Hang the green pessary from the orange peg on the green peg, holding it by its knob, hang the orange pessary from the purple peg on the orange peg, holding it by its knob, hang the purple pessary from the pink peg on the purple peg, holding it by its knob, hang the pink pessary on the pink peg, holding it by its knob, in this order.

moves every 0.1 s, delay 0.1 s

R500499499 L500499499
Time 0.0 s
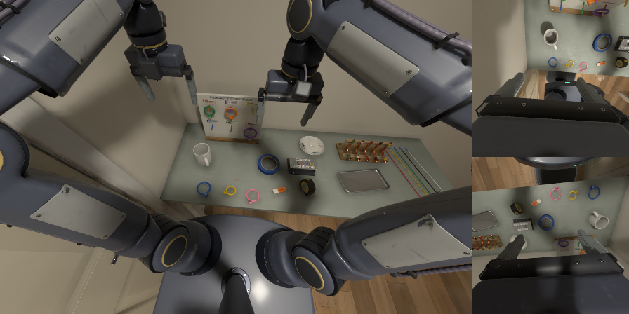C557 R532580328500600500400500509110e574532263 L459572342500600500600500491110e429533272

R501500499
R502503501501498498500
R503508504501494494500
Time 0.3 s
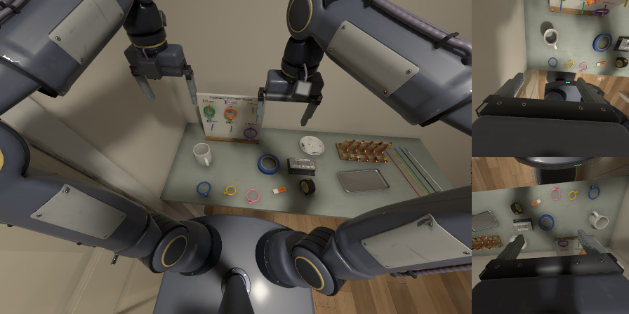C557 R532580329500600500400500509110e574532263 L459572342500600500600500491110e429533272

R504514508501490490500
R506519512502486487500
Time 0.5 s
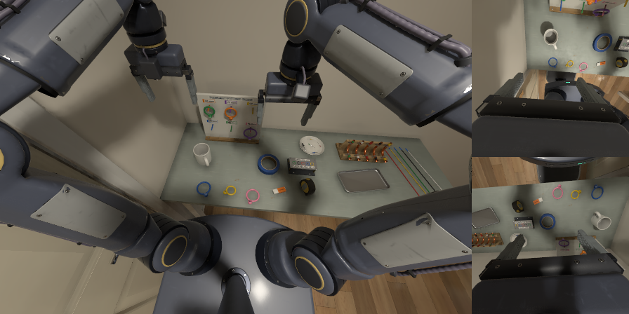C557 R533582330506600501400506503110e572532265 L459572342500600500600500491110e429533272

R509521516502482484500
R510523519501478481500
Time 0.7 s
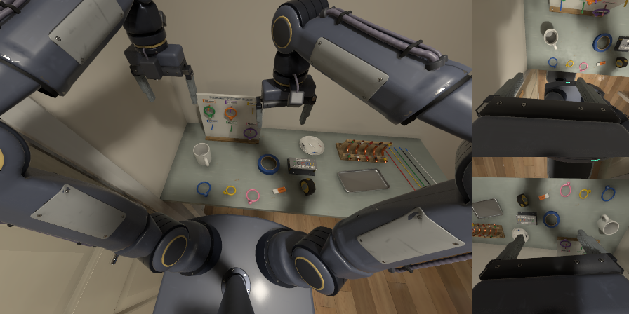C557 R535587333517599504402517491110e570532269 L459572342500600500600500491110e429533272

R509525522500474477500e487504524
R507525525500470475500e486506526
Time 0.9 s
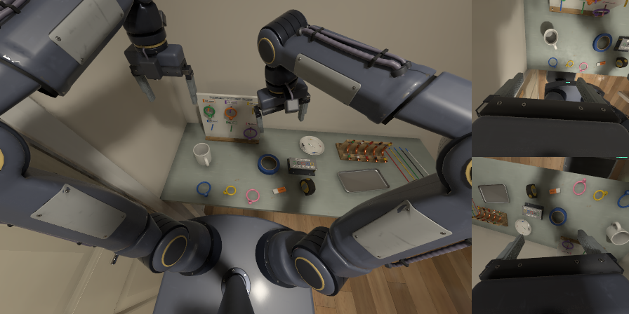C557 R537592338531595508409532474110e567533274 L459572342500600500600500491110e429533272

R504523528499467474500e484507526
R499523530497463471500e481509527
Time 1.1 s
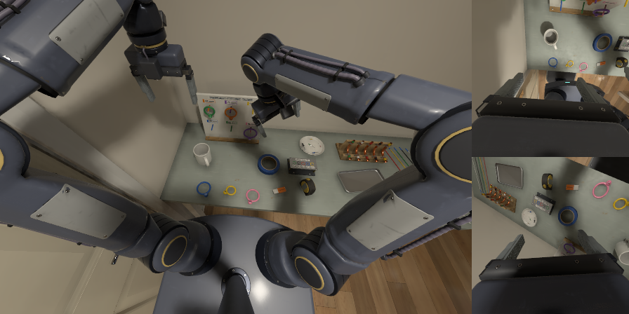C557 R538598344546587517425548454110e563535279 L459572342500600500600500491110e429533272

R493521531495461470500e480510527
R484521532494458469500e479512528
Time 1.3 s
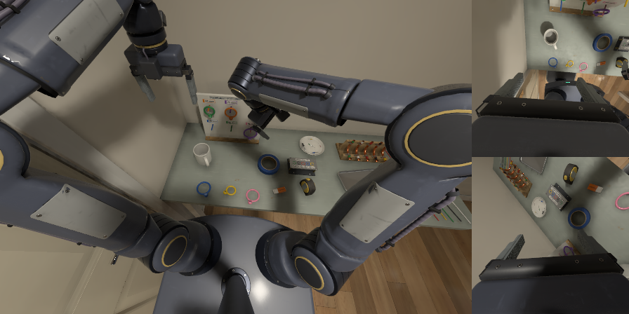C557 R538603351558576529454560435110e559537286 L459572342500600500600500491110e429533272

R476520530494457469500e480513527
R469521527493457469500e480515525
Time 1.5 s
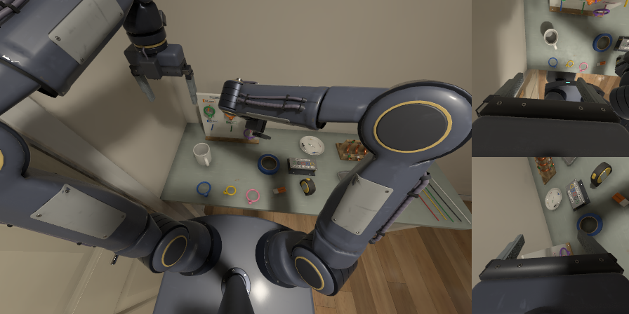C557 R534608358563564545492562422110e555540292 L459572342500600500600500491110e429533271

R462521523493458470500e480516524
R456522517494459471500e481517523
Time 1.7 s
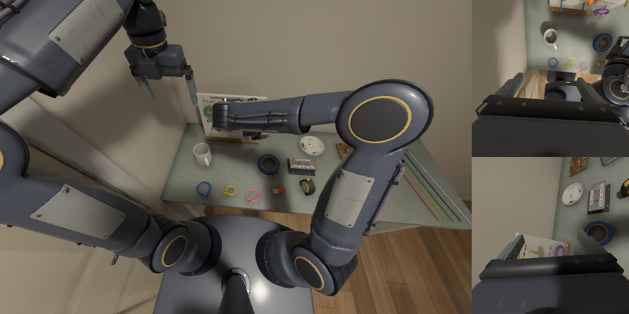C557 R526612364559552561531555423110e550543297 L459572342500600500600500491110e429533271

R452523511495461472500e482517521
R453522504496465476500e484517518
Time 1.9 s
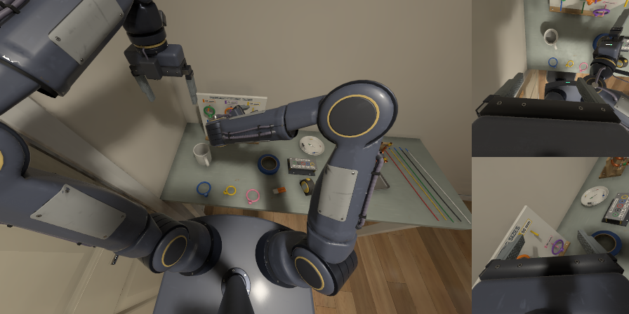C557 R516618368549544576564541435110e546547302 L459572342500600500600500491110e429533271

R453522499497467478500e486516516
R459519495498472481500e488514513
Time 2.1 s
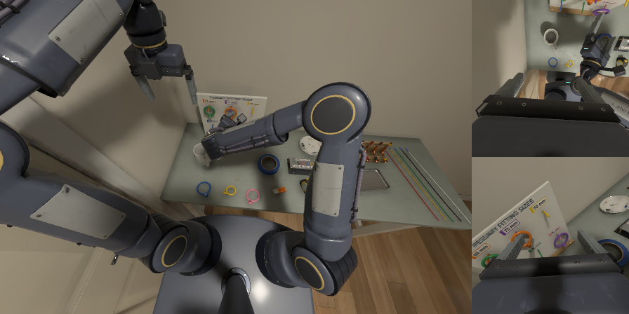C557 R506623369535538586585525454110e543551305 L459572342500600500600500491110e430533271

R464517492499476484500e490512511
R471513491500481488500e492509508
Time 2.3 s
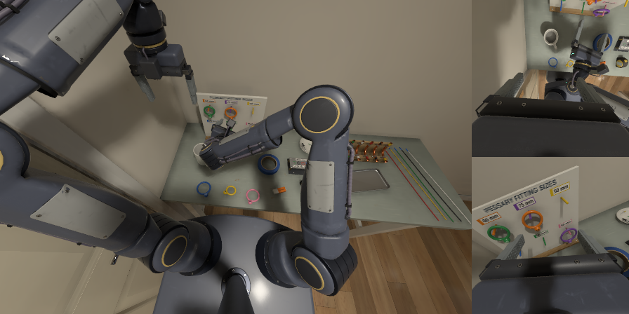C557 R496627368522536591596511473110e540554308 L459572342500600500600500491110e430533271

R479510492500486492500e495507506
R488506495500491495500e498504504
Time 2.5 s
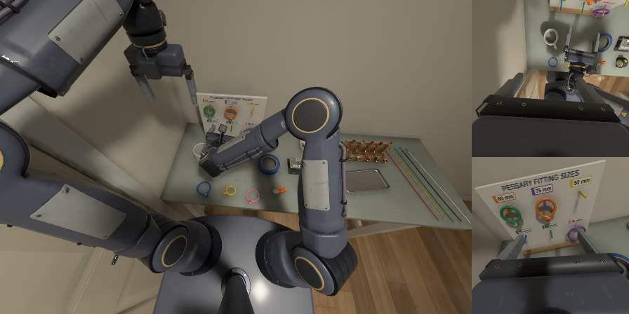C557 R490630366513534593599503486110e539555309 L459572342500600500600500491110e430533271

R495502497e500502502
hold
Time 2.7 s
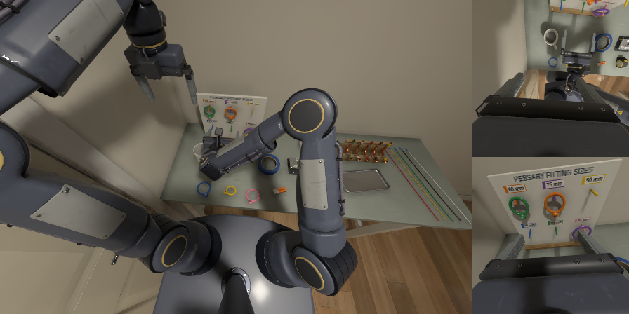C557 R488631365509534594600500491110e538556309 L459572342500600500600500491110e430533271

hold
hold
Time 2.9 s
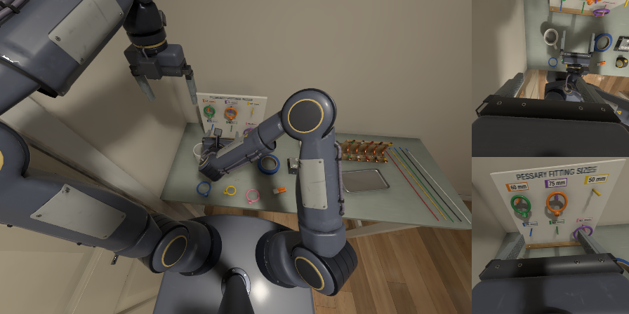C557 R488631365509534594600500491110e538556309 L459572342500600500600500491110e430533271

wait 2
R502498498
hold
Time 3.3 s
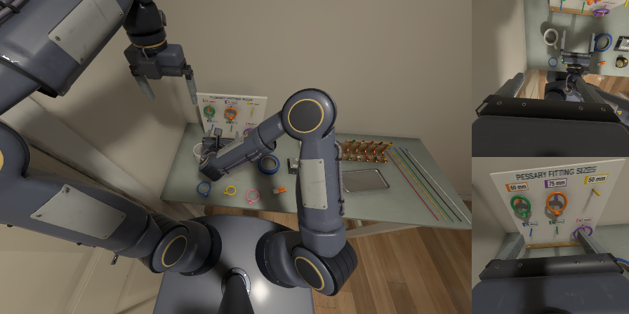C557 R488631365509534594600500491110e539556309 L459572342500600500600500491110e430533271

R501499499
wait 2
R497500503500500500460
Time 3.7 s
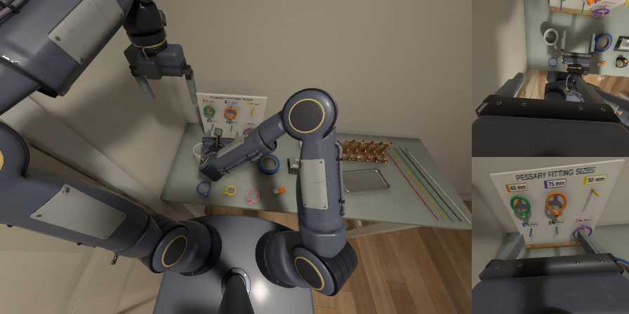C557 R488631365509534594600500491110e539556309 L459572342500600500600500491110e430533271

R491501508500500500460
R482502516500500500460
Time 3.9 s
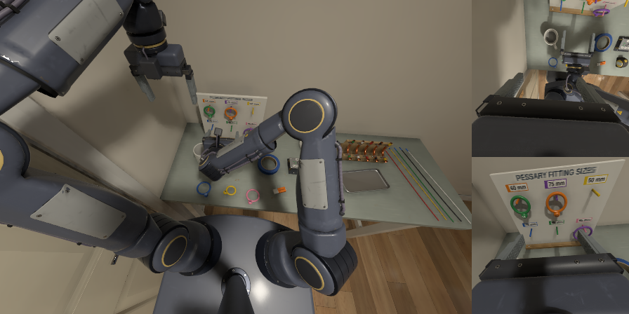C557 R487631366509534594600500491110e537557310 L459572342500600500600500491110e429533272

R475503524
R472504528500500500460
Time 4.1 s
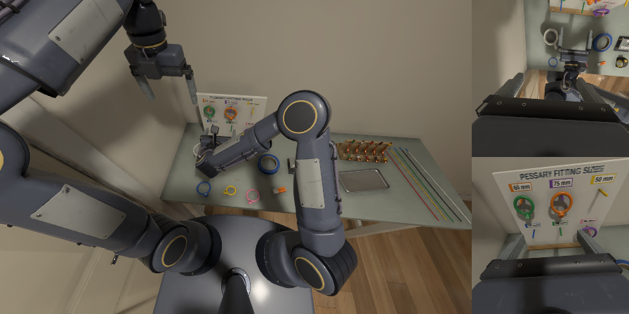C557 R482632371509534594600500491093e534560312 L459572342500600500600500491110e429533272

R472504529500500500460
R479504527500499500471
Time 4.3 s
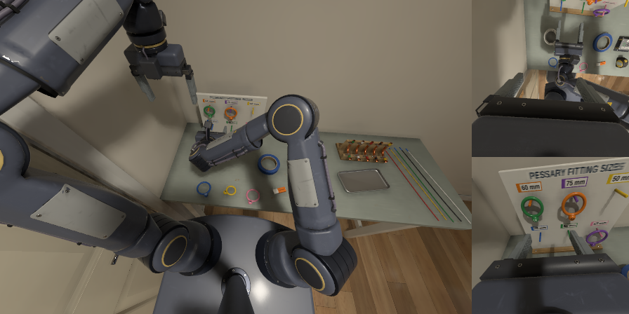C557 R476633377509534593600500490064e529564313 L459572342500600500600500491110e430533271

R487504526e493517510
R496502524
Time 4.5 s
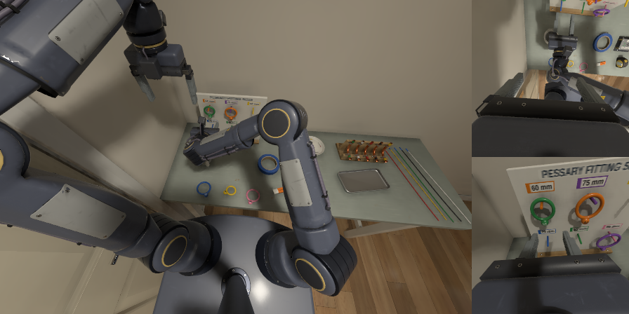C557 R472634383509534593600499491042e527568315 L459572342500600500600500491110e430533271

R500502523
R502501517
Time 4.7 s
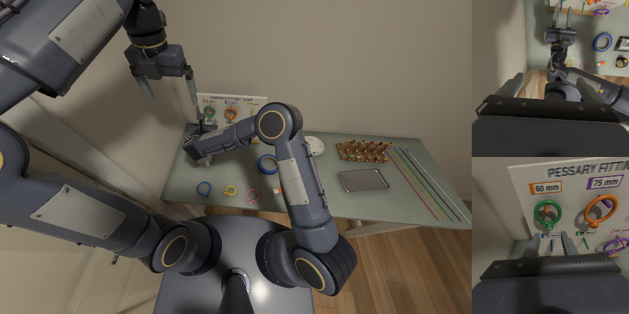C557 R471635389509534593600499491042e527570317 L459572341500600500600500491110e430533271

R502501512
R502500507
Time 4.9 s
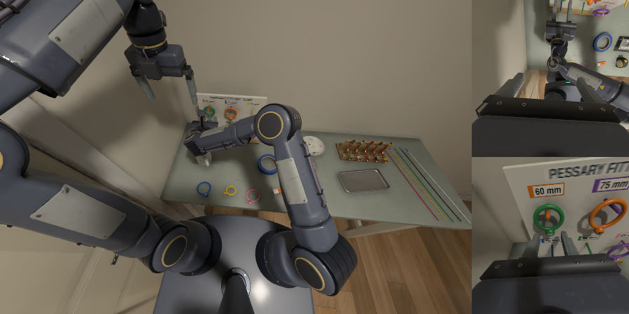C557 R471635393509534593600499491042e527571317 L459572341500600500600500491110e430533271

hold
hold
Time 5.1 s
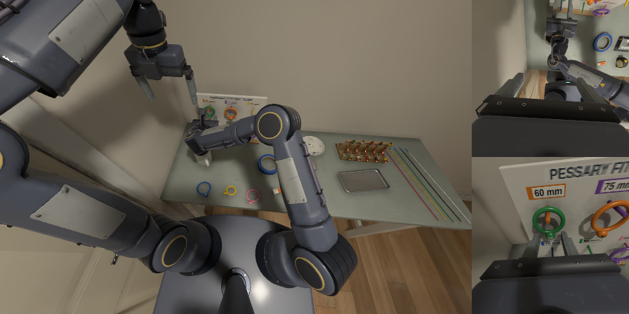C557 R471636394509534594600500491042e527571317 L459572341500600500600500491110e430533271

hold
R501499499500500501460
R501499499500500501460
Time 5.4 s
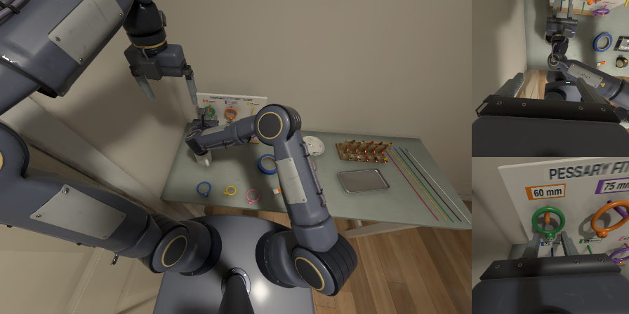C557 R471636394508534594600500491042e528571318 L459572341500600500600500491110e430533271

R501499499500500500460
hold
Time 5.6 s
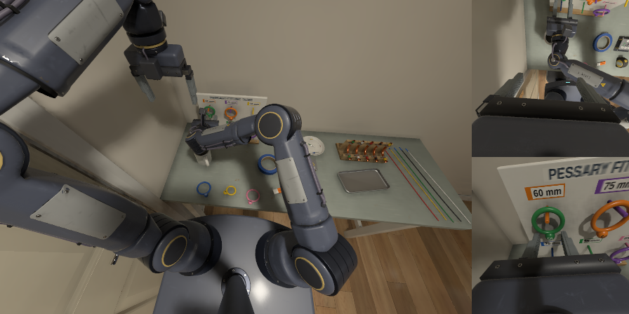C557 R471636394508535593600500491042e528571318 L459572341500600500600500491110e430533271

hold
R501499498500500500472
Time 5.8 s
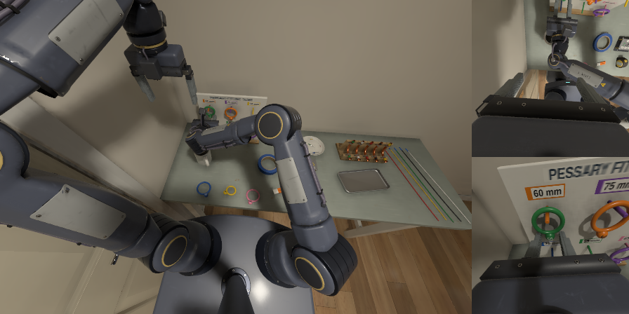C557 R471636394508535593600500491021e528571317 L459572341500600500600500491110e430533271

hold
hold
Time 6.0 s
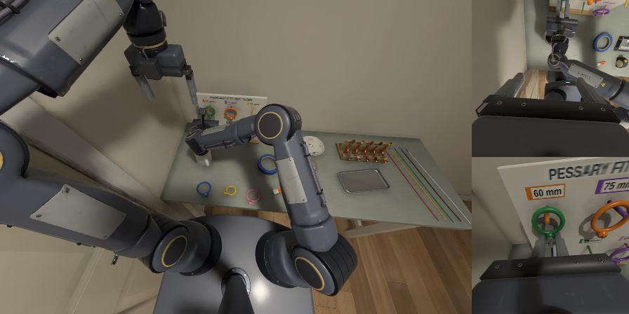C557 R471636394508535593600500491018e528571317 L459572341500600500600500491110e430533271

R500497498
R500493496
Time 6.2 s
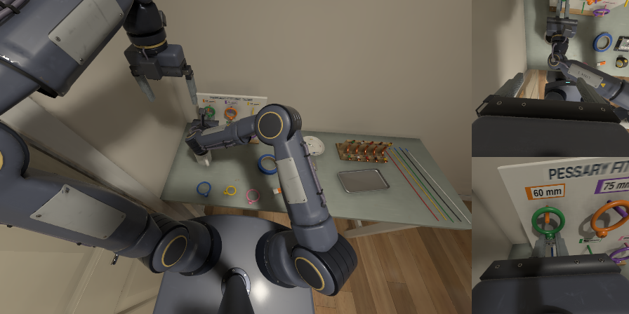C557 R471635394508535593600500491018e528571317 L459572341500600500600500491110e430533271

R500492489
R500494481
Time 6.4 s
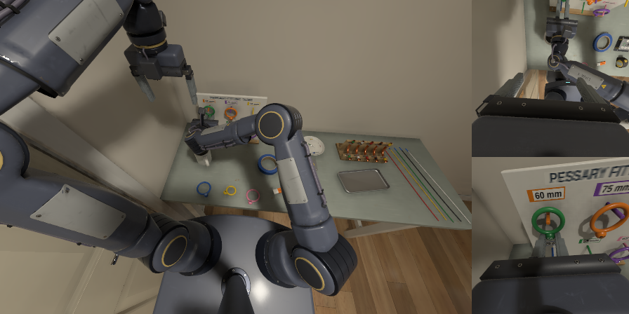C557 R471634392508535593600500491018e528569316 L459572341500600500600500491110e430533271

R500497477e499495496
R501501476e499497497
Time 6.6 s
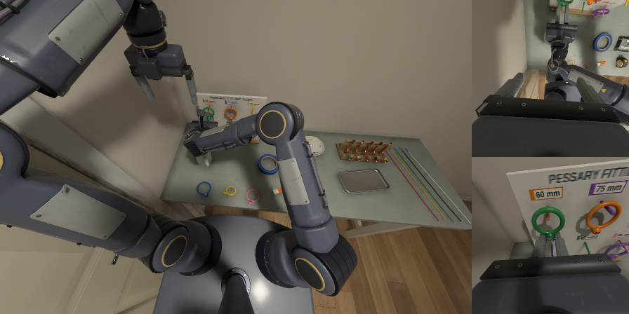C557 R471633387508535593600500491018e528568315 L459572341500600500600500491110e430533271

R505507480
R511514487
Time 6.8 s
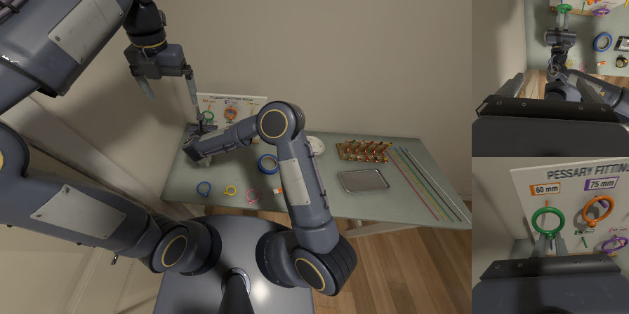C557 R471634382508535593600500491018e528567315 L459572341500600500600500491110e430533271

R519522494
R526530498500501500500
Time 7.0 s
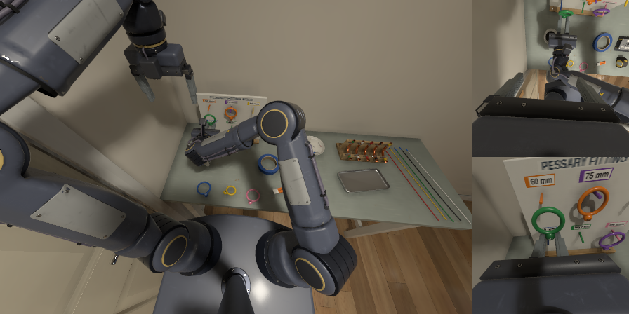C557 R475639381508535593600500491018e529568316 L459572342500600500600500491110e430533271

R530535499e508515513
R531537499e510518515
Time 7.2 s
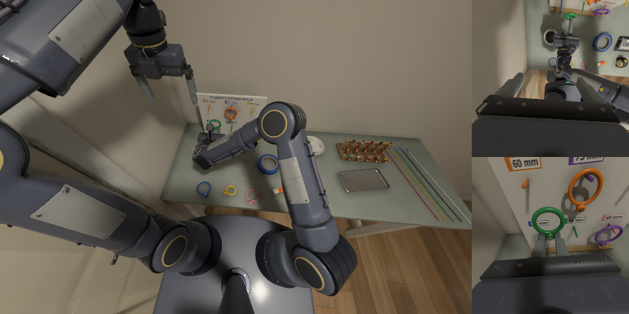C557 R481647381509534593600500490018e530571318 L459572342500600500600500491110e430533271

R530536499
R528533500
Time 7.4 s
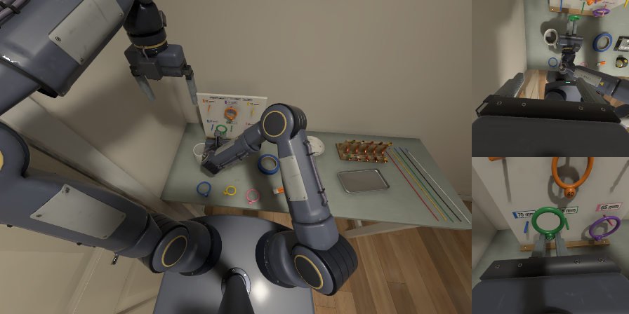C557 R488655381509534593600500490018e532575321 L459572342500600500600500491110e429533271

R522526499
R515518499
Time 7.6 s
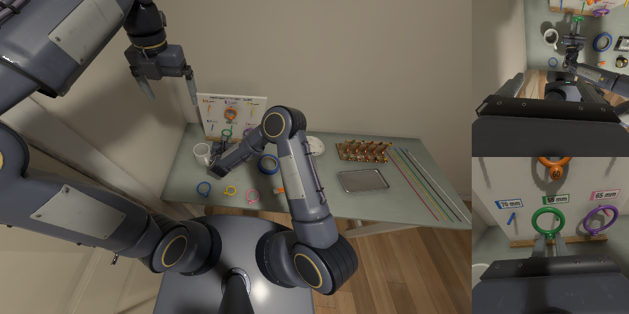C557 R493662381509534593600500491018e533578323 L459572341500600500600500491110e429533271

R508508499
R504503499
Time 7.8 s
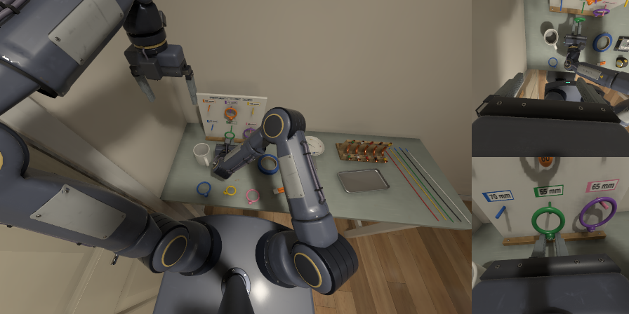C557 R495664381509534593600500490018e534579324 L459572341500600500600500491110e429533271

hold
hold
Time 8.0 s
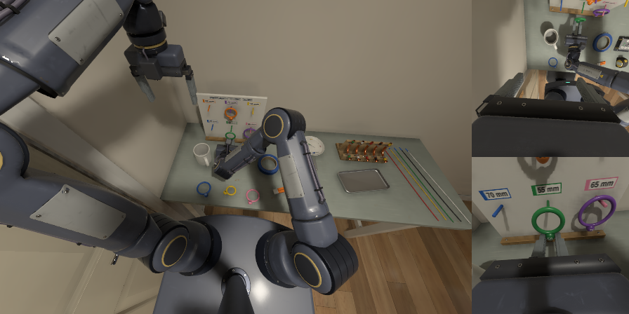C557 R495664381509535593600500490018e534579324 L459572341500600500600500491110e429533271

hold
R501498505
R502498511
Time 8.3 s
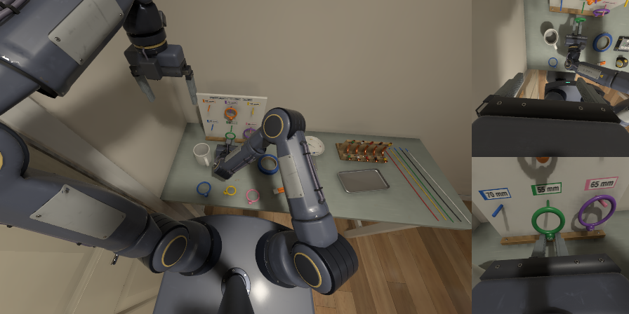C557 R495664381509535593600500490018e534579324 L459572341500600500600500491110e429533271

R503499517
R503499519500500501500
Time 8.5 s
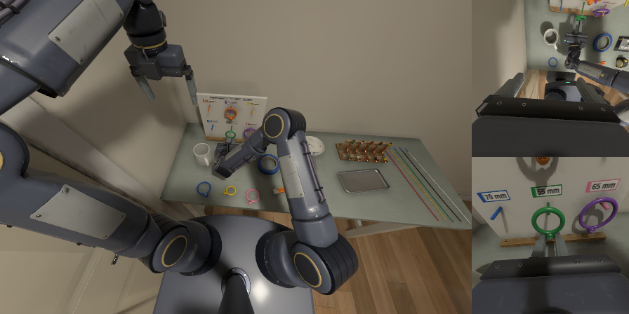C557 R495664385509535593600500490018e535580324 L459572341500600500600500491110e429533271

R502501516e507505504
R502503510
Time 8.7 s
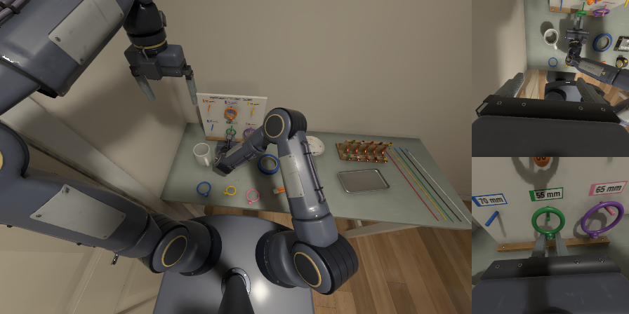C557 R496664389509535593600500490018e536581325 L459572341500600500600500491110e429533271

R501504506500499500500
R501504503500499500524
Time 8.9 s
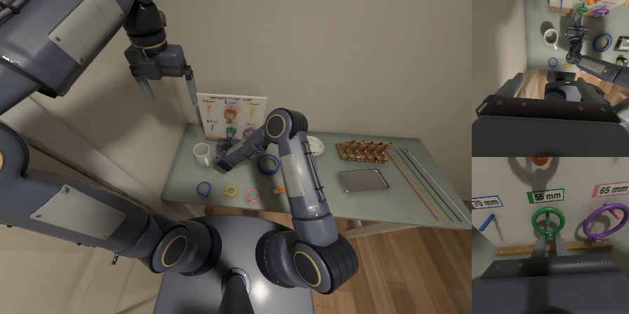C557 R496665391509535593600500490018e536582326 L459572341500600500600500491110e429533271

R501503500
hold
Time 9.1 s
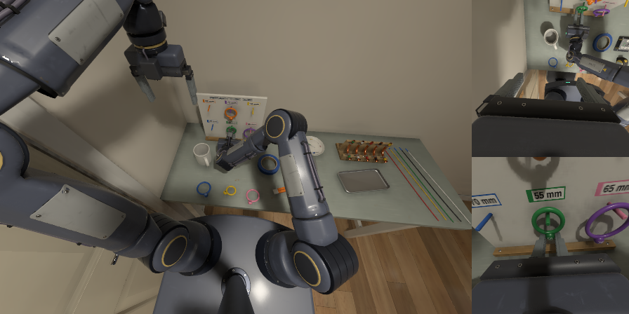C557 R496666392508535593600500491018e536583326 L459572341500600500600500491110e429533271

hold
hold
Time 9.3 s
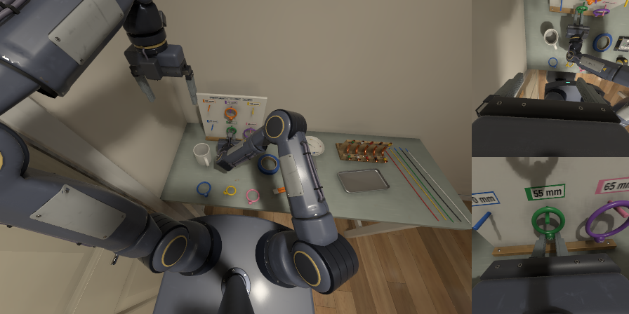C557 R496667392508535593600500491030e536583326 L459572341500600500600500491110e429533271

hold
hold
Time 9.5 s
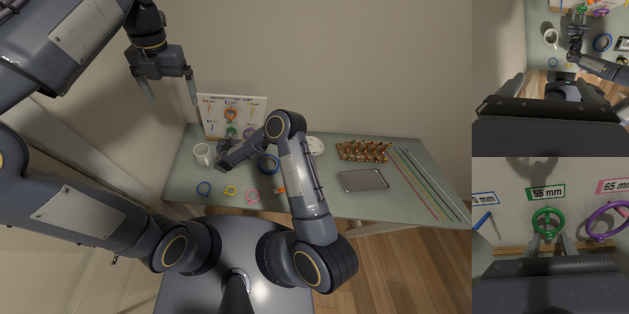C557 R496667392508535593600500491042e536583326 L459572341500600500600500491110e429533271

hold
R500498493
R499497487
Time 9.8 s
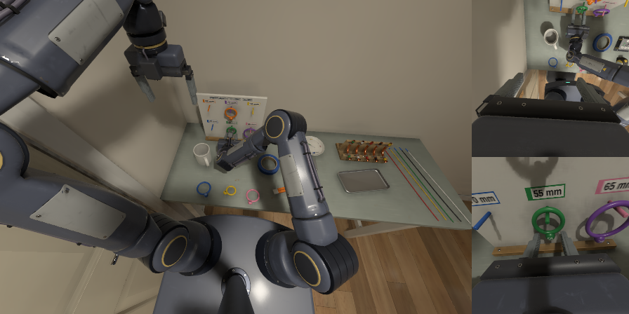C557 R496667392508535593600500491042e536582326 L459572341500600500600500491110e429533271

R499495479
R499492475
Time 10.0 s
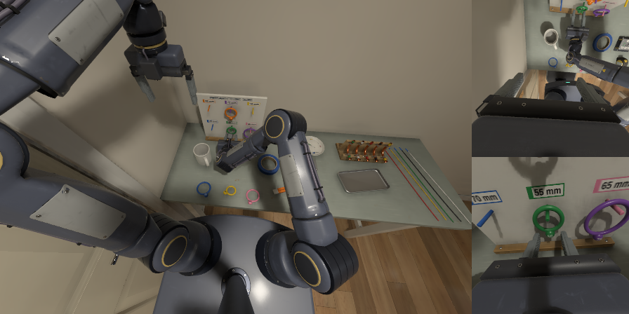C557 R496666388508535593600500491042e535581325 L459572341500600500600500491110e429533271

R499484479
R499475486e505482492
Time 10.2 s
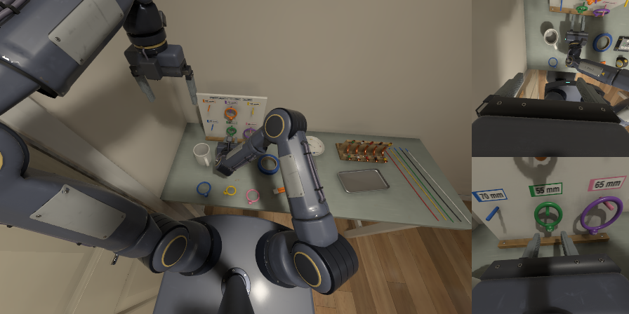C557 R495664383508535593600500491042e535578323 L459572341500600500600500491110e429533271

R500465493e511476490
R500457497500501500500e513471486
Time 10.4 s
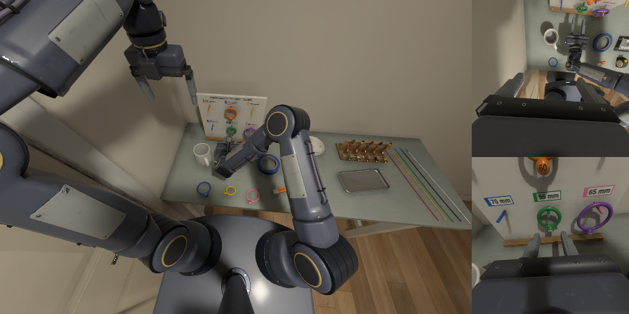C557 R495658380508535593600500491042e537572321 L459572341500600500600500491110e430533271

R500455499
R501460501
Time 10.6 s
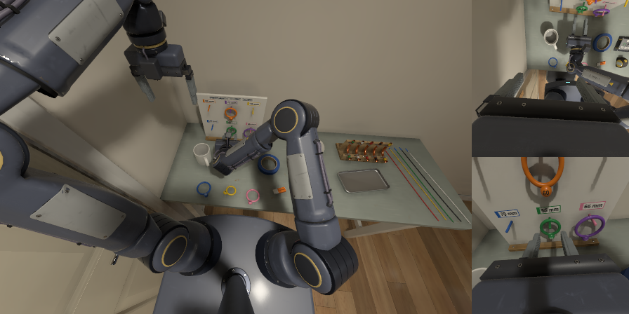C557 R495648380509535593600500490042e540565317 L459572341500600500600500491110e429533271

R502471506501500500500
R502480511
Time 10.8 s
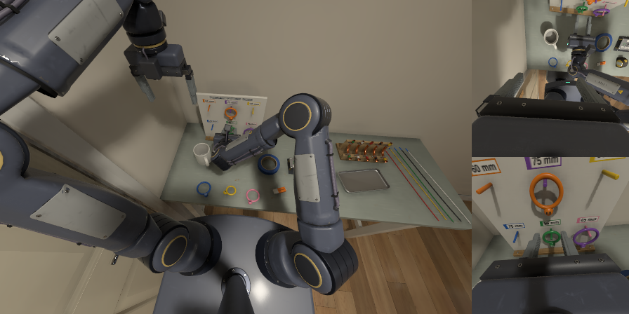C557 R495640381509535593600500490042e542561315 L459572341500600500600500491110e429533271

R502489517
R503496520
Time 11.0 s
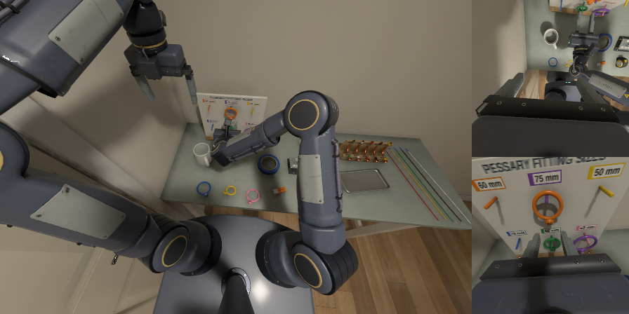C557 R495636384509534593600500490042e543561314 L459572342500600500600500491110e429533271

R503501518
R503501514
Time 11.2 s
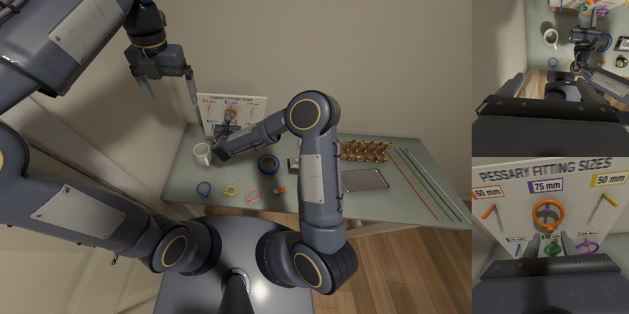C557 R496636389509534593600500490042e544562315 L459572342500600500600500491110e429533271

R501500506
hold
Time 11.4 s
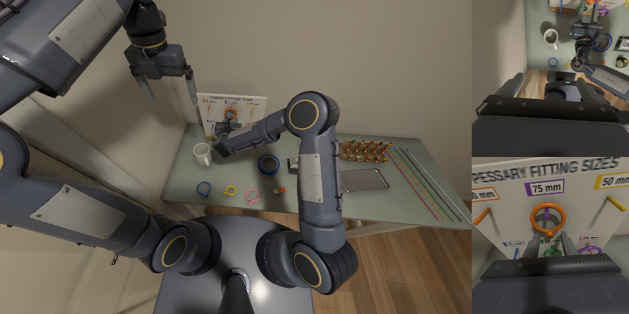C557 R496636391509534594600500490042e544562316 L459572341500600500600500491110e429533271

hold
R501500499
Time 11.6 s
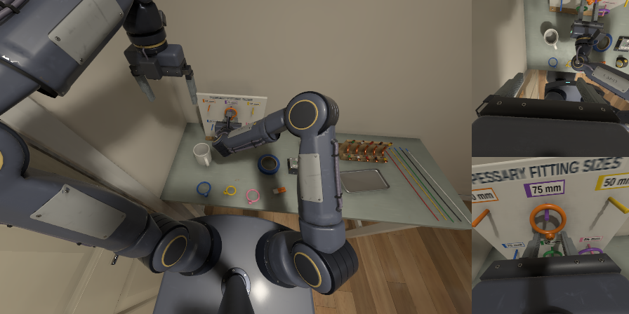C557 R496636391509534594600500490042e544562316 L459572341500600500600500491110e429533271

R501500499500500500460
R501499499500500500460
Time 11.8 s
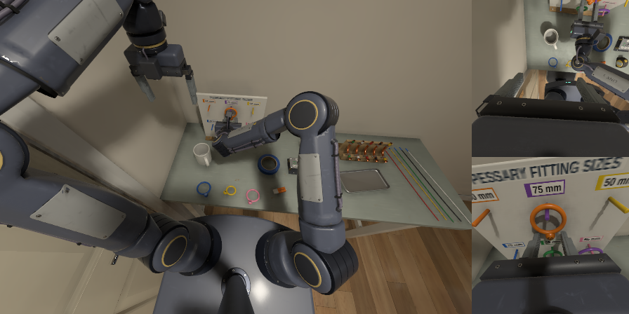C557 R496637391509534594600500490042e544562316 L459572341500600500600500491110e429533271

R500499499500500500460
hold
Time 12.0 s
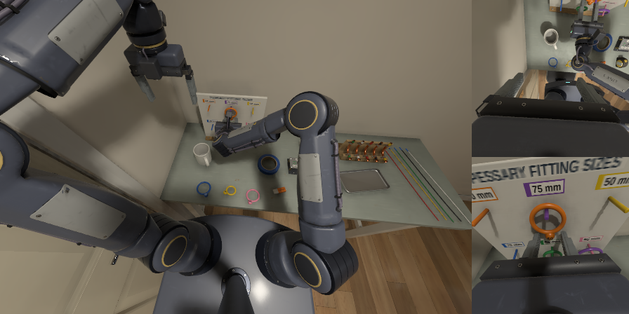C557 R496637391509534593600500490042e544562316 L459572341500600500600500491110e429533271

R501499499500500500464
R501499499
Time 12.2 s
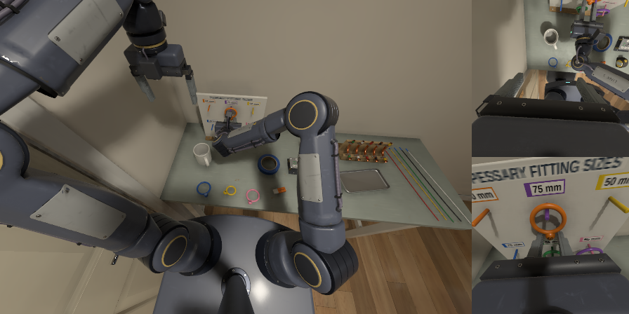C557 R496637391509534593600500490019e544562316 L459572341500600500600500491110e429533271

R501498498
R500496496
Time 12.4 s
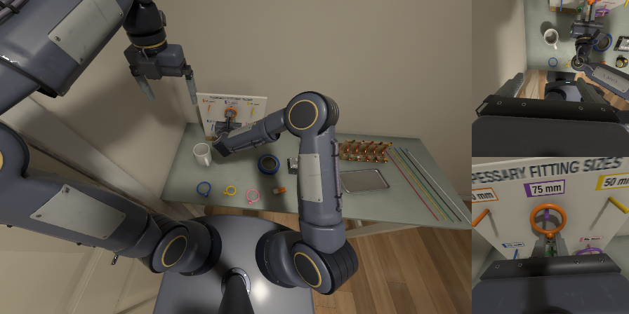C557 R496637391509535593600500490018e544562316 L459572341500600500600500491110e429533271

R500493494
R499493487e503496497
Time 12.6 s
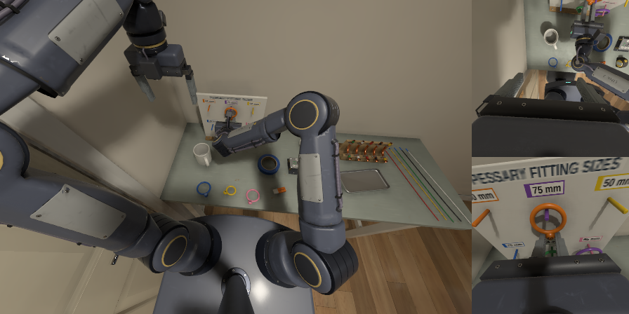C557 R496636391509535593600500490018e544561315 L459572341500600500600500491110e429533271

R499494481
R497496478
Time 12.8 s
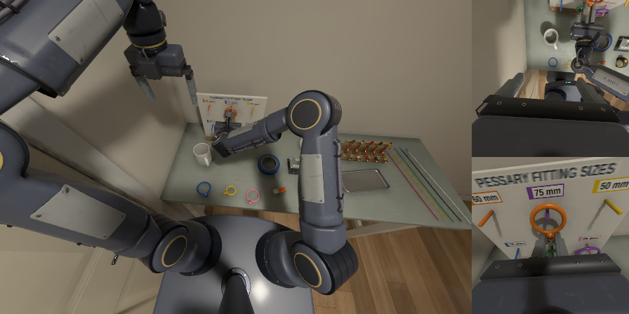C557 R496634387509535593600500490018e545560314 L459572341500600500600500491110e429533271

R493498478
R488499484
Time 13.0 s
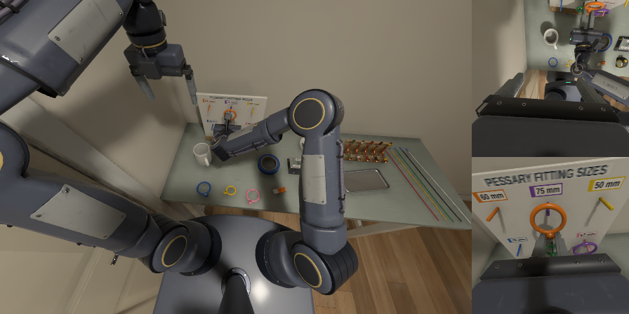C557 R494634383509534593600500491018e543559313 L459572341500600500600500491110e429533271

R481499492
R472500500
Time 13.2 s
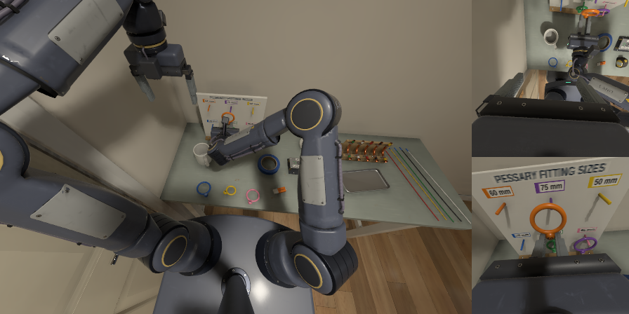C557 R491634380509534593600500490018e540559313 L459572342500600500600500491110e429533272

R465500504
R463500506e476515505
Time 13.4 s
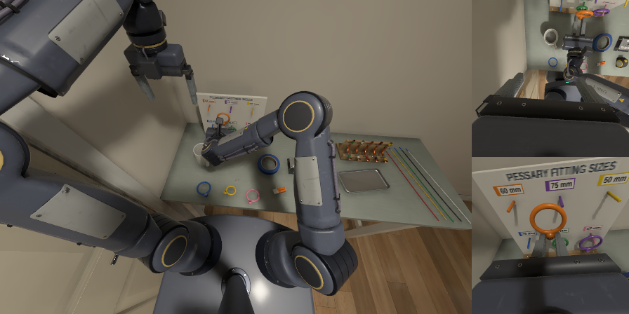C557 R484634381509535593600500490018e534562313 L459572342500600500600500491110e429533271

R466499506e479515504
R477499504
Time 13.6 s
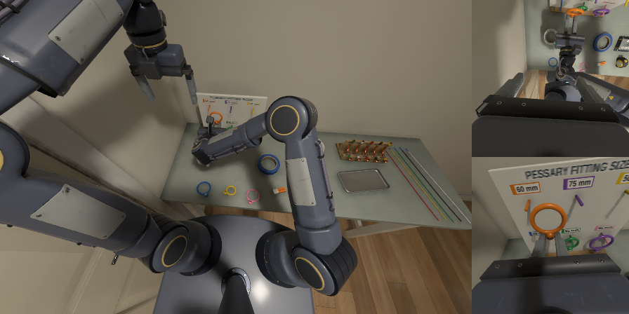C557 R476634382509535593599500490018e529566314 L459572342500600500600500491110e430533271

R486499501500499500500
R494499500
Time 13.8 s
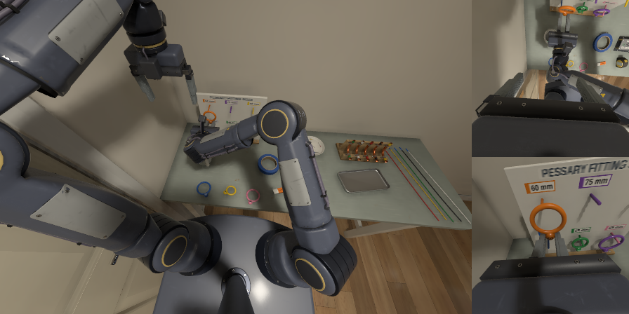C557 R471634383509535593600500490018e527567314 L459572341500600500600500491110e430533271

hold
hold
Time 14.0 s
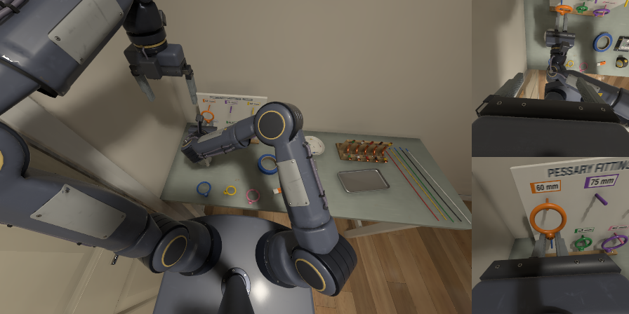C557 R470634383509535593600500491018e526567314 L459572341500600500600500491110e430533271

hold
R502499504
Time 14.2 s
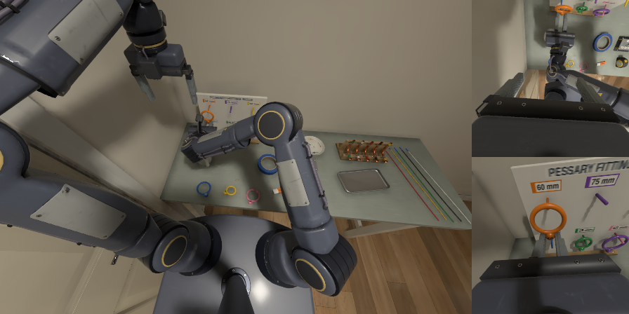C557 R470634383509535593600500491018e526567314 L459572341500600500600500491110e430533271

R502499511
R503499517
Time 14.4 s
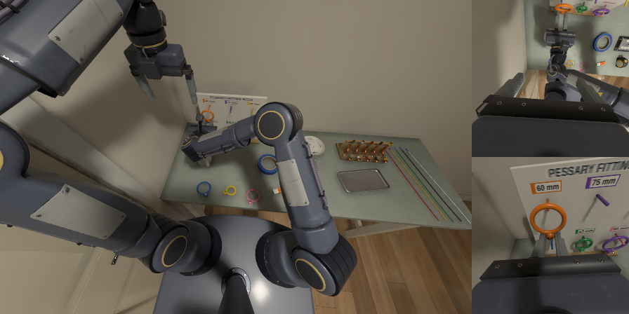C557 R470634386509535593600500491018e526568315 L459572342500600500600500491110e430533271

R503499519
R503501516
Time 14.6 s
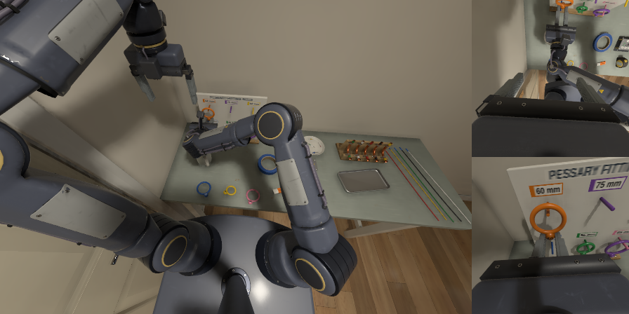C557 R471634390509535593600500490018e527569316 L459572342500600500600500491110e430533271

R502503510
R501504505
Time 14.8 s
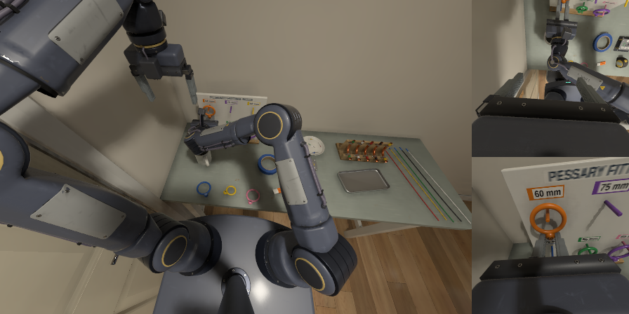C557 R471635393509535593600500491018e527570316 L459572341500600500600500491110e430533271

R501505502500500500524
hold
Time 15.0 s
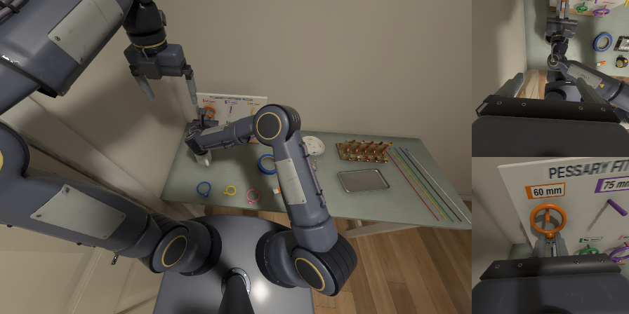C557 R471636394509535593600500491018e526571317 L459572341500600500600500491110e430533271

hold
hold
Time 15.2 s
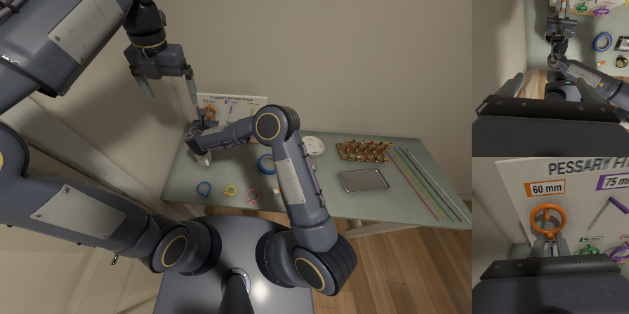C557 R471637394509535593600500490038e526571317 L459572341500600500600500491110e430533271

hold
hold
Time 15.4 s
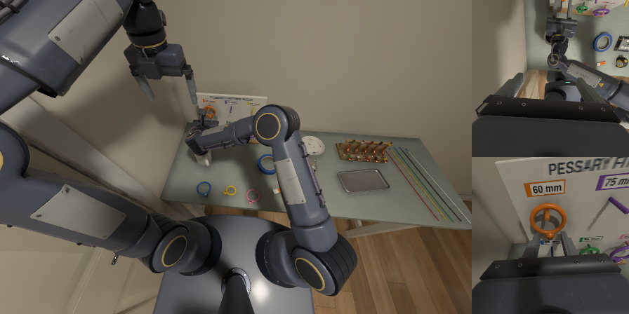C557 R471637394509535593600500491042e526571317 L459572341500600500600500491110e430533271

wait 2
R500499492
R500498484e501497499
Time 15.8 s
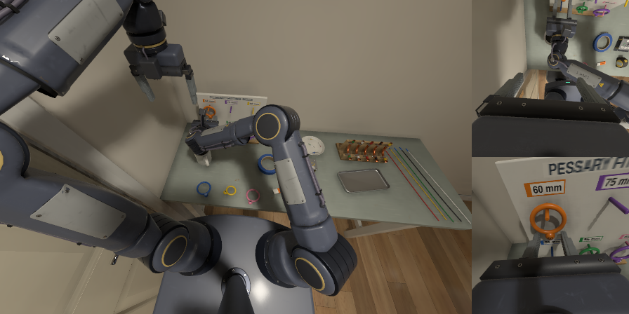C557 R471637393509535593600500490042e526571316 L459572341500600500600500491110e430533271

R501498477
R505501475
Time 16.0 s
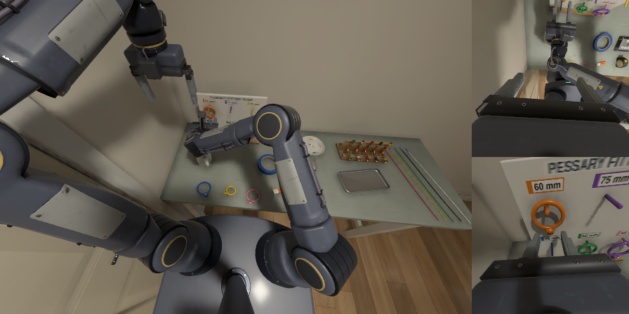C557 R471636388509535593600500491042e527569316 L459572341500600500600500491110e430533271

R512507479
R521513486
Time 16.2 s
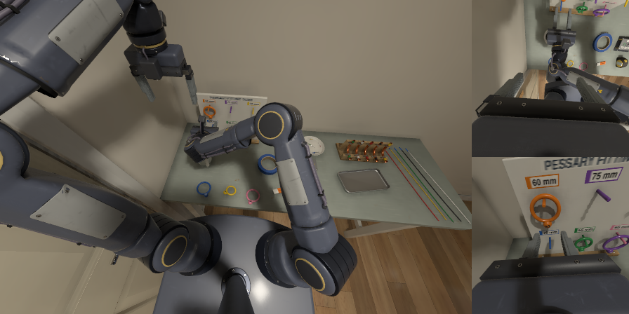C557 R473638383509535593600500491042e527568315 L459572341500600500600500491110e430533271

R533520492
R541526494e519505510
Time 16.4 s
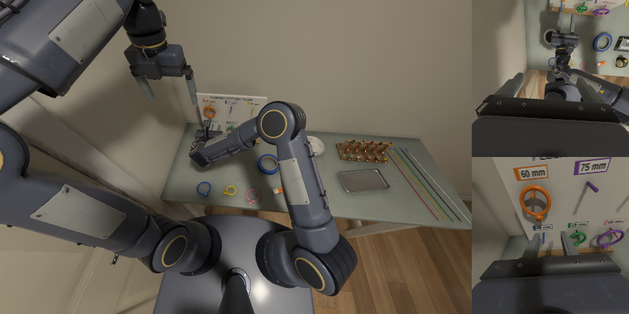C557 R480642381509535593600500491042e530567316 L459572342500600500600500491110e430533271

R544529495e520509512
R545531495501500500500e519510511
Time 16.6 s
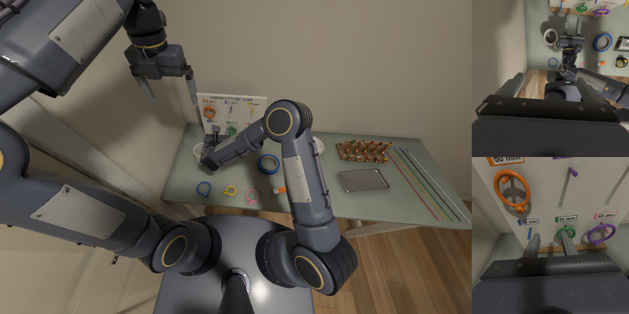C557 R490649381509535593600500491042e535569319 L459572342500600500600500491110e430533271

R544529495e518511511
R545530494e519513512
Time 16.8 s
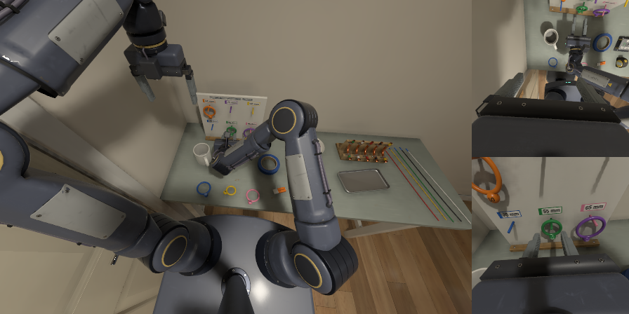C557 R499656380509534594600500491042e539571321 L459572341500600500600500491110e430533271

R543529495
R541527496
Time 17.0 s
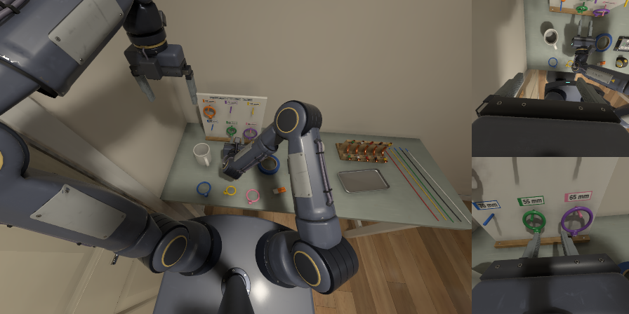C557 R509662379509534594600500491042e543575324 L459572341500600500600500491110e429533271

R533522501
R524516507
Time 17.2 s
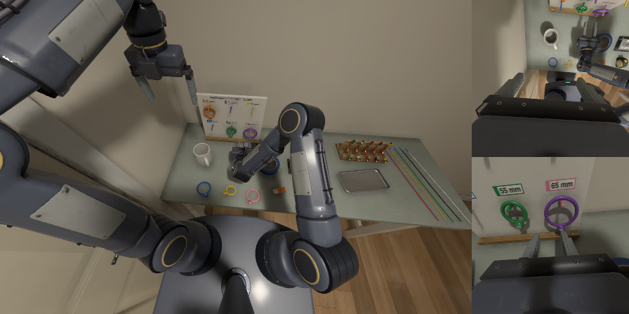C557 R516668379509534594600500491042e546578325 L459572341500600500600500491110e429533271

R516511515
R509507520
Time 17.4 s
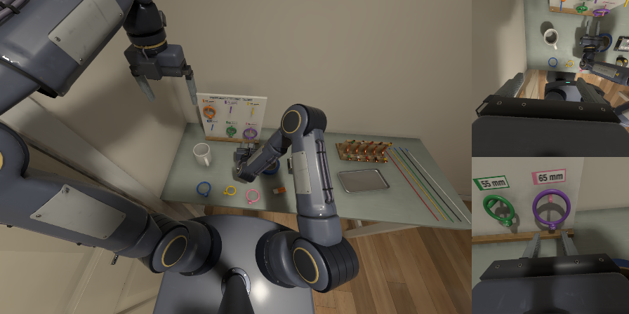C557 R520670382509534594600500491042e548580326 L459572341500600500600500491110e429533271

R504503519
R503501515
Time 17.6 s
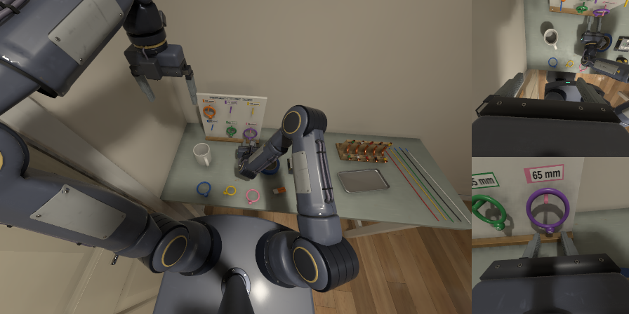C557 R521671387509534594600500491042e549581327 L459572341500600500600500491110e429533271

R501500508
hold
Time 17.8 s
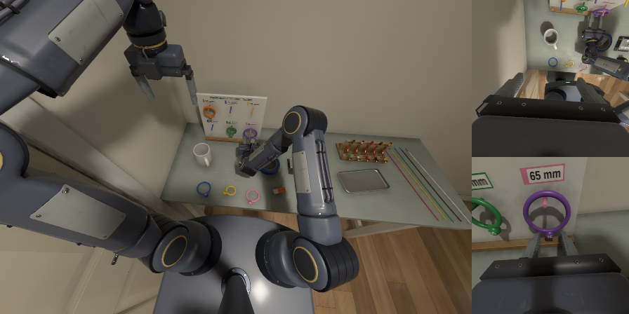C557 R521672389509534594600500491042e549581327 L459572341500600500600500491110e429533271

hold
hold
hold
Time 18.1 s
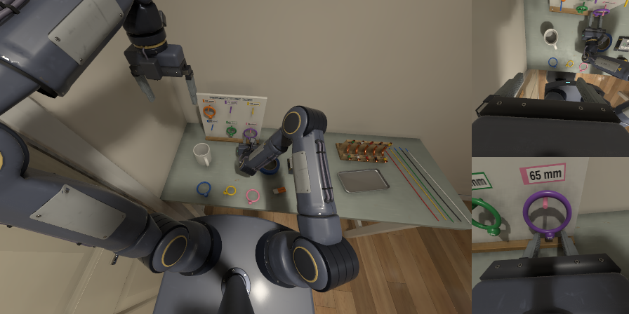C557 R521672389509534594600500491042e549581327 L459572341500600500600500491110e429533271

hold
hold
R500499499
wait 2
R500499499500500501460
R500499499500500501460
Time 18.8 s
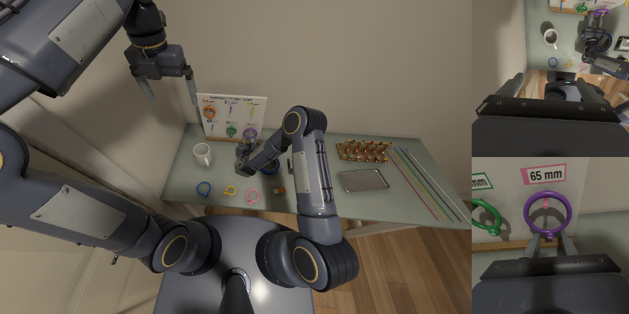C557 R521672389509534594600500491042e549581327 L459572341500600500600500491110e429533271

R501499499500500500460
R501499499500500500468
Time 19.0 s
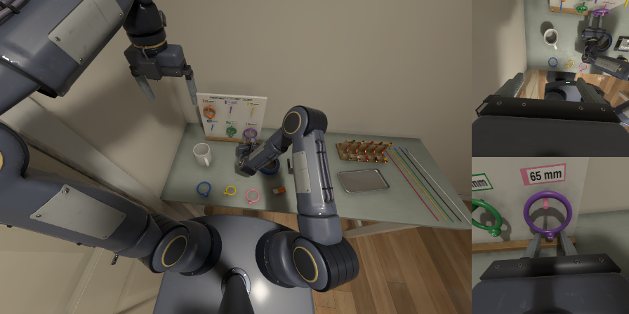C557 R521672389509534594600501491025e549581327 L459572341500600500600500491110e429533271

Re503502501
hold
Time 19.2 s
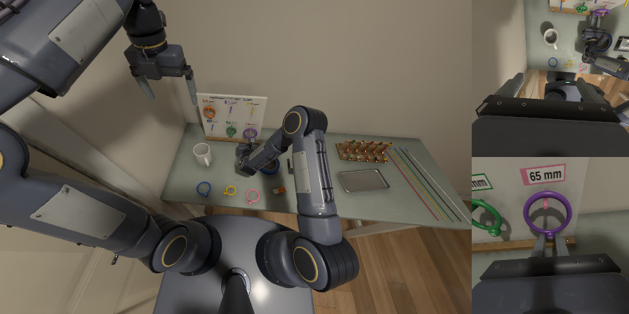C557 R521671389509534594600501491018e550581327 L459572341500600500600500491110e429533271

R500497498
R500494496
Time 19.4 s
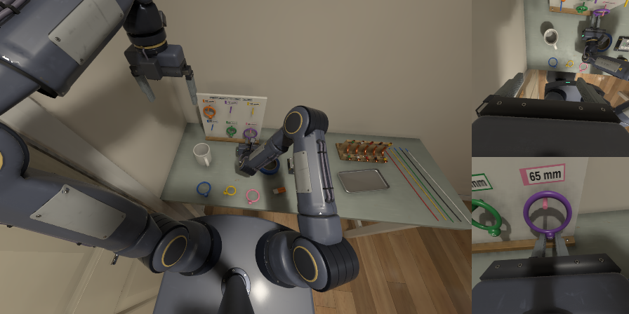C557 R521672389509534594600501491018e550581327 L459572341500600500600500491110e429533271

R499492490
R499494482
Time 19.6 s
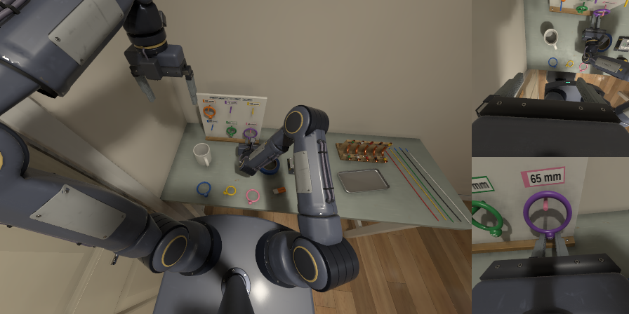C557 R521670388509534594600501491018e550579326 L459572341500600500600500491110e429533271

R497495477
R495494477
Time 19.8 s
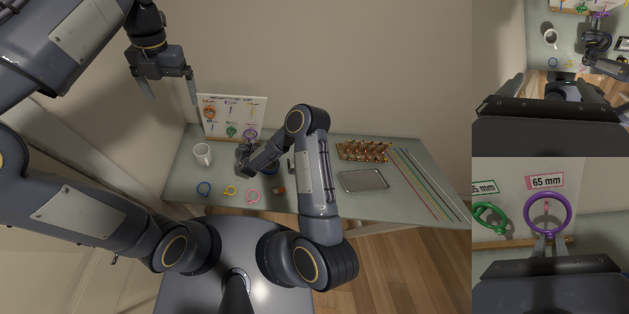C557 R520669383508534594600501491018e549578326 L459572341500600500600500491110e429533271

R492490482
R488485490
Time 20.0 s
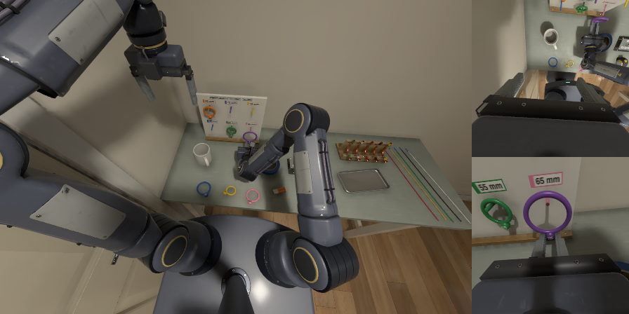C557 R519668379508534594600501491018e547576325 L459572341500600500600500491110e429533271

R482478496e495486492
R476470502e495482489
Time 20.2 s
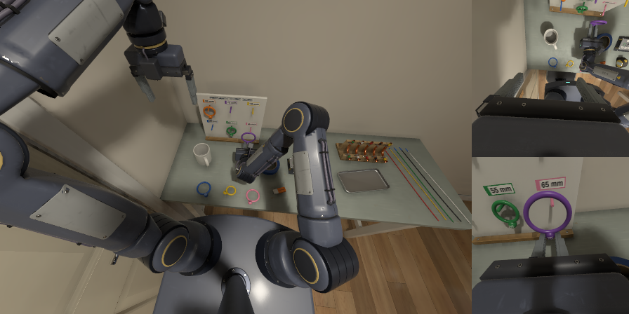C557 R516664377509534594600501491018e546573323 L459572341500600500600500491110e429533271

R472464505e493478486
R471462505e492479485
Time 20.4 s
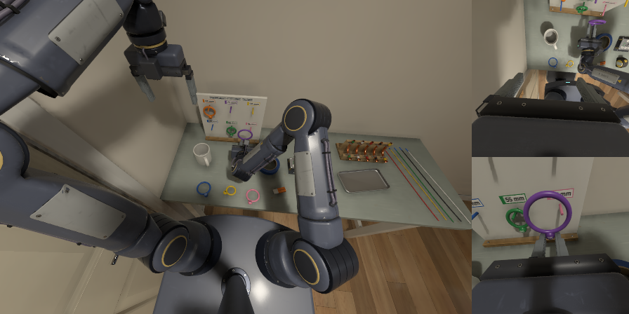C557 R510656378509534594600501490018e545568320 L459572341500600500600500491110e429533271

R472464504e493482486
R474465504e493484487
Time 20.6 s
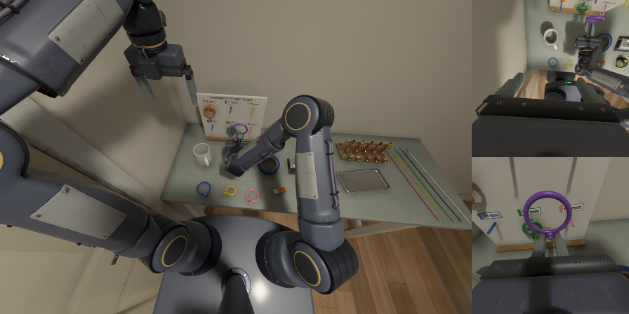C557 R503648379509534594600501491018e543564317 L459572341500600500600500491110e429533271

R480473503e495489491
R487482502
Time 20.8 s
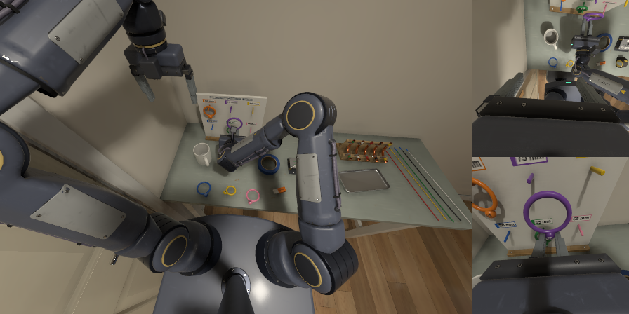C557 R498641380509534594600501491018e542561315 L459572342500600500600500491110e430533271

R493490501
R498495500
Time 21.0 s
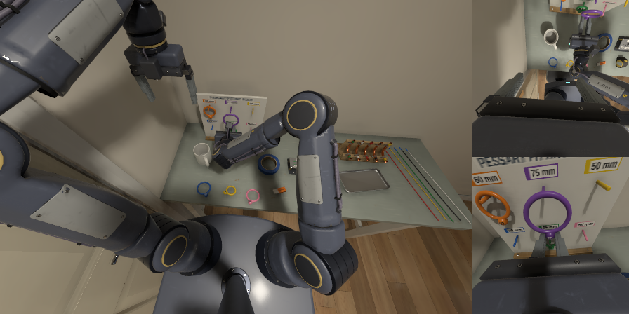C557 R495638381509534594600501491018e541560314 L459572342500600500600500491110e430533271

hold
hold
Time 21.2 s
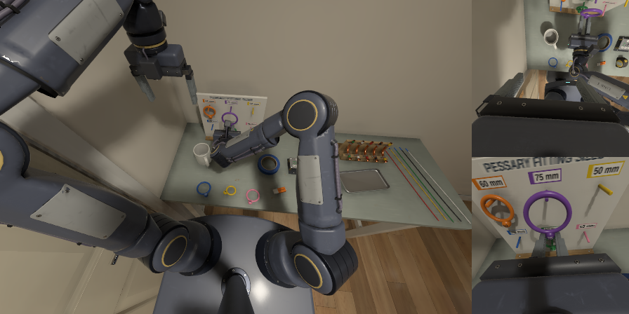C557 R495638381509534594600501491018e541560314 L459572342500600500600500491110e429533271

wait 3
R501500499
hold
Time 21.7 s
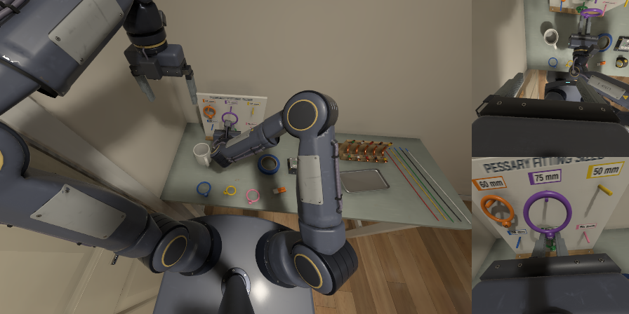C557 R495638381509534594600501491018e541560314 L459572341500600500600500491110e429533271

hold
hold
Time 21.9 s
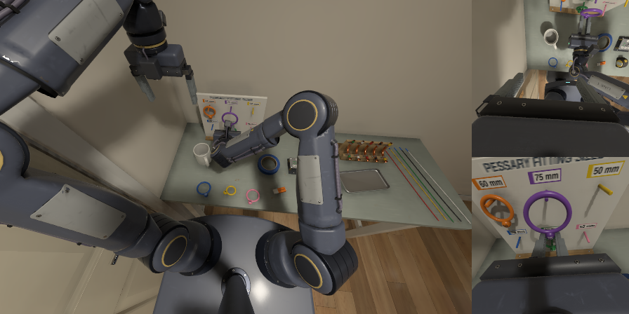C557 R495638381509534594600501491018e541560314 L459572341500600500600500491110e429533271

R502499504
R502499510
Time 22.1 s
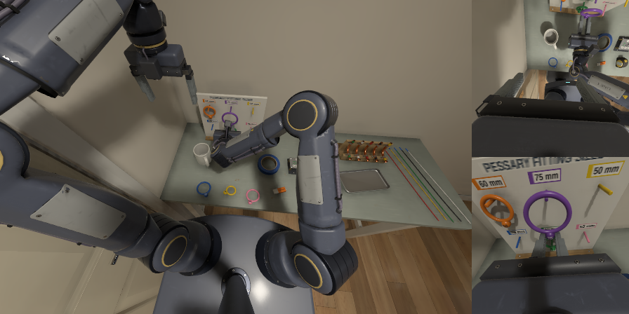C557 R495638382509534594600501491018e542560314 L459572342500600500600500491110e430533271

R503499516500500499500
R503499519
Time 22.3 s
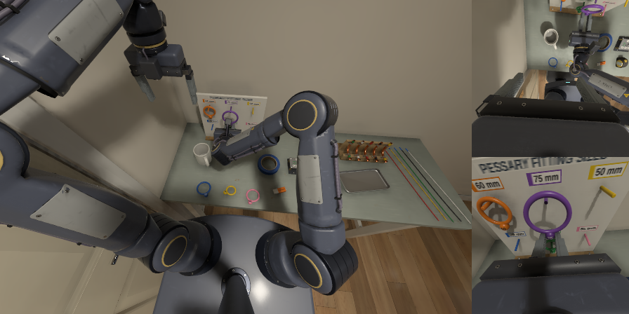C557 R496638385509534593600500491018e542561315 L459572342500600500600500491110e429533271

R502501515
R501503510
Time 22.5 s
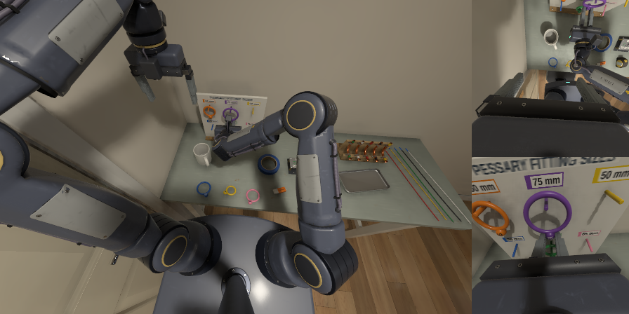C557 R496638389509534593600500491018e542562315 L459572341500600500600500491110e429533271

R501505505500500500500
R501505502500500500524
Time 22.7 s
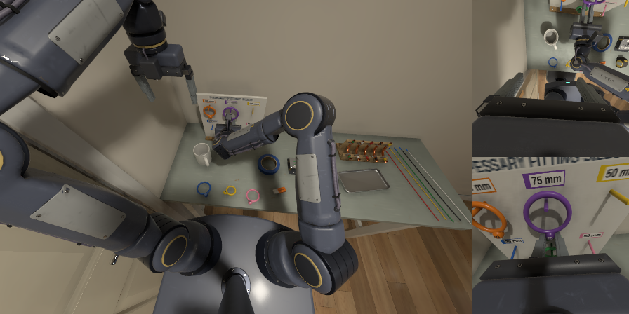C557 R496640391509534593600500490018e542563316 L459572341500600500600500491110e429533271

hold
hold
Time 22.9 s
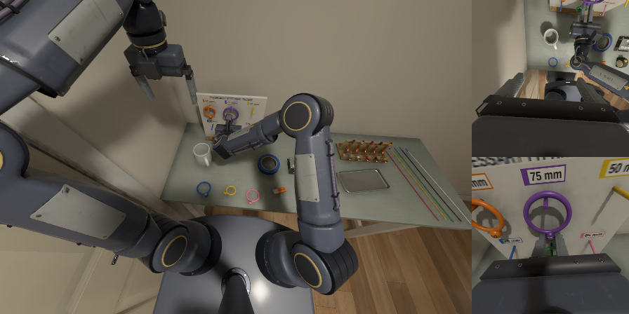C557 R496640391509534593600499491018e542564317 L459572341500600500600500491110e429533271

hold
hold
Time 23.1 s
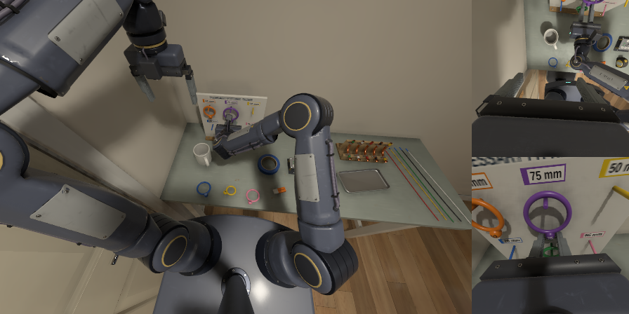C557 R496640391509534593600499491039e542564317 L459572341500600500600500491110e429533271

hold
hold
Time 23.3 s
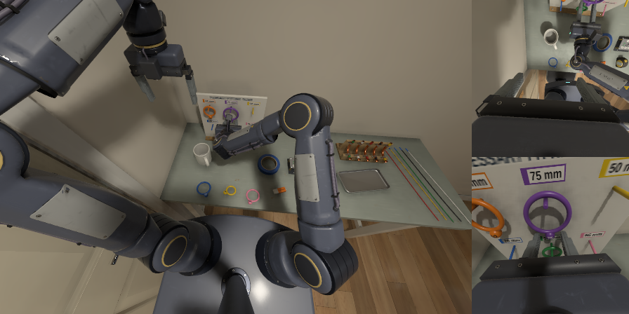C557 R496640391509534593600500491042e542564317 L459572341500600500600500491110e429533271

hold
R500498492
R500497484499500500500
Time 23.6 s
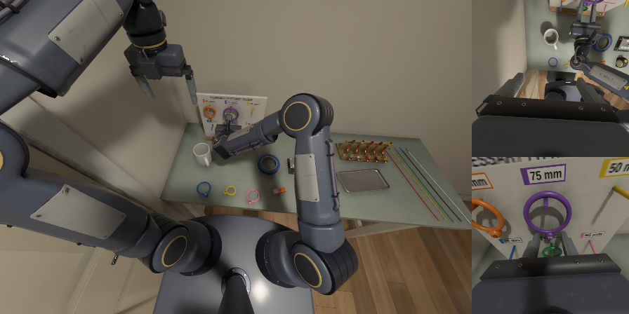C557 R496640390509535593600499491042e541563316 L459572341500600500600500491110e429533271

R500497473497501501500
R502500463494502502500e506489492
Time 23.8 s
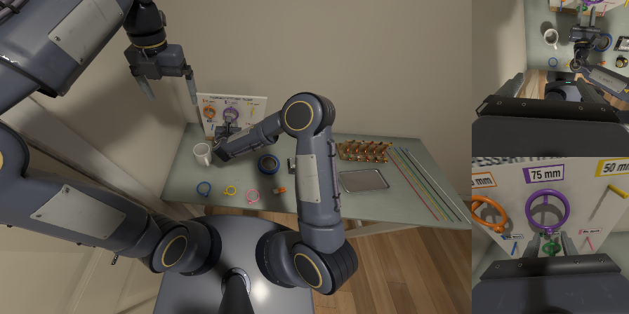C557 R496640384509537593600500490042e542561314 L459572341500600500600500491110e429533271

R507508458486502504500
R514516455477503506500
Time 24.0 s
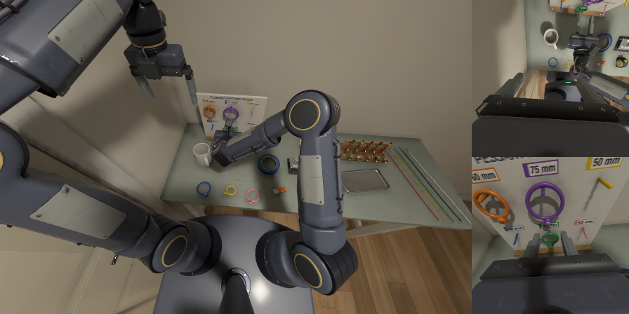C557 R497641375509546588599502489042e545558312 L459572341500600500600500491110e430533271

R516520455473504506500
R517522454471505507500
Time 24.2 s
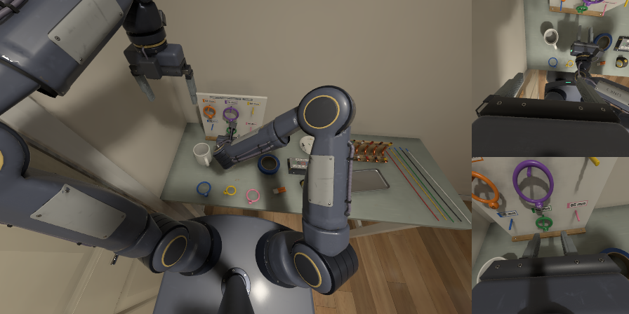C557 R500646365509563577599504485042e550554310 L459572342500600500600500491110e429533271

R517521455471505507500e532494495
R516520454470504507500e534499497
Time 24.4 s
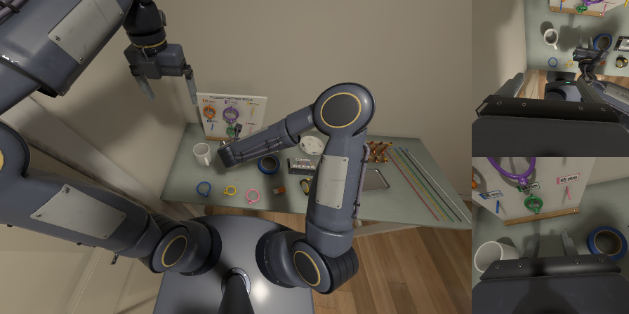C557 R504651356508578562598505481042e557553309 L459572342500600500600500491110e430533272

R516520454471504507500e533502498
R515519454471504508500e532506500
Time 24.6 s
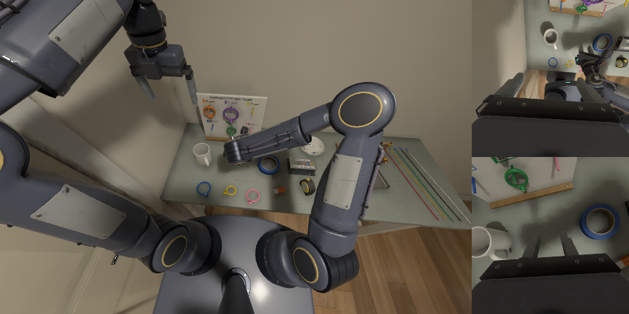C557 R507655346505590543597506477042e564553308 L459572342500600500600500491110e429533271

R515518452470505508500e534511503
R515516453471505508500
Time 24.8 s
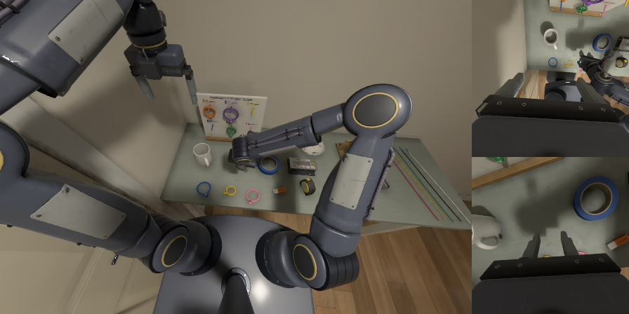C557 R511659336501597523596506472042e571555308 L459572342500600500600500491110e429533271

R515516452470504507500
R514515452471504507500
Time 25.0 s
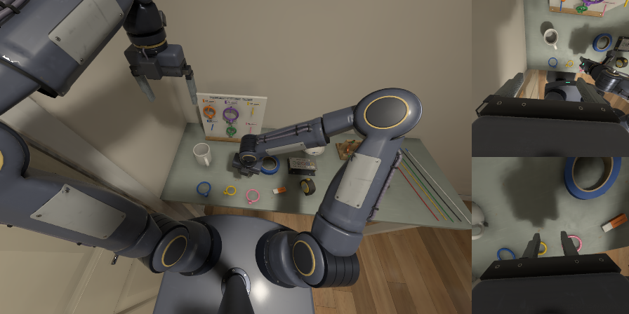C557 R514662325496600501595504468042e578559309 L459572342500600500600500491110e429533271

R514514453471504508500
R513512457473504507500
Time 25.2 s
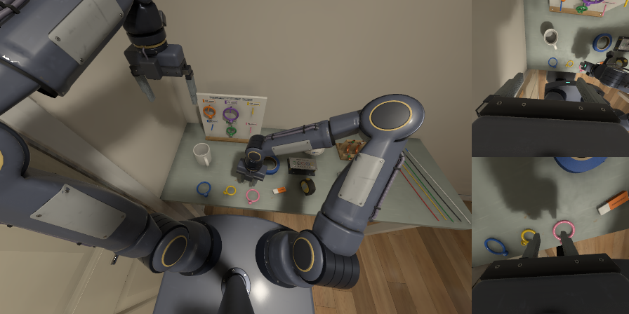C557 R517666315490597480593502464042e585565311 L459572342500600500600500491110e429533271

R510508468480503505500
R506504479487502503500
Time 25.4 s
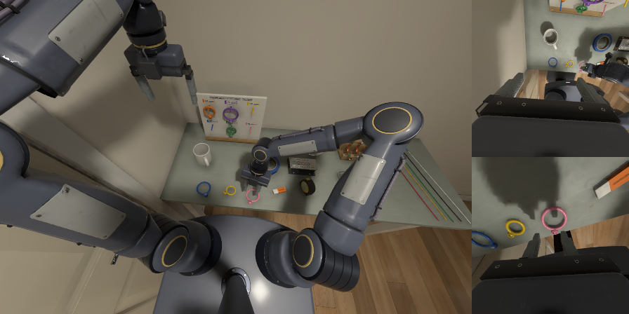C557 R519668307486592465592500462042e590570312 L458572342500600500600500491110e429533271

R503502490494501502500
hold
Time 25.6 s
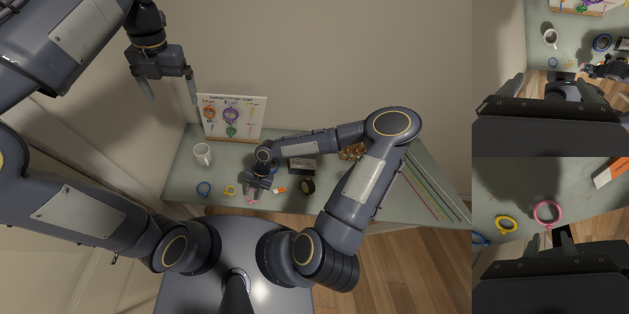C557 R520668305484590460592499461042e592572312 L459572342500600500600500491110e429533271

R500500499
hold
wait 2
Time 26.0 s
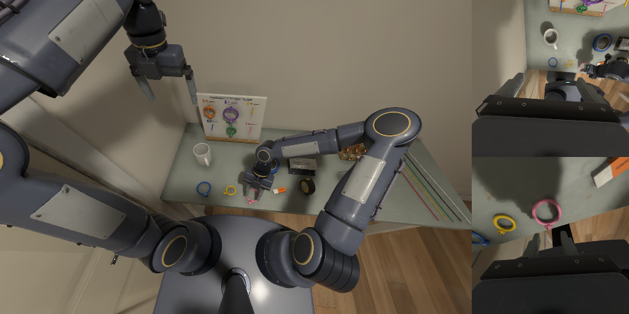C557 R520668305484590460592499461042e592572312 L459572342500600500600500491110e429533271

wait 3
R498503498
R497507496
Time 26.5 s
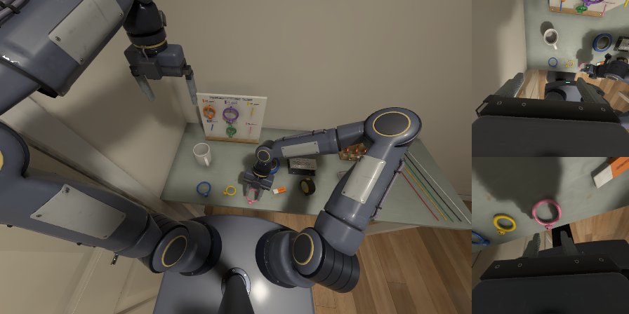C557 R519669305484590460592499461042e592572313 L459572342500600500600500491110e429533271

R495512494
R494516492
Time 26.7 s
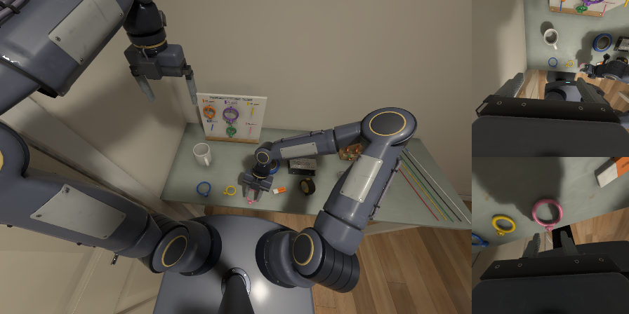C557 R518671304484590460592499461042e591574314 L459572342500600500600500491110e429533271

R495517491
R497514493
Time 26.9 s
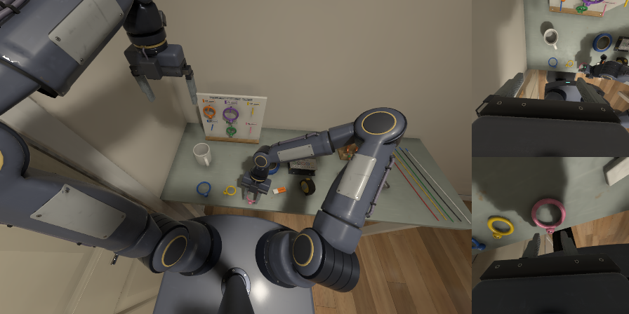C557 R517676302484590460592499461042e589576316 L459572342500600500600500491110e429533271

R498511495
R498508495
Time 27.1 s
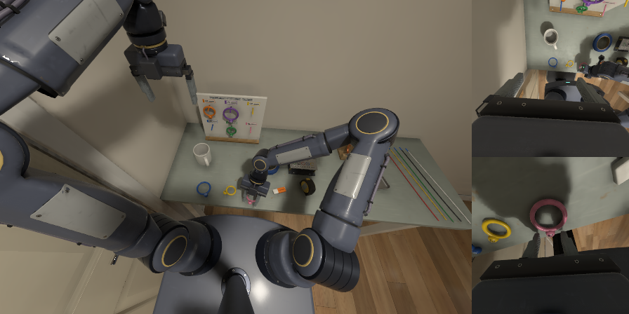C557 R517678301484590460592499461042e588577318 L459572342500600500600500491110e429533271

R500504497
hold
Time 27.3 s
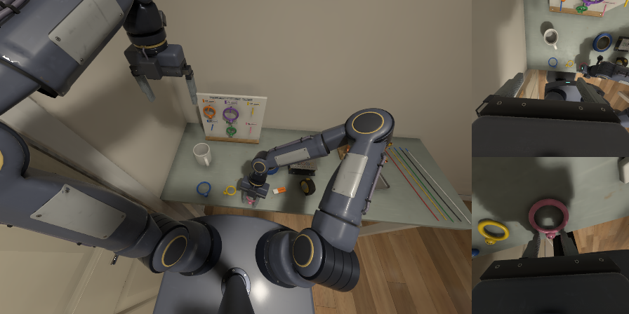C557 R517679301484590460592499461042e587578318 L459572342500600500600500491110e429533271

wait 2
R500499499500500500460
R500499499500500500460
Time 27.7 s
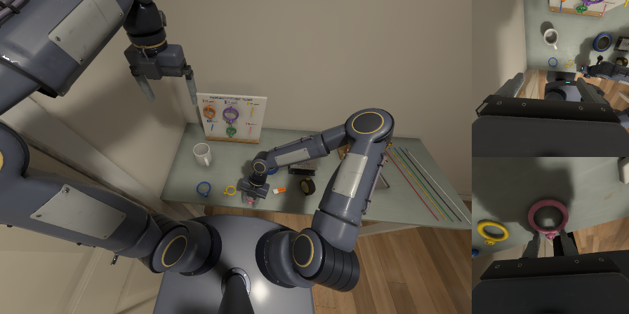C557 R517679301484590460592499461042e587578318 L459572342500600500600500491110e429533271

R500500499500500500460
hold
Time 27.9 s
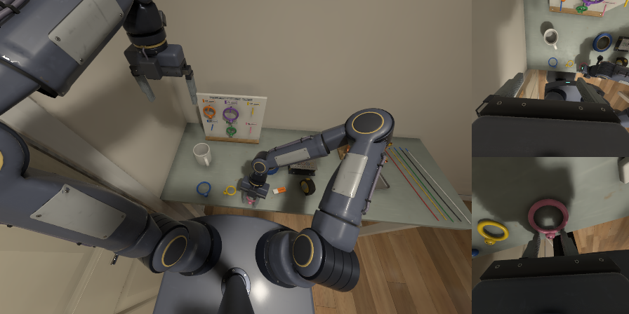C557 R517679301484590460592499461029e587578318 L459572342500600500600500491110e429533271

R500500499500500500471
hold
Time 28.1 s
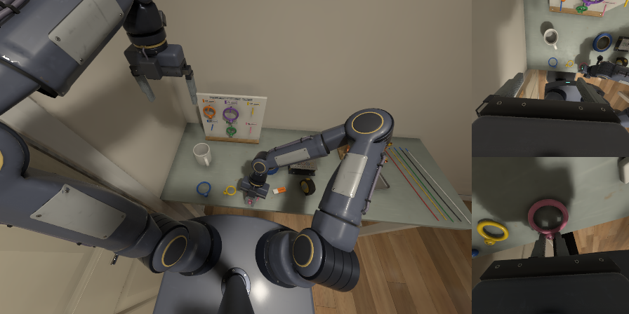C557 R517679300484590460592499461018e587578318 L459572342500600500600500491110e429533271

R500496499
R500491499
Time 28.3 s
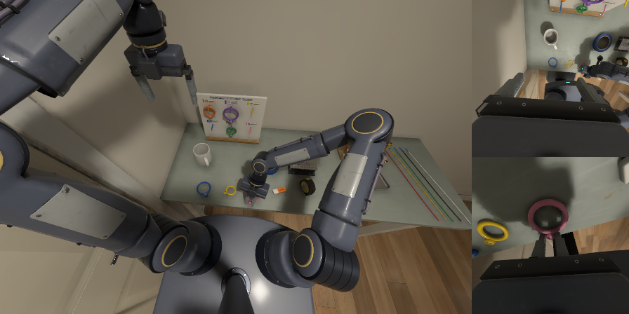C557 R517679300484590460592499461018e587577318 L459572342500600500600500491110e429533271

R500483502503500499500e504489492
R501475506507499498500e502478486
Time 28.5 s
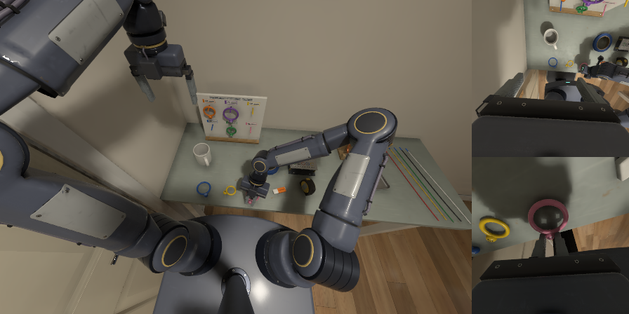C557 R517675301484591462592499461018e588575316 L459572341500600500600500491110e429533271

R501470510511498497500
R501469517515498496500
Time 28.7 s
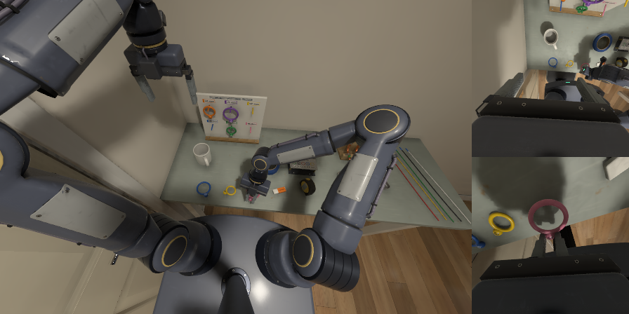C557 R517669303487594469593501462018e587568312 L458572341500600500600500491110e429533271

R501476524520497495500
R501484533524496494500
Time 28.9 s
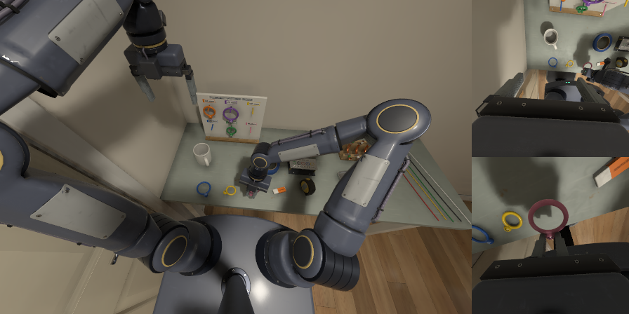C557 R517663309491598483593502464018e585560307 L459572342500600500600500491110e429533272

R501490538526496494500
R501494540527496494500
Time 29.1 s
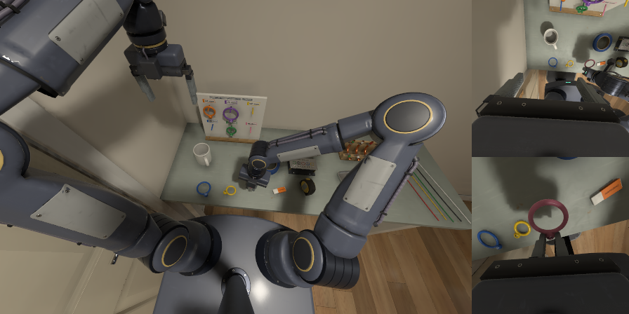C557 R517661317496600502595505468018e580554304 L459572342500600500600500491110e429533272

R501495541528496493500
R501494542528496493500e474491500
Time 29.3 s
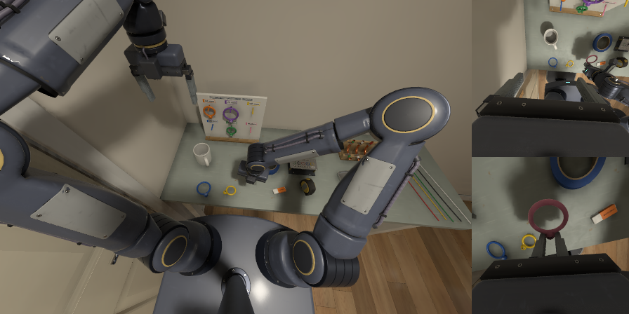C557 R518660327501597523596506472018e574551302 L459572342500600500600500491110e429533272

R501494540527496494500e477497504
R501494540528496494500e476502509
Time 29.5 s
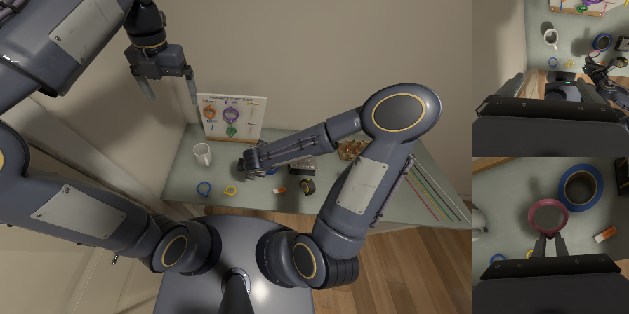C557 R518659336504591541597506476018e570550303 L459572342500600500600500491110e429533272

R501494541528496493500e475508514
R501495540527497493500e476515520
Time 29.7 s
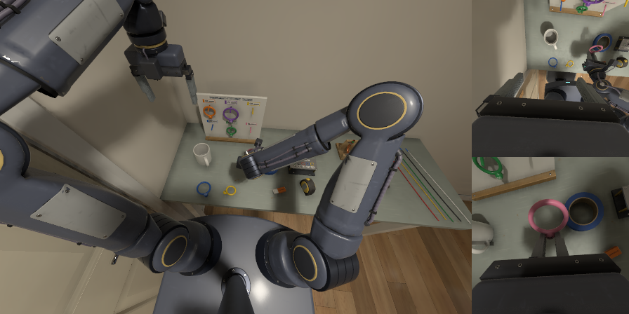C557 R518658345507580560598506481018e565551306 L459572342500600500600500491110e429533272

R501499541528497494500
R501505541528496494500
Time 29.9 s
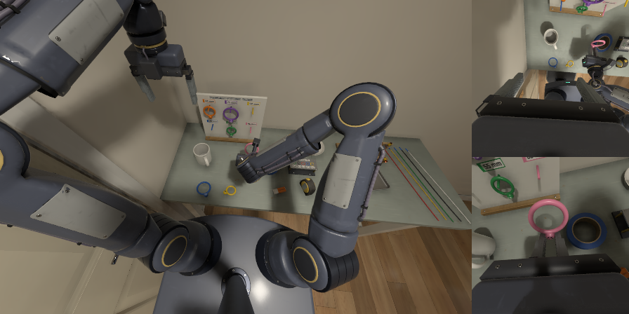C557 R518657354509565575599505484018e559556311 L459572342500600500600500491110e429533272

R501512537525496494500
R501518532521497495500
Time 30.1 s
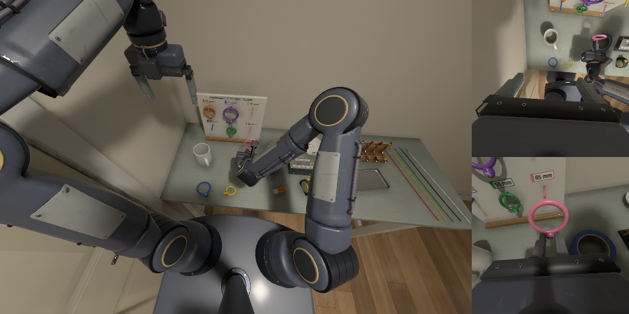C557 R518659363509550586599503488018e553564318 L459572342500600500600500491110e429533271

R502518524515498496500
R502515515510499498500
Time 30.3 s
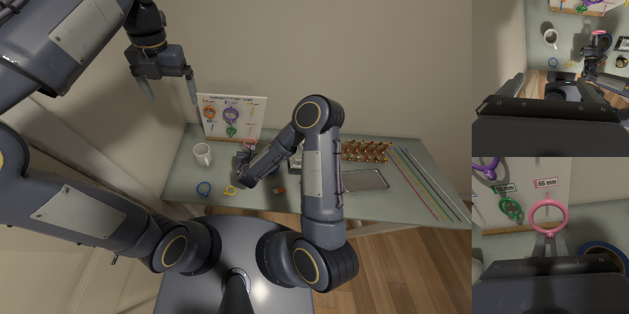C557 R518663369509539592599501490018e549572323 L459572341500600500600500491110e429533271

R502509507505499499500
hold
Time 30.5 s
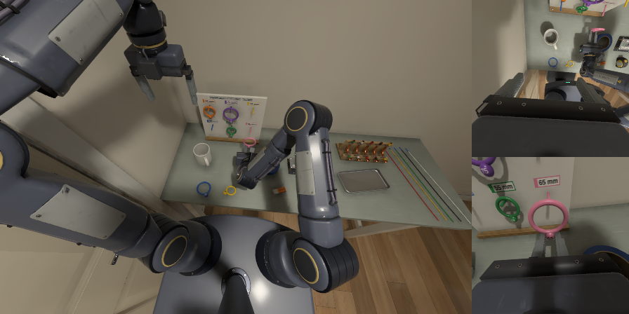C557 R518666370508535593600501491018e548575324 L459572341500600500600500491110e429533271

hold
R501500499
hold
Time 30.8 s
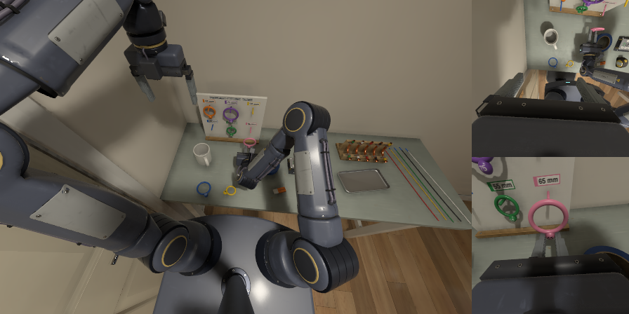C557 R519666371508535593600501491018e548576325 L459572341500600500600500491110e429533271

R501500502
R502500507
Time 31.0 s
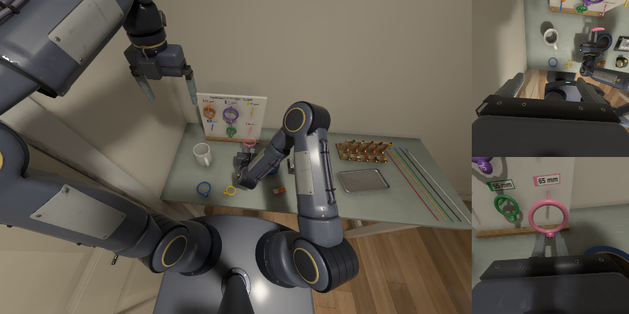C557 R519666371509535593600501491018e548576325 L459572341500600500600500491110e429533271

R503500515500500499500e506502501
R504501524499500498500e508502501
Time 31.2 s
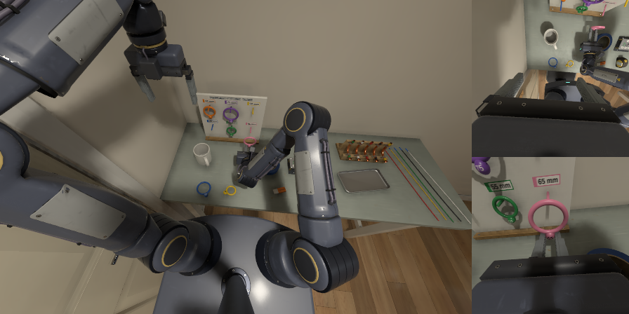C557 R519666374509535593600500490018e549576325 L459572342500600500600500491110e429533271

R504500528
R504499526
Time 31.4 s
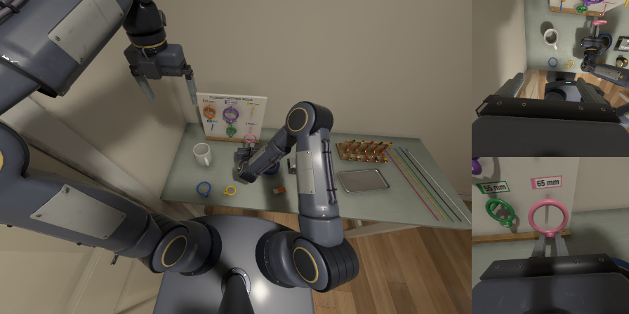C557 R520666381510535593600499490018e550576325 L459572341500600500600500491110e429533271

R503500520500500500500
R502502513
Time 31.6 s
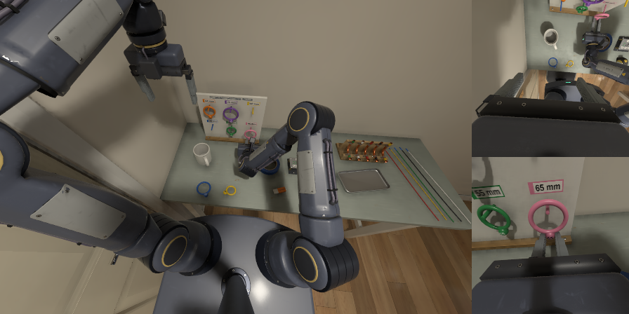C557 R521667386510535593600499490018e551576325 L459572341500600500600500491110e429533271

R501504508
R501505503
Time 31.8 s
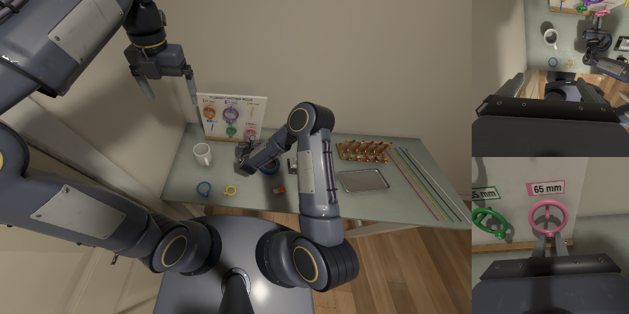C557 R521667388510535593600499490018e551577326 L459572341500600500600500491110e429533271

R500505501500500500524
hold
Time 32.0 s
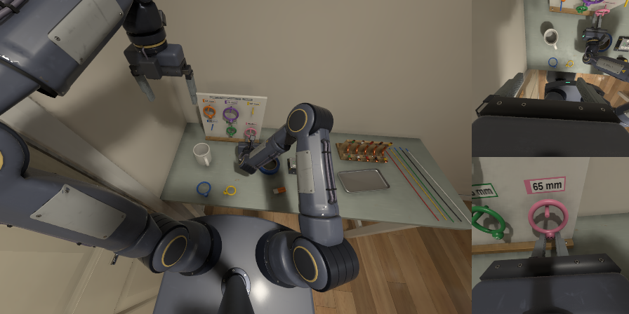C557 R521669389510535593600499490018e551579326 L459572341500600500600500491110e429533271

hold
hold
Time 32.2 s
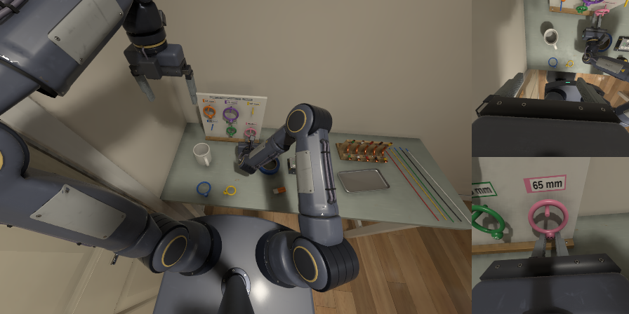C557 R521669389510535593600499490027e551579326 L459572341500600500600500491110e429533271

hold
hold
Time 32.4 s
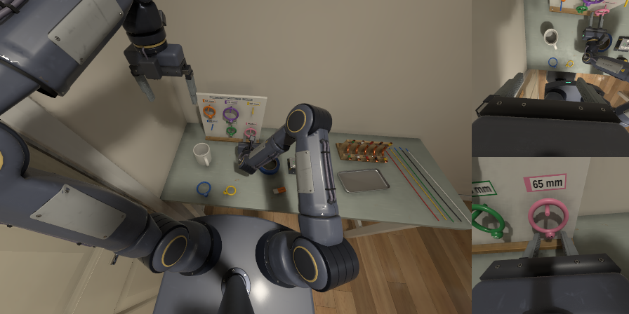C557 R521669389510536593600499490042e551579326 L459572341500600500600500491110e429533271

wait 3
R500498493
R500497486
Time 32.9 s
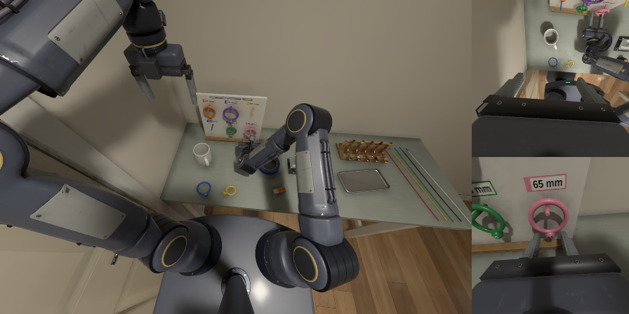C557 R521669388510536593600499490042e551578326 L459572341500600500600500491110e429533271

R498495476
R497493468500500500540
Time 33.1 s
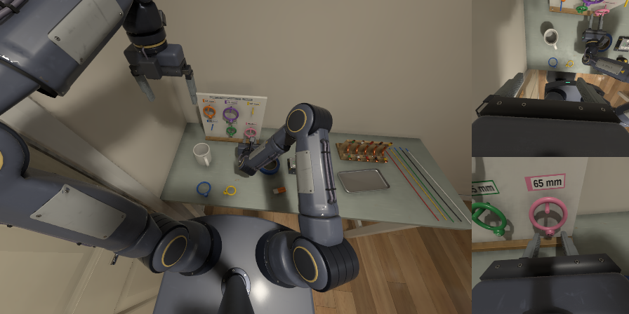C557 R521668385510536593600499490042e550577325 L459572341500600500600500491110e429533271

R497487462500500500540e497490495
R497481459501500500540e498486493
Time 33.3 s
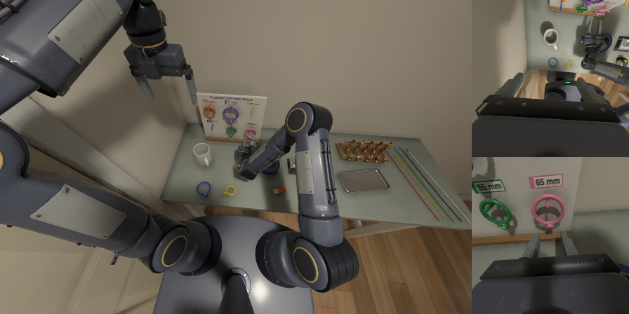C557 R520666377509536593600498491043e549575324 L459572341500600500600500491110e429533271

R497479462501500500540e496484491
R497480467500500500540e496485491
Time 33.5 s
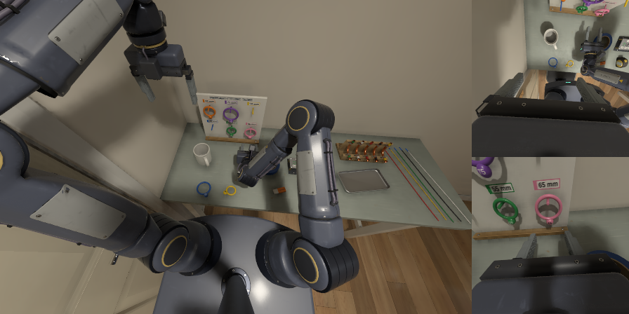C557 R519662368509535593600499491072e548571322 L459572341500600500600500491110e429533271

R498485476500501500531
R499491484
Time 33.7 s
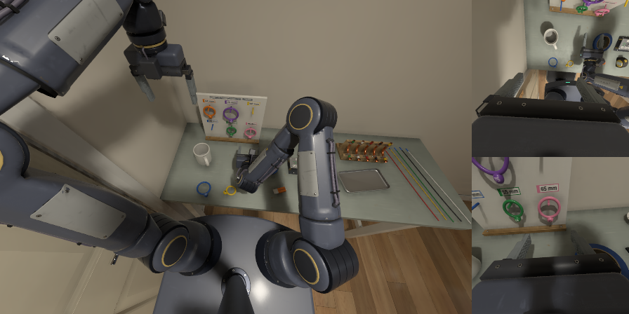C557 R518658361509535593600499491082e548568321 L459572342500600500600500491110e429533271

R500496493
hold
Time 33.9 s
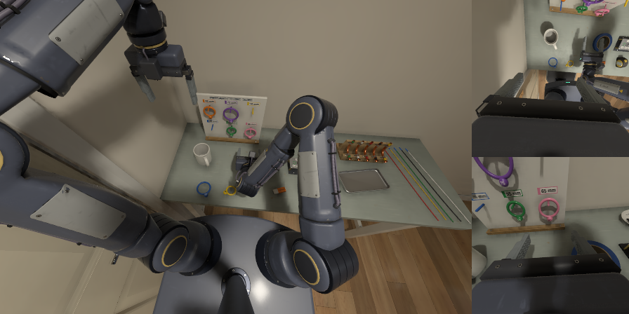C557 R518657359510535593600499490099e547568320 L459572342500600500600500491110e429533271

R501499499
hold
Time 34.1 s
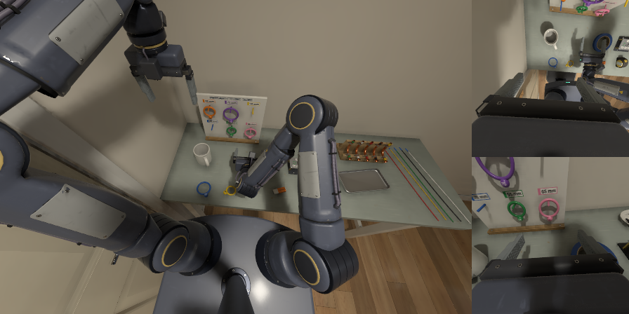C557 R518657359510535593599499490110e547568320 L459572342500600500600500491110e429533271

hold
hold
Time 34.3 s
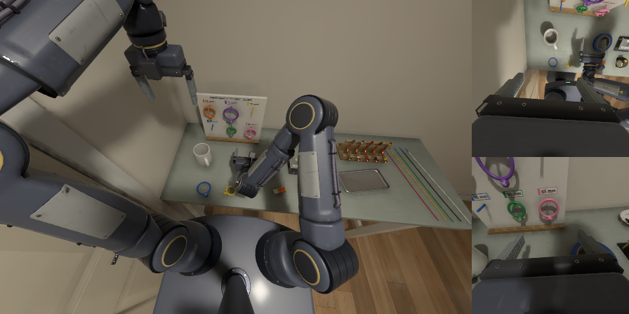C557 R518657359510535593599499490110e547568320 L459572342500600500600500491110e429533271

hold
hold
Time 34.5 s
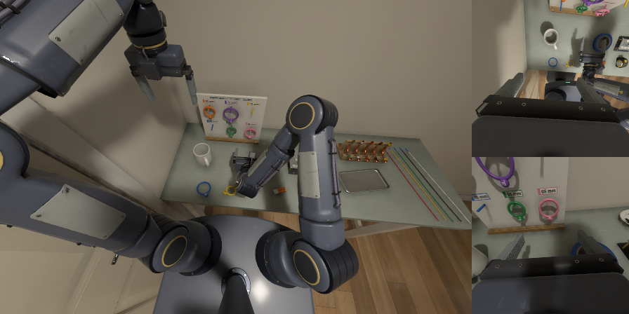C557 R518657359510535593599499490110e547568320 L459572342500600500600500491110e429533271

hold
hold
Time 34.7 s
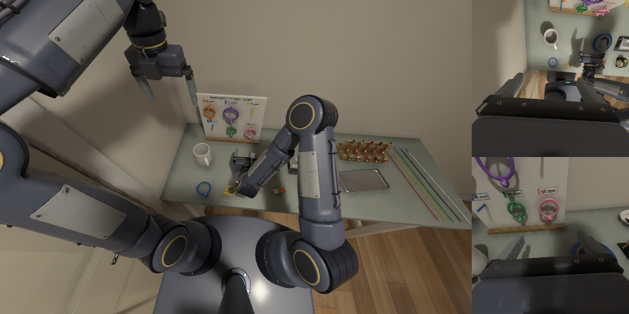C557 R518657359510535593599499490110e547568320 L459572342500600500600500491110e429533271

hold
hold
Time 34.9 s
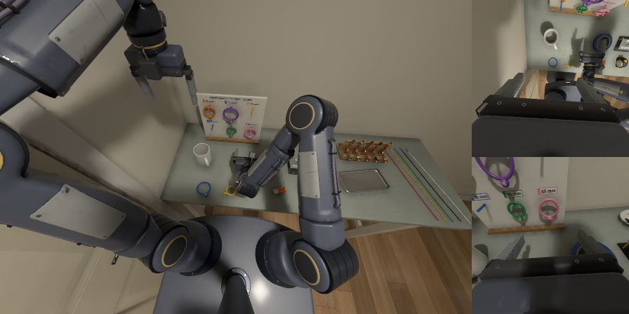C557 R518657359510535593599499490110e547568320 L459572342500600500600500491110e429533271

done
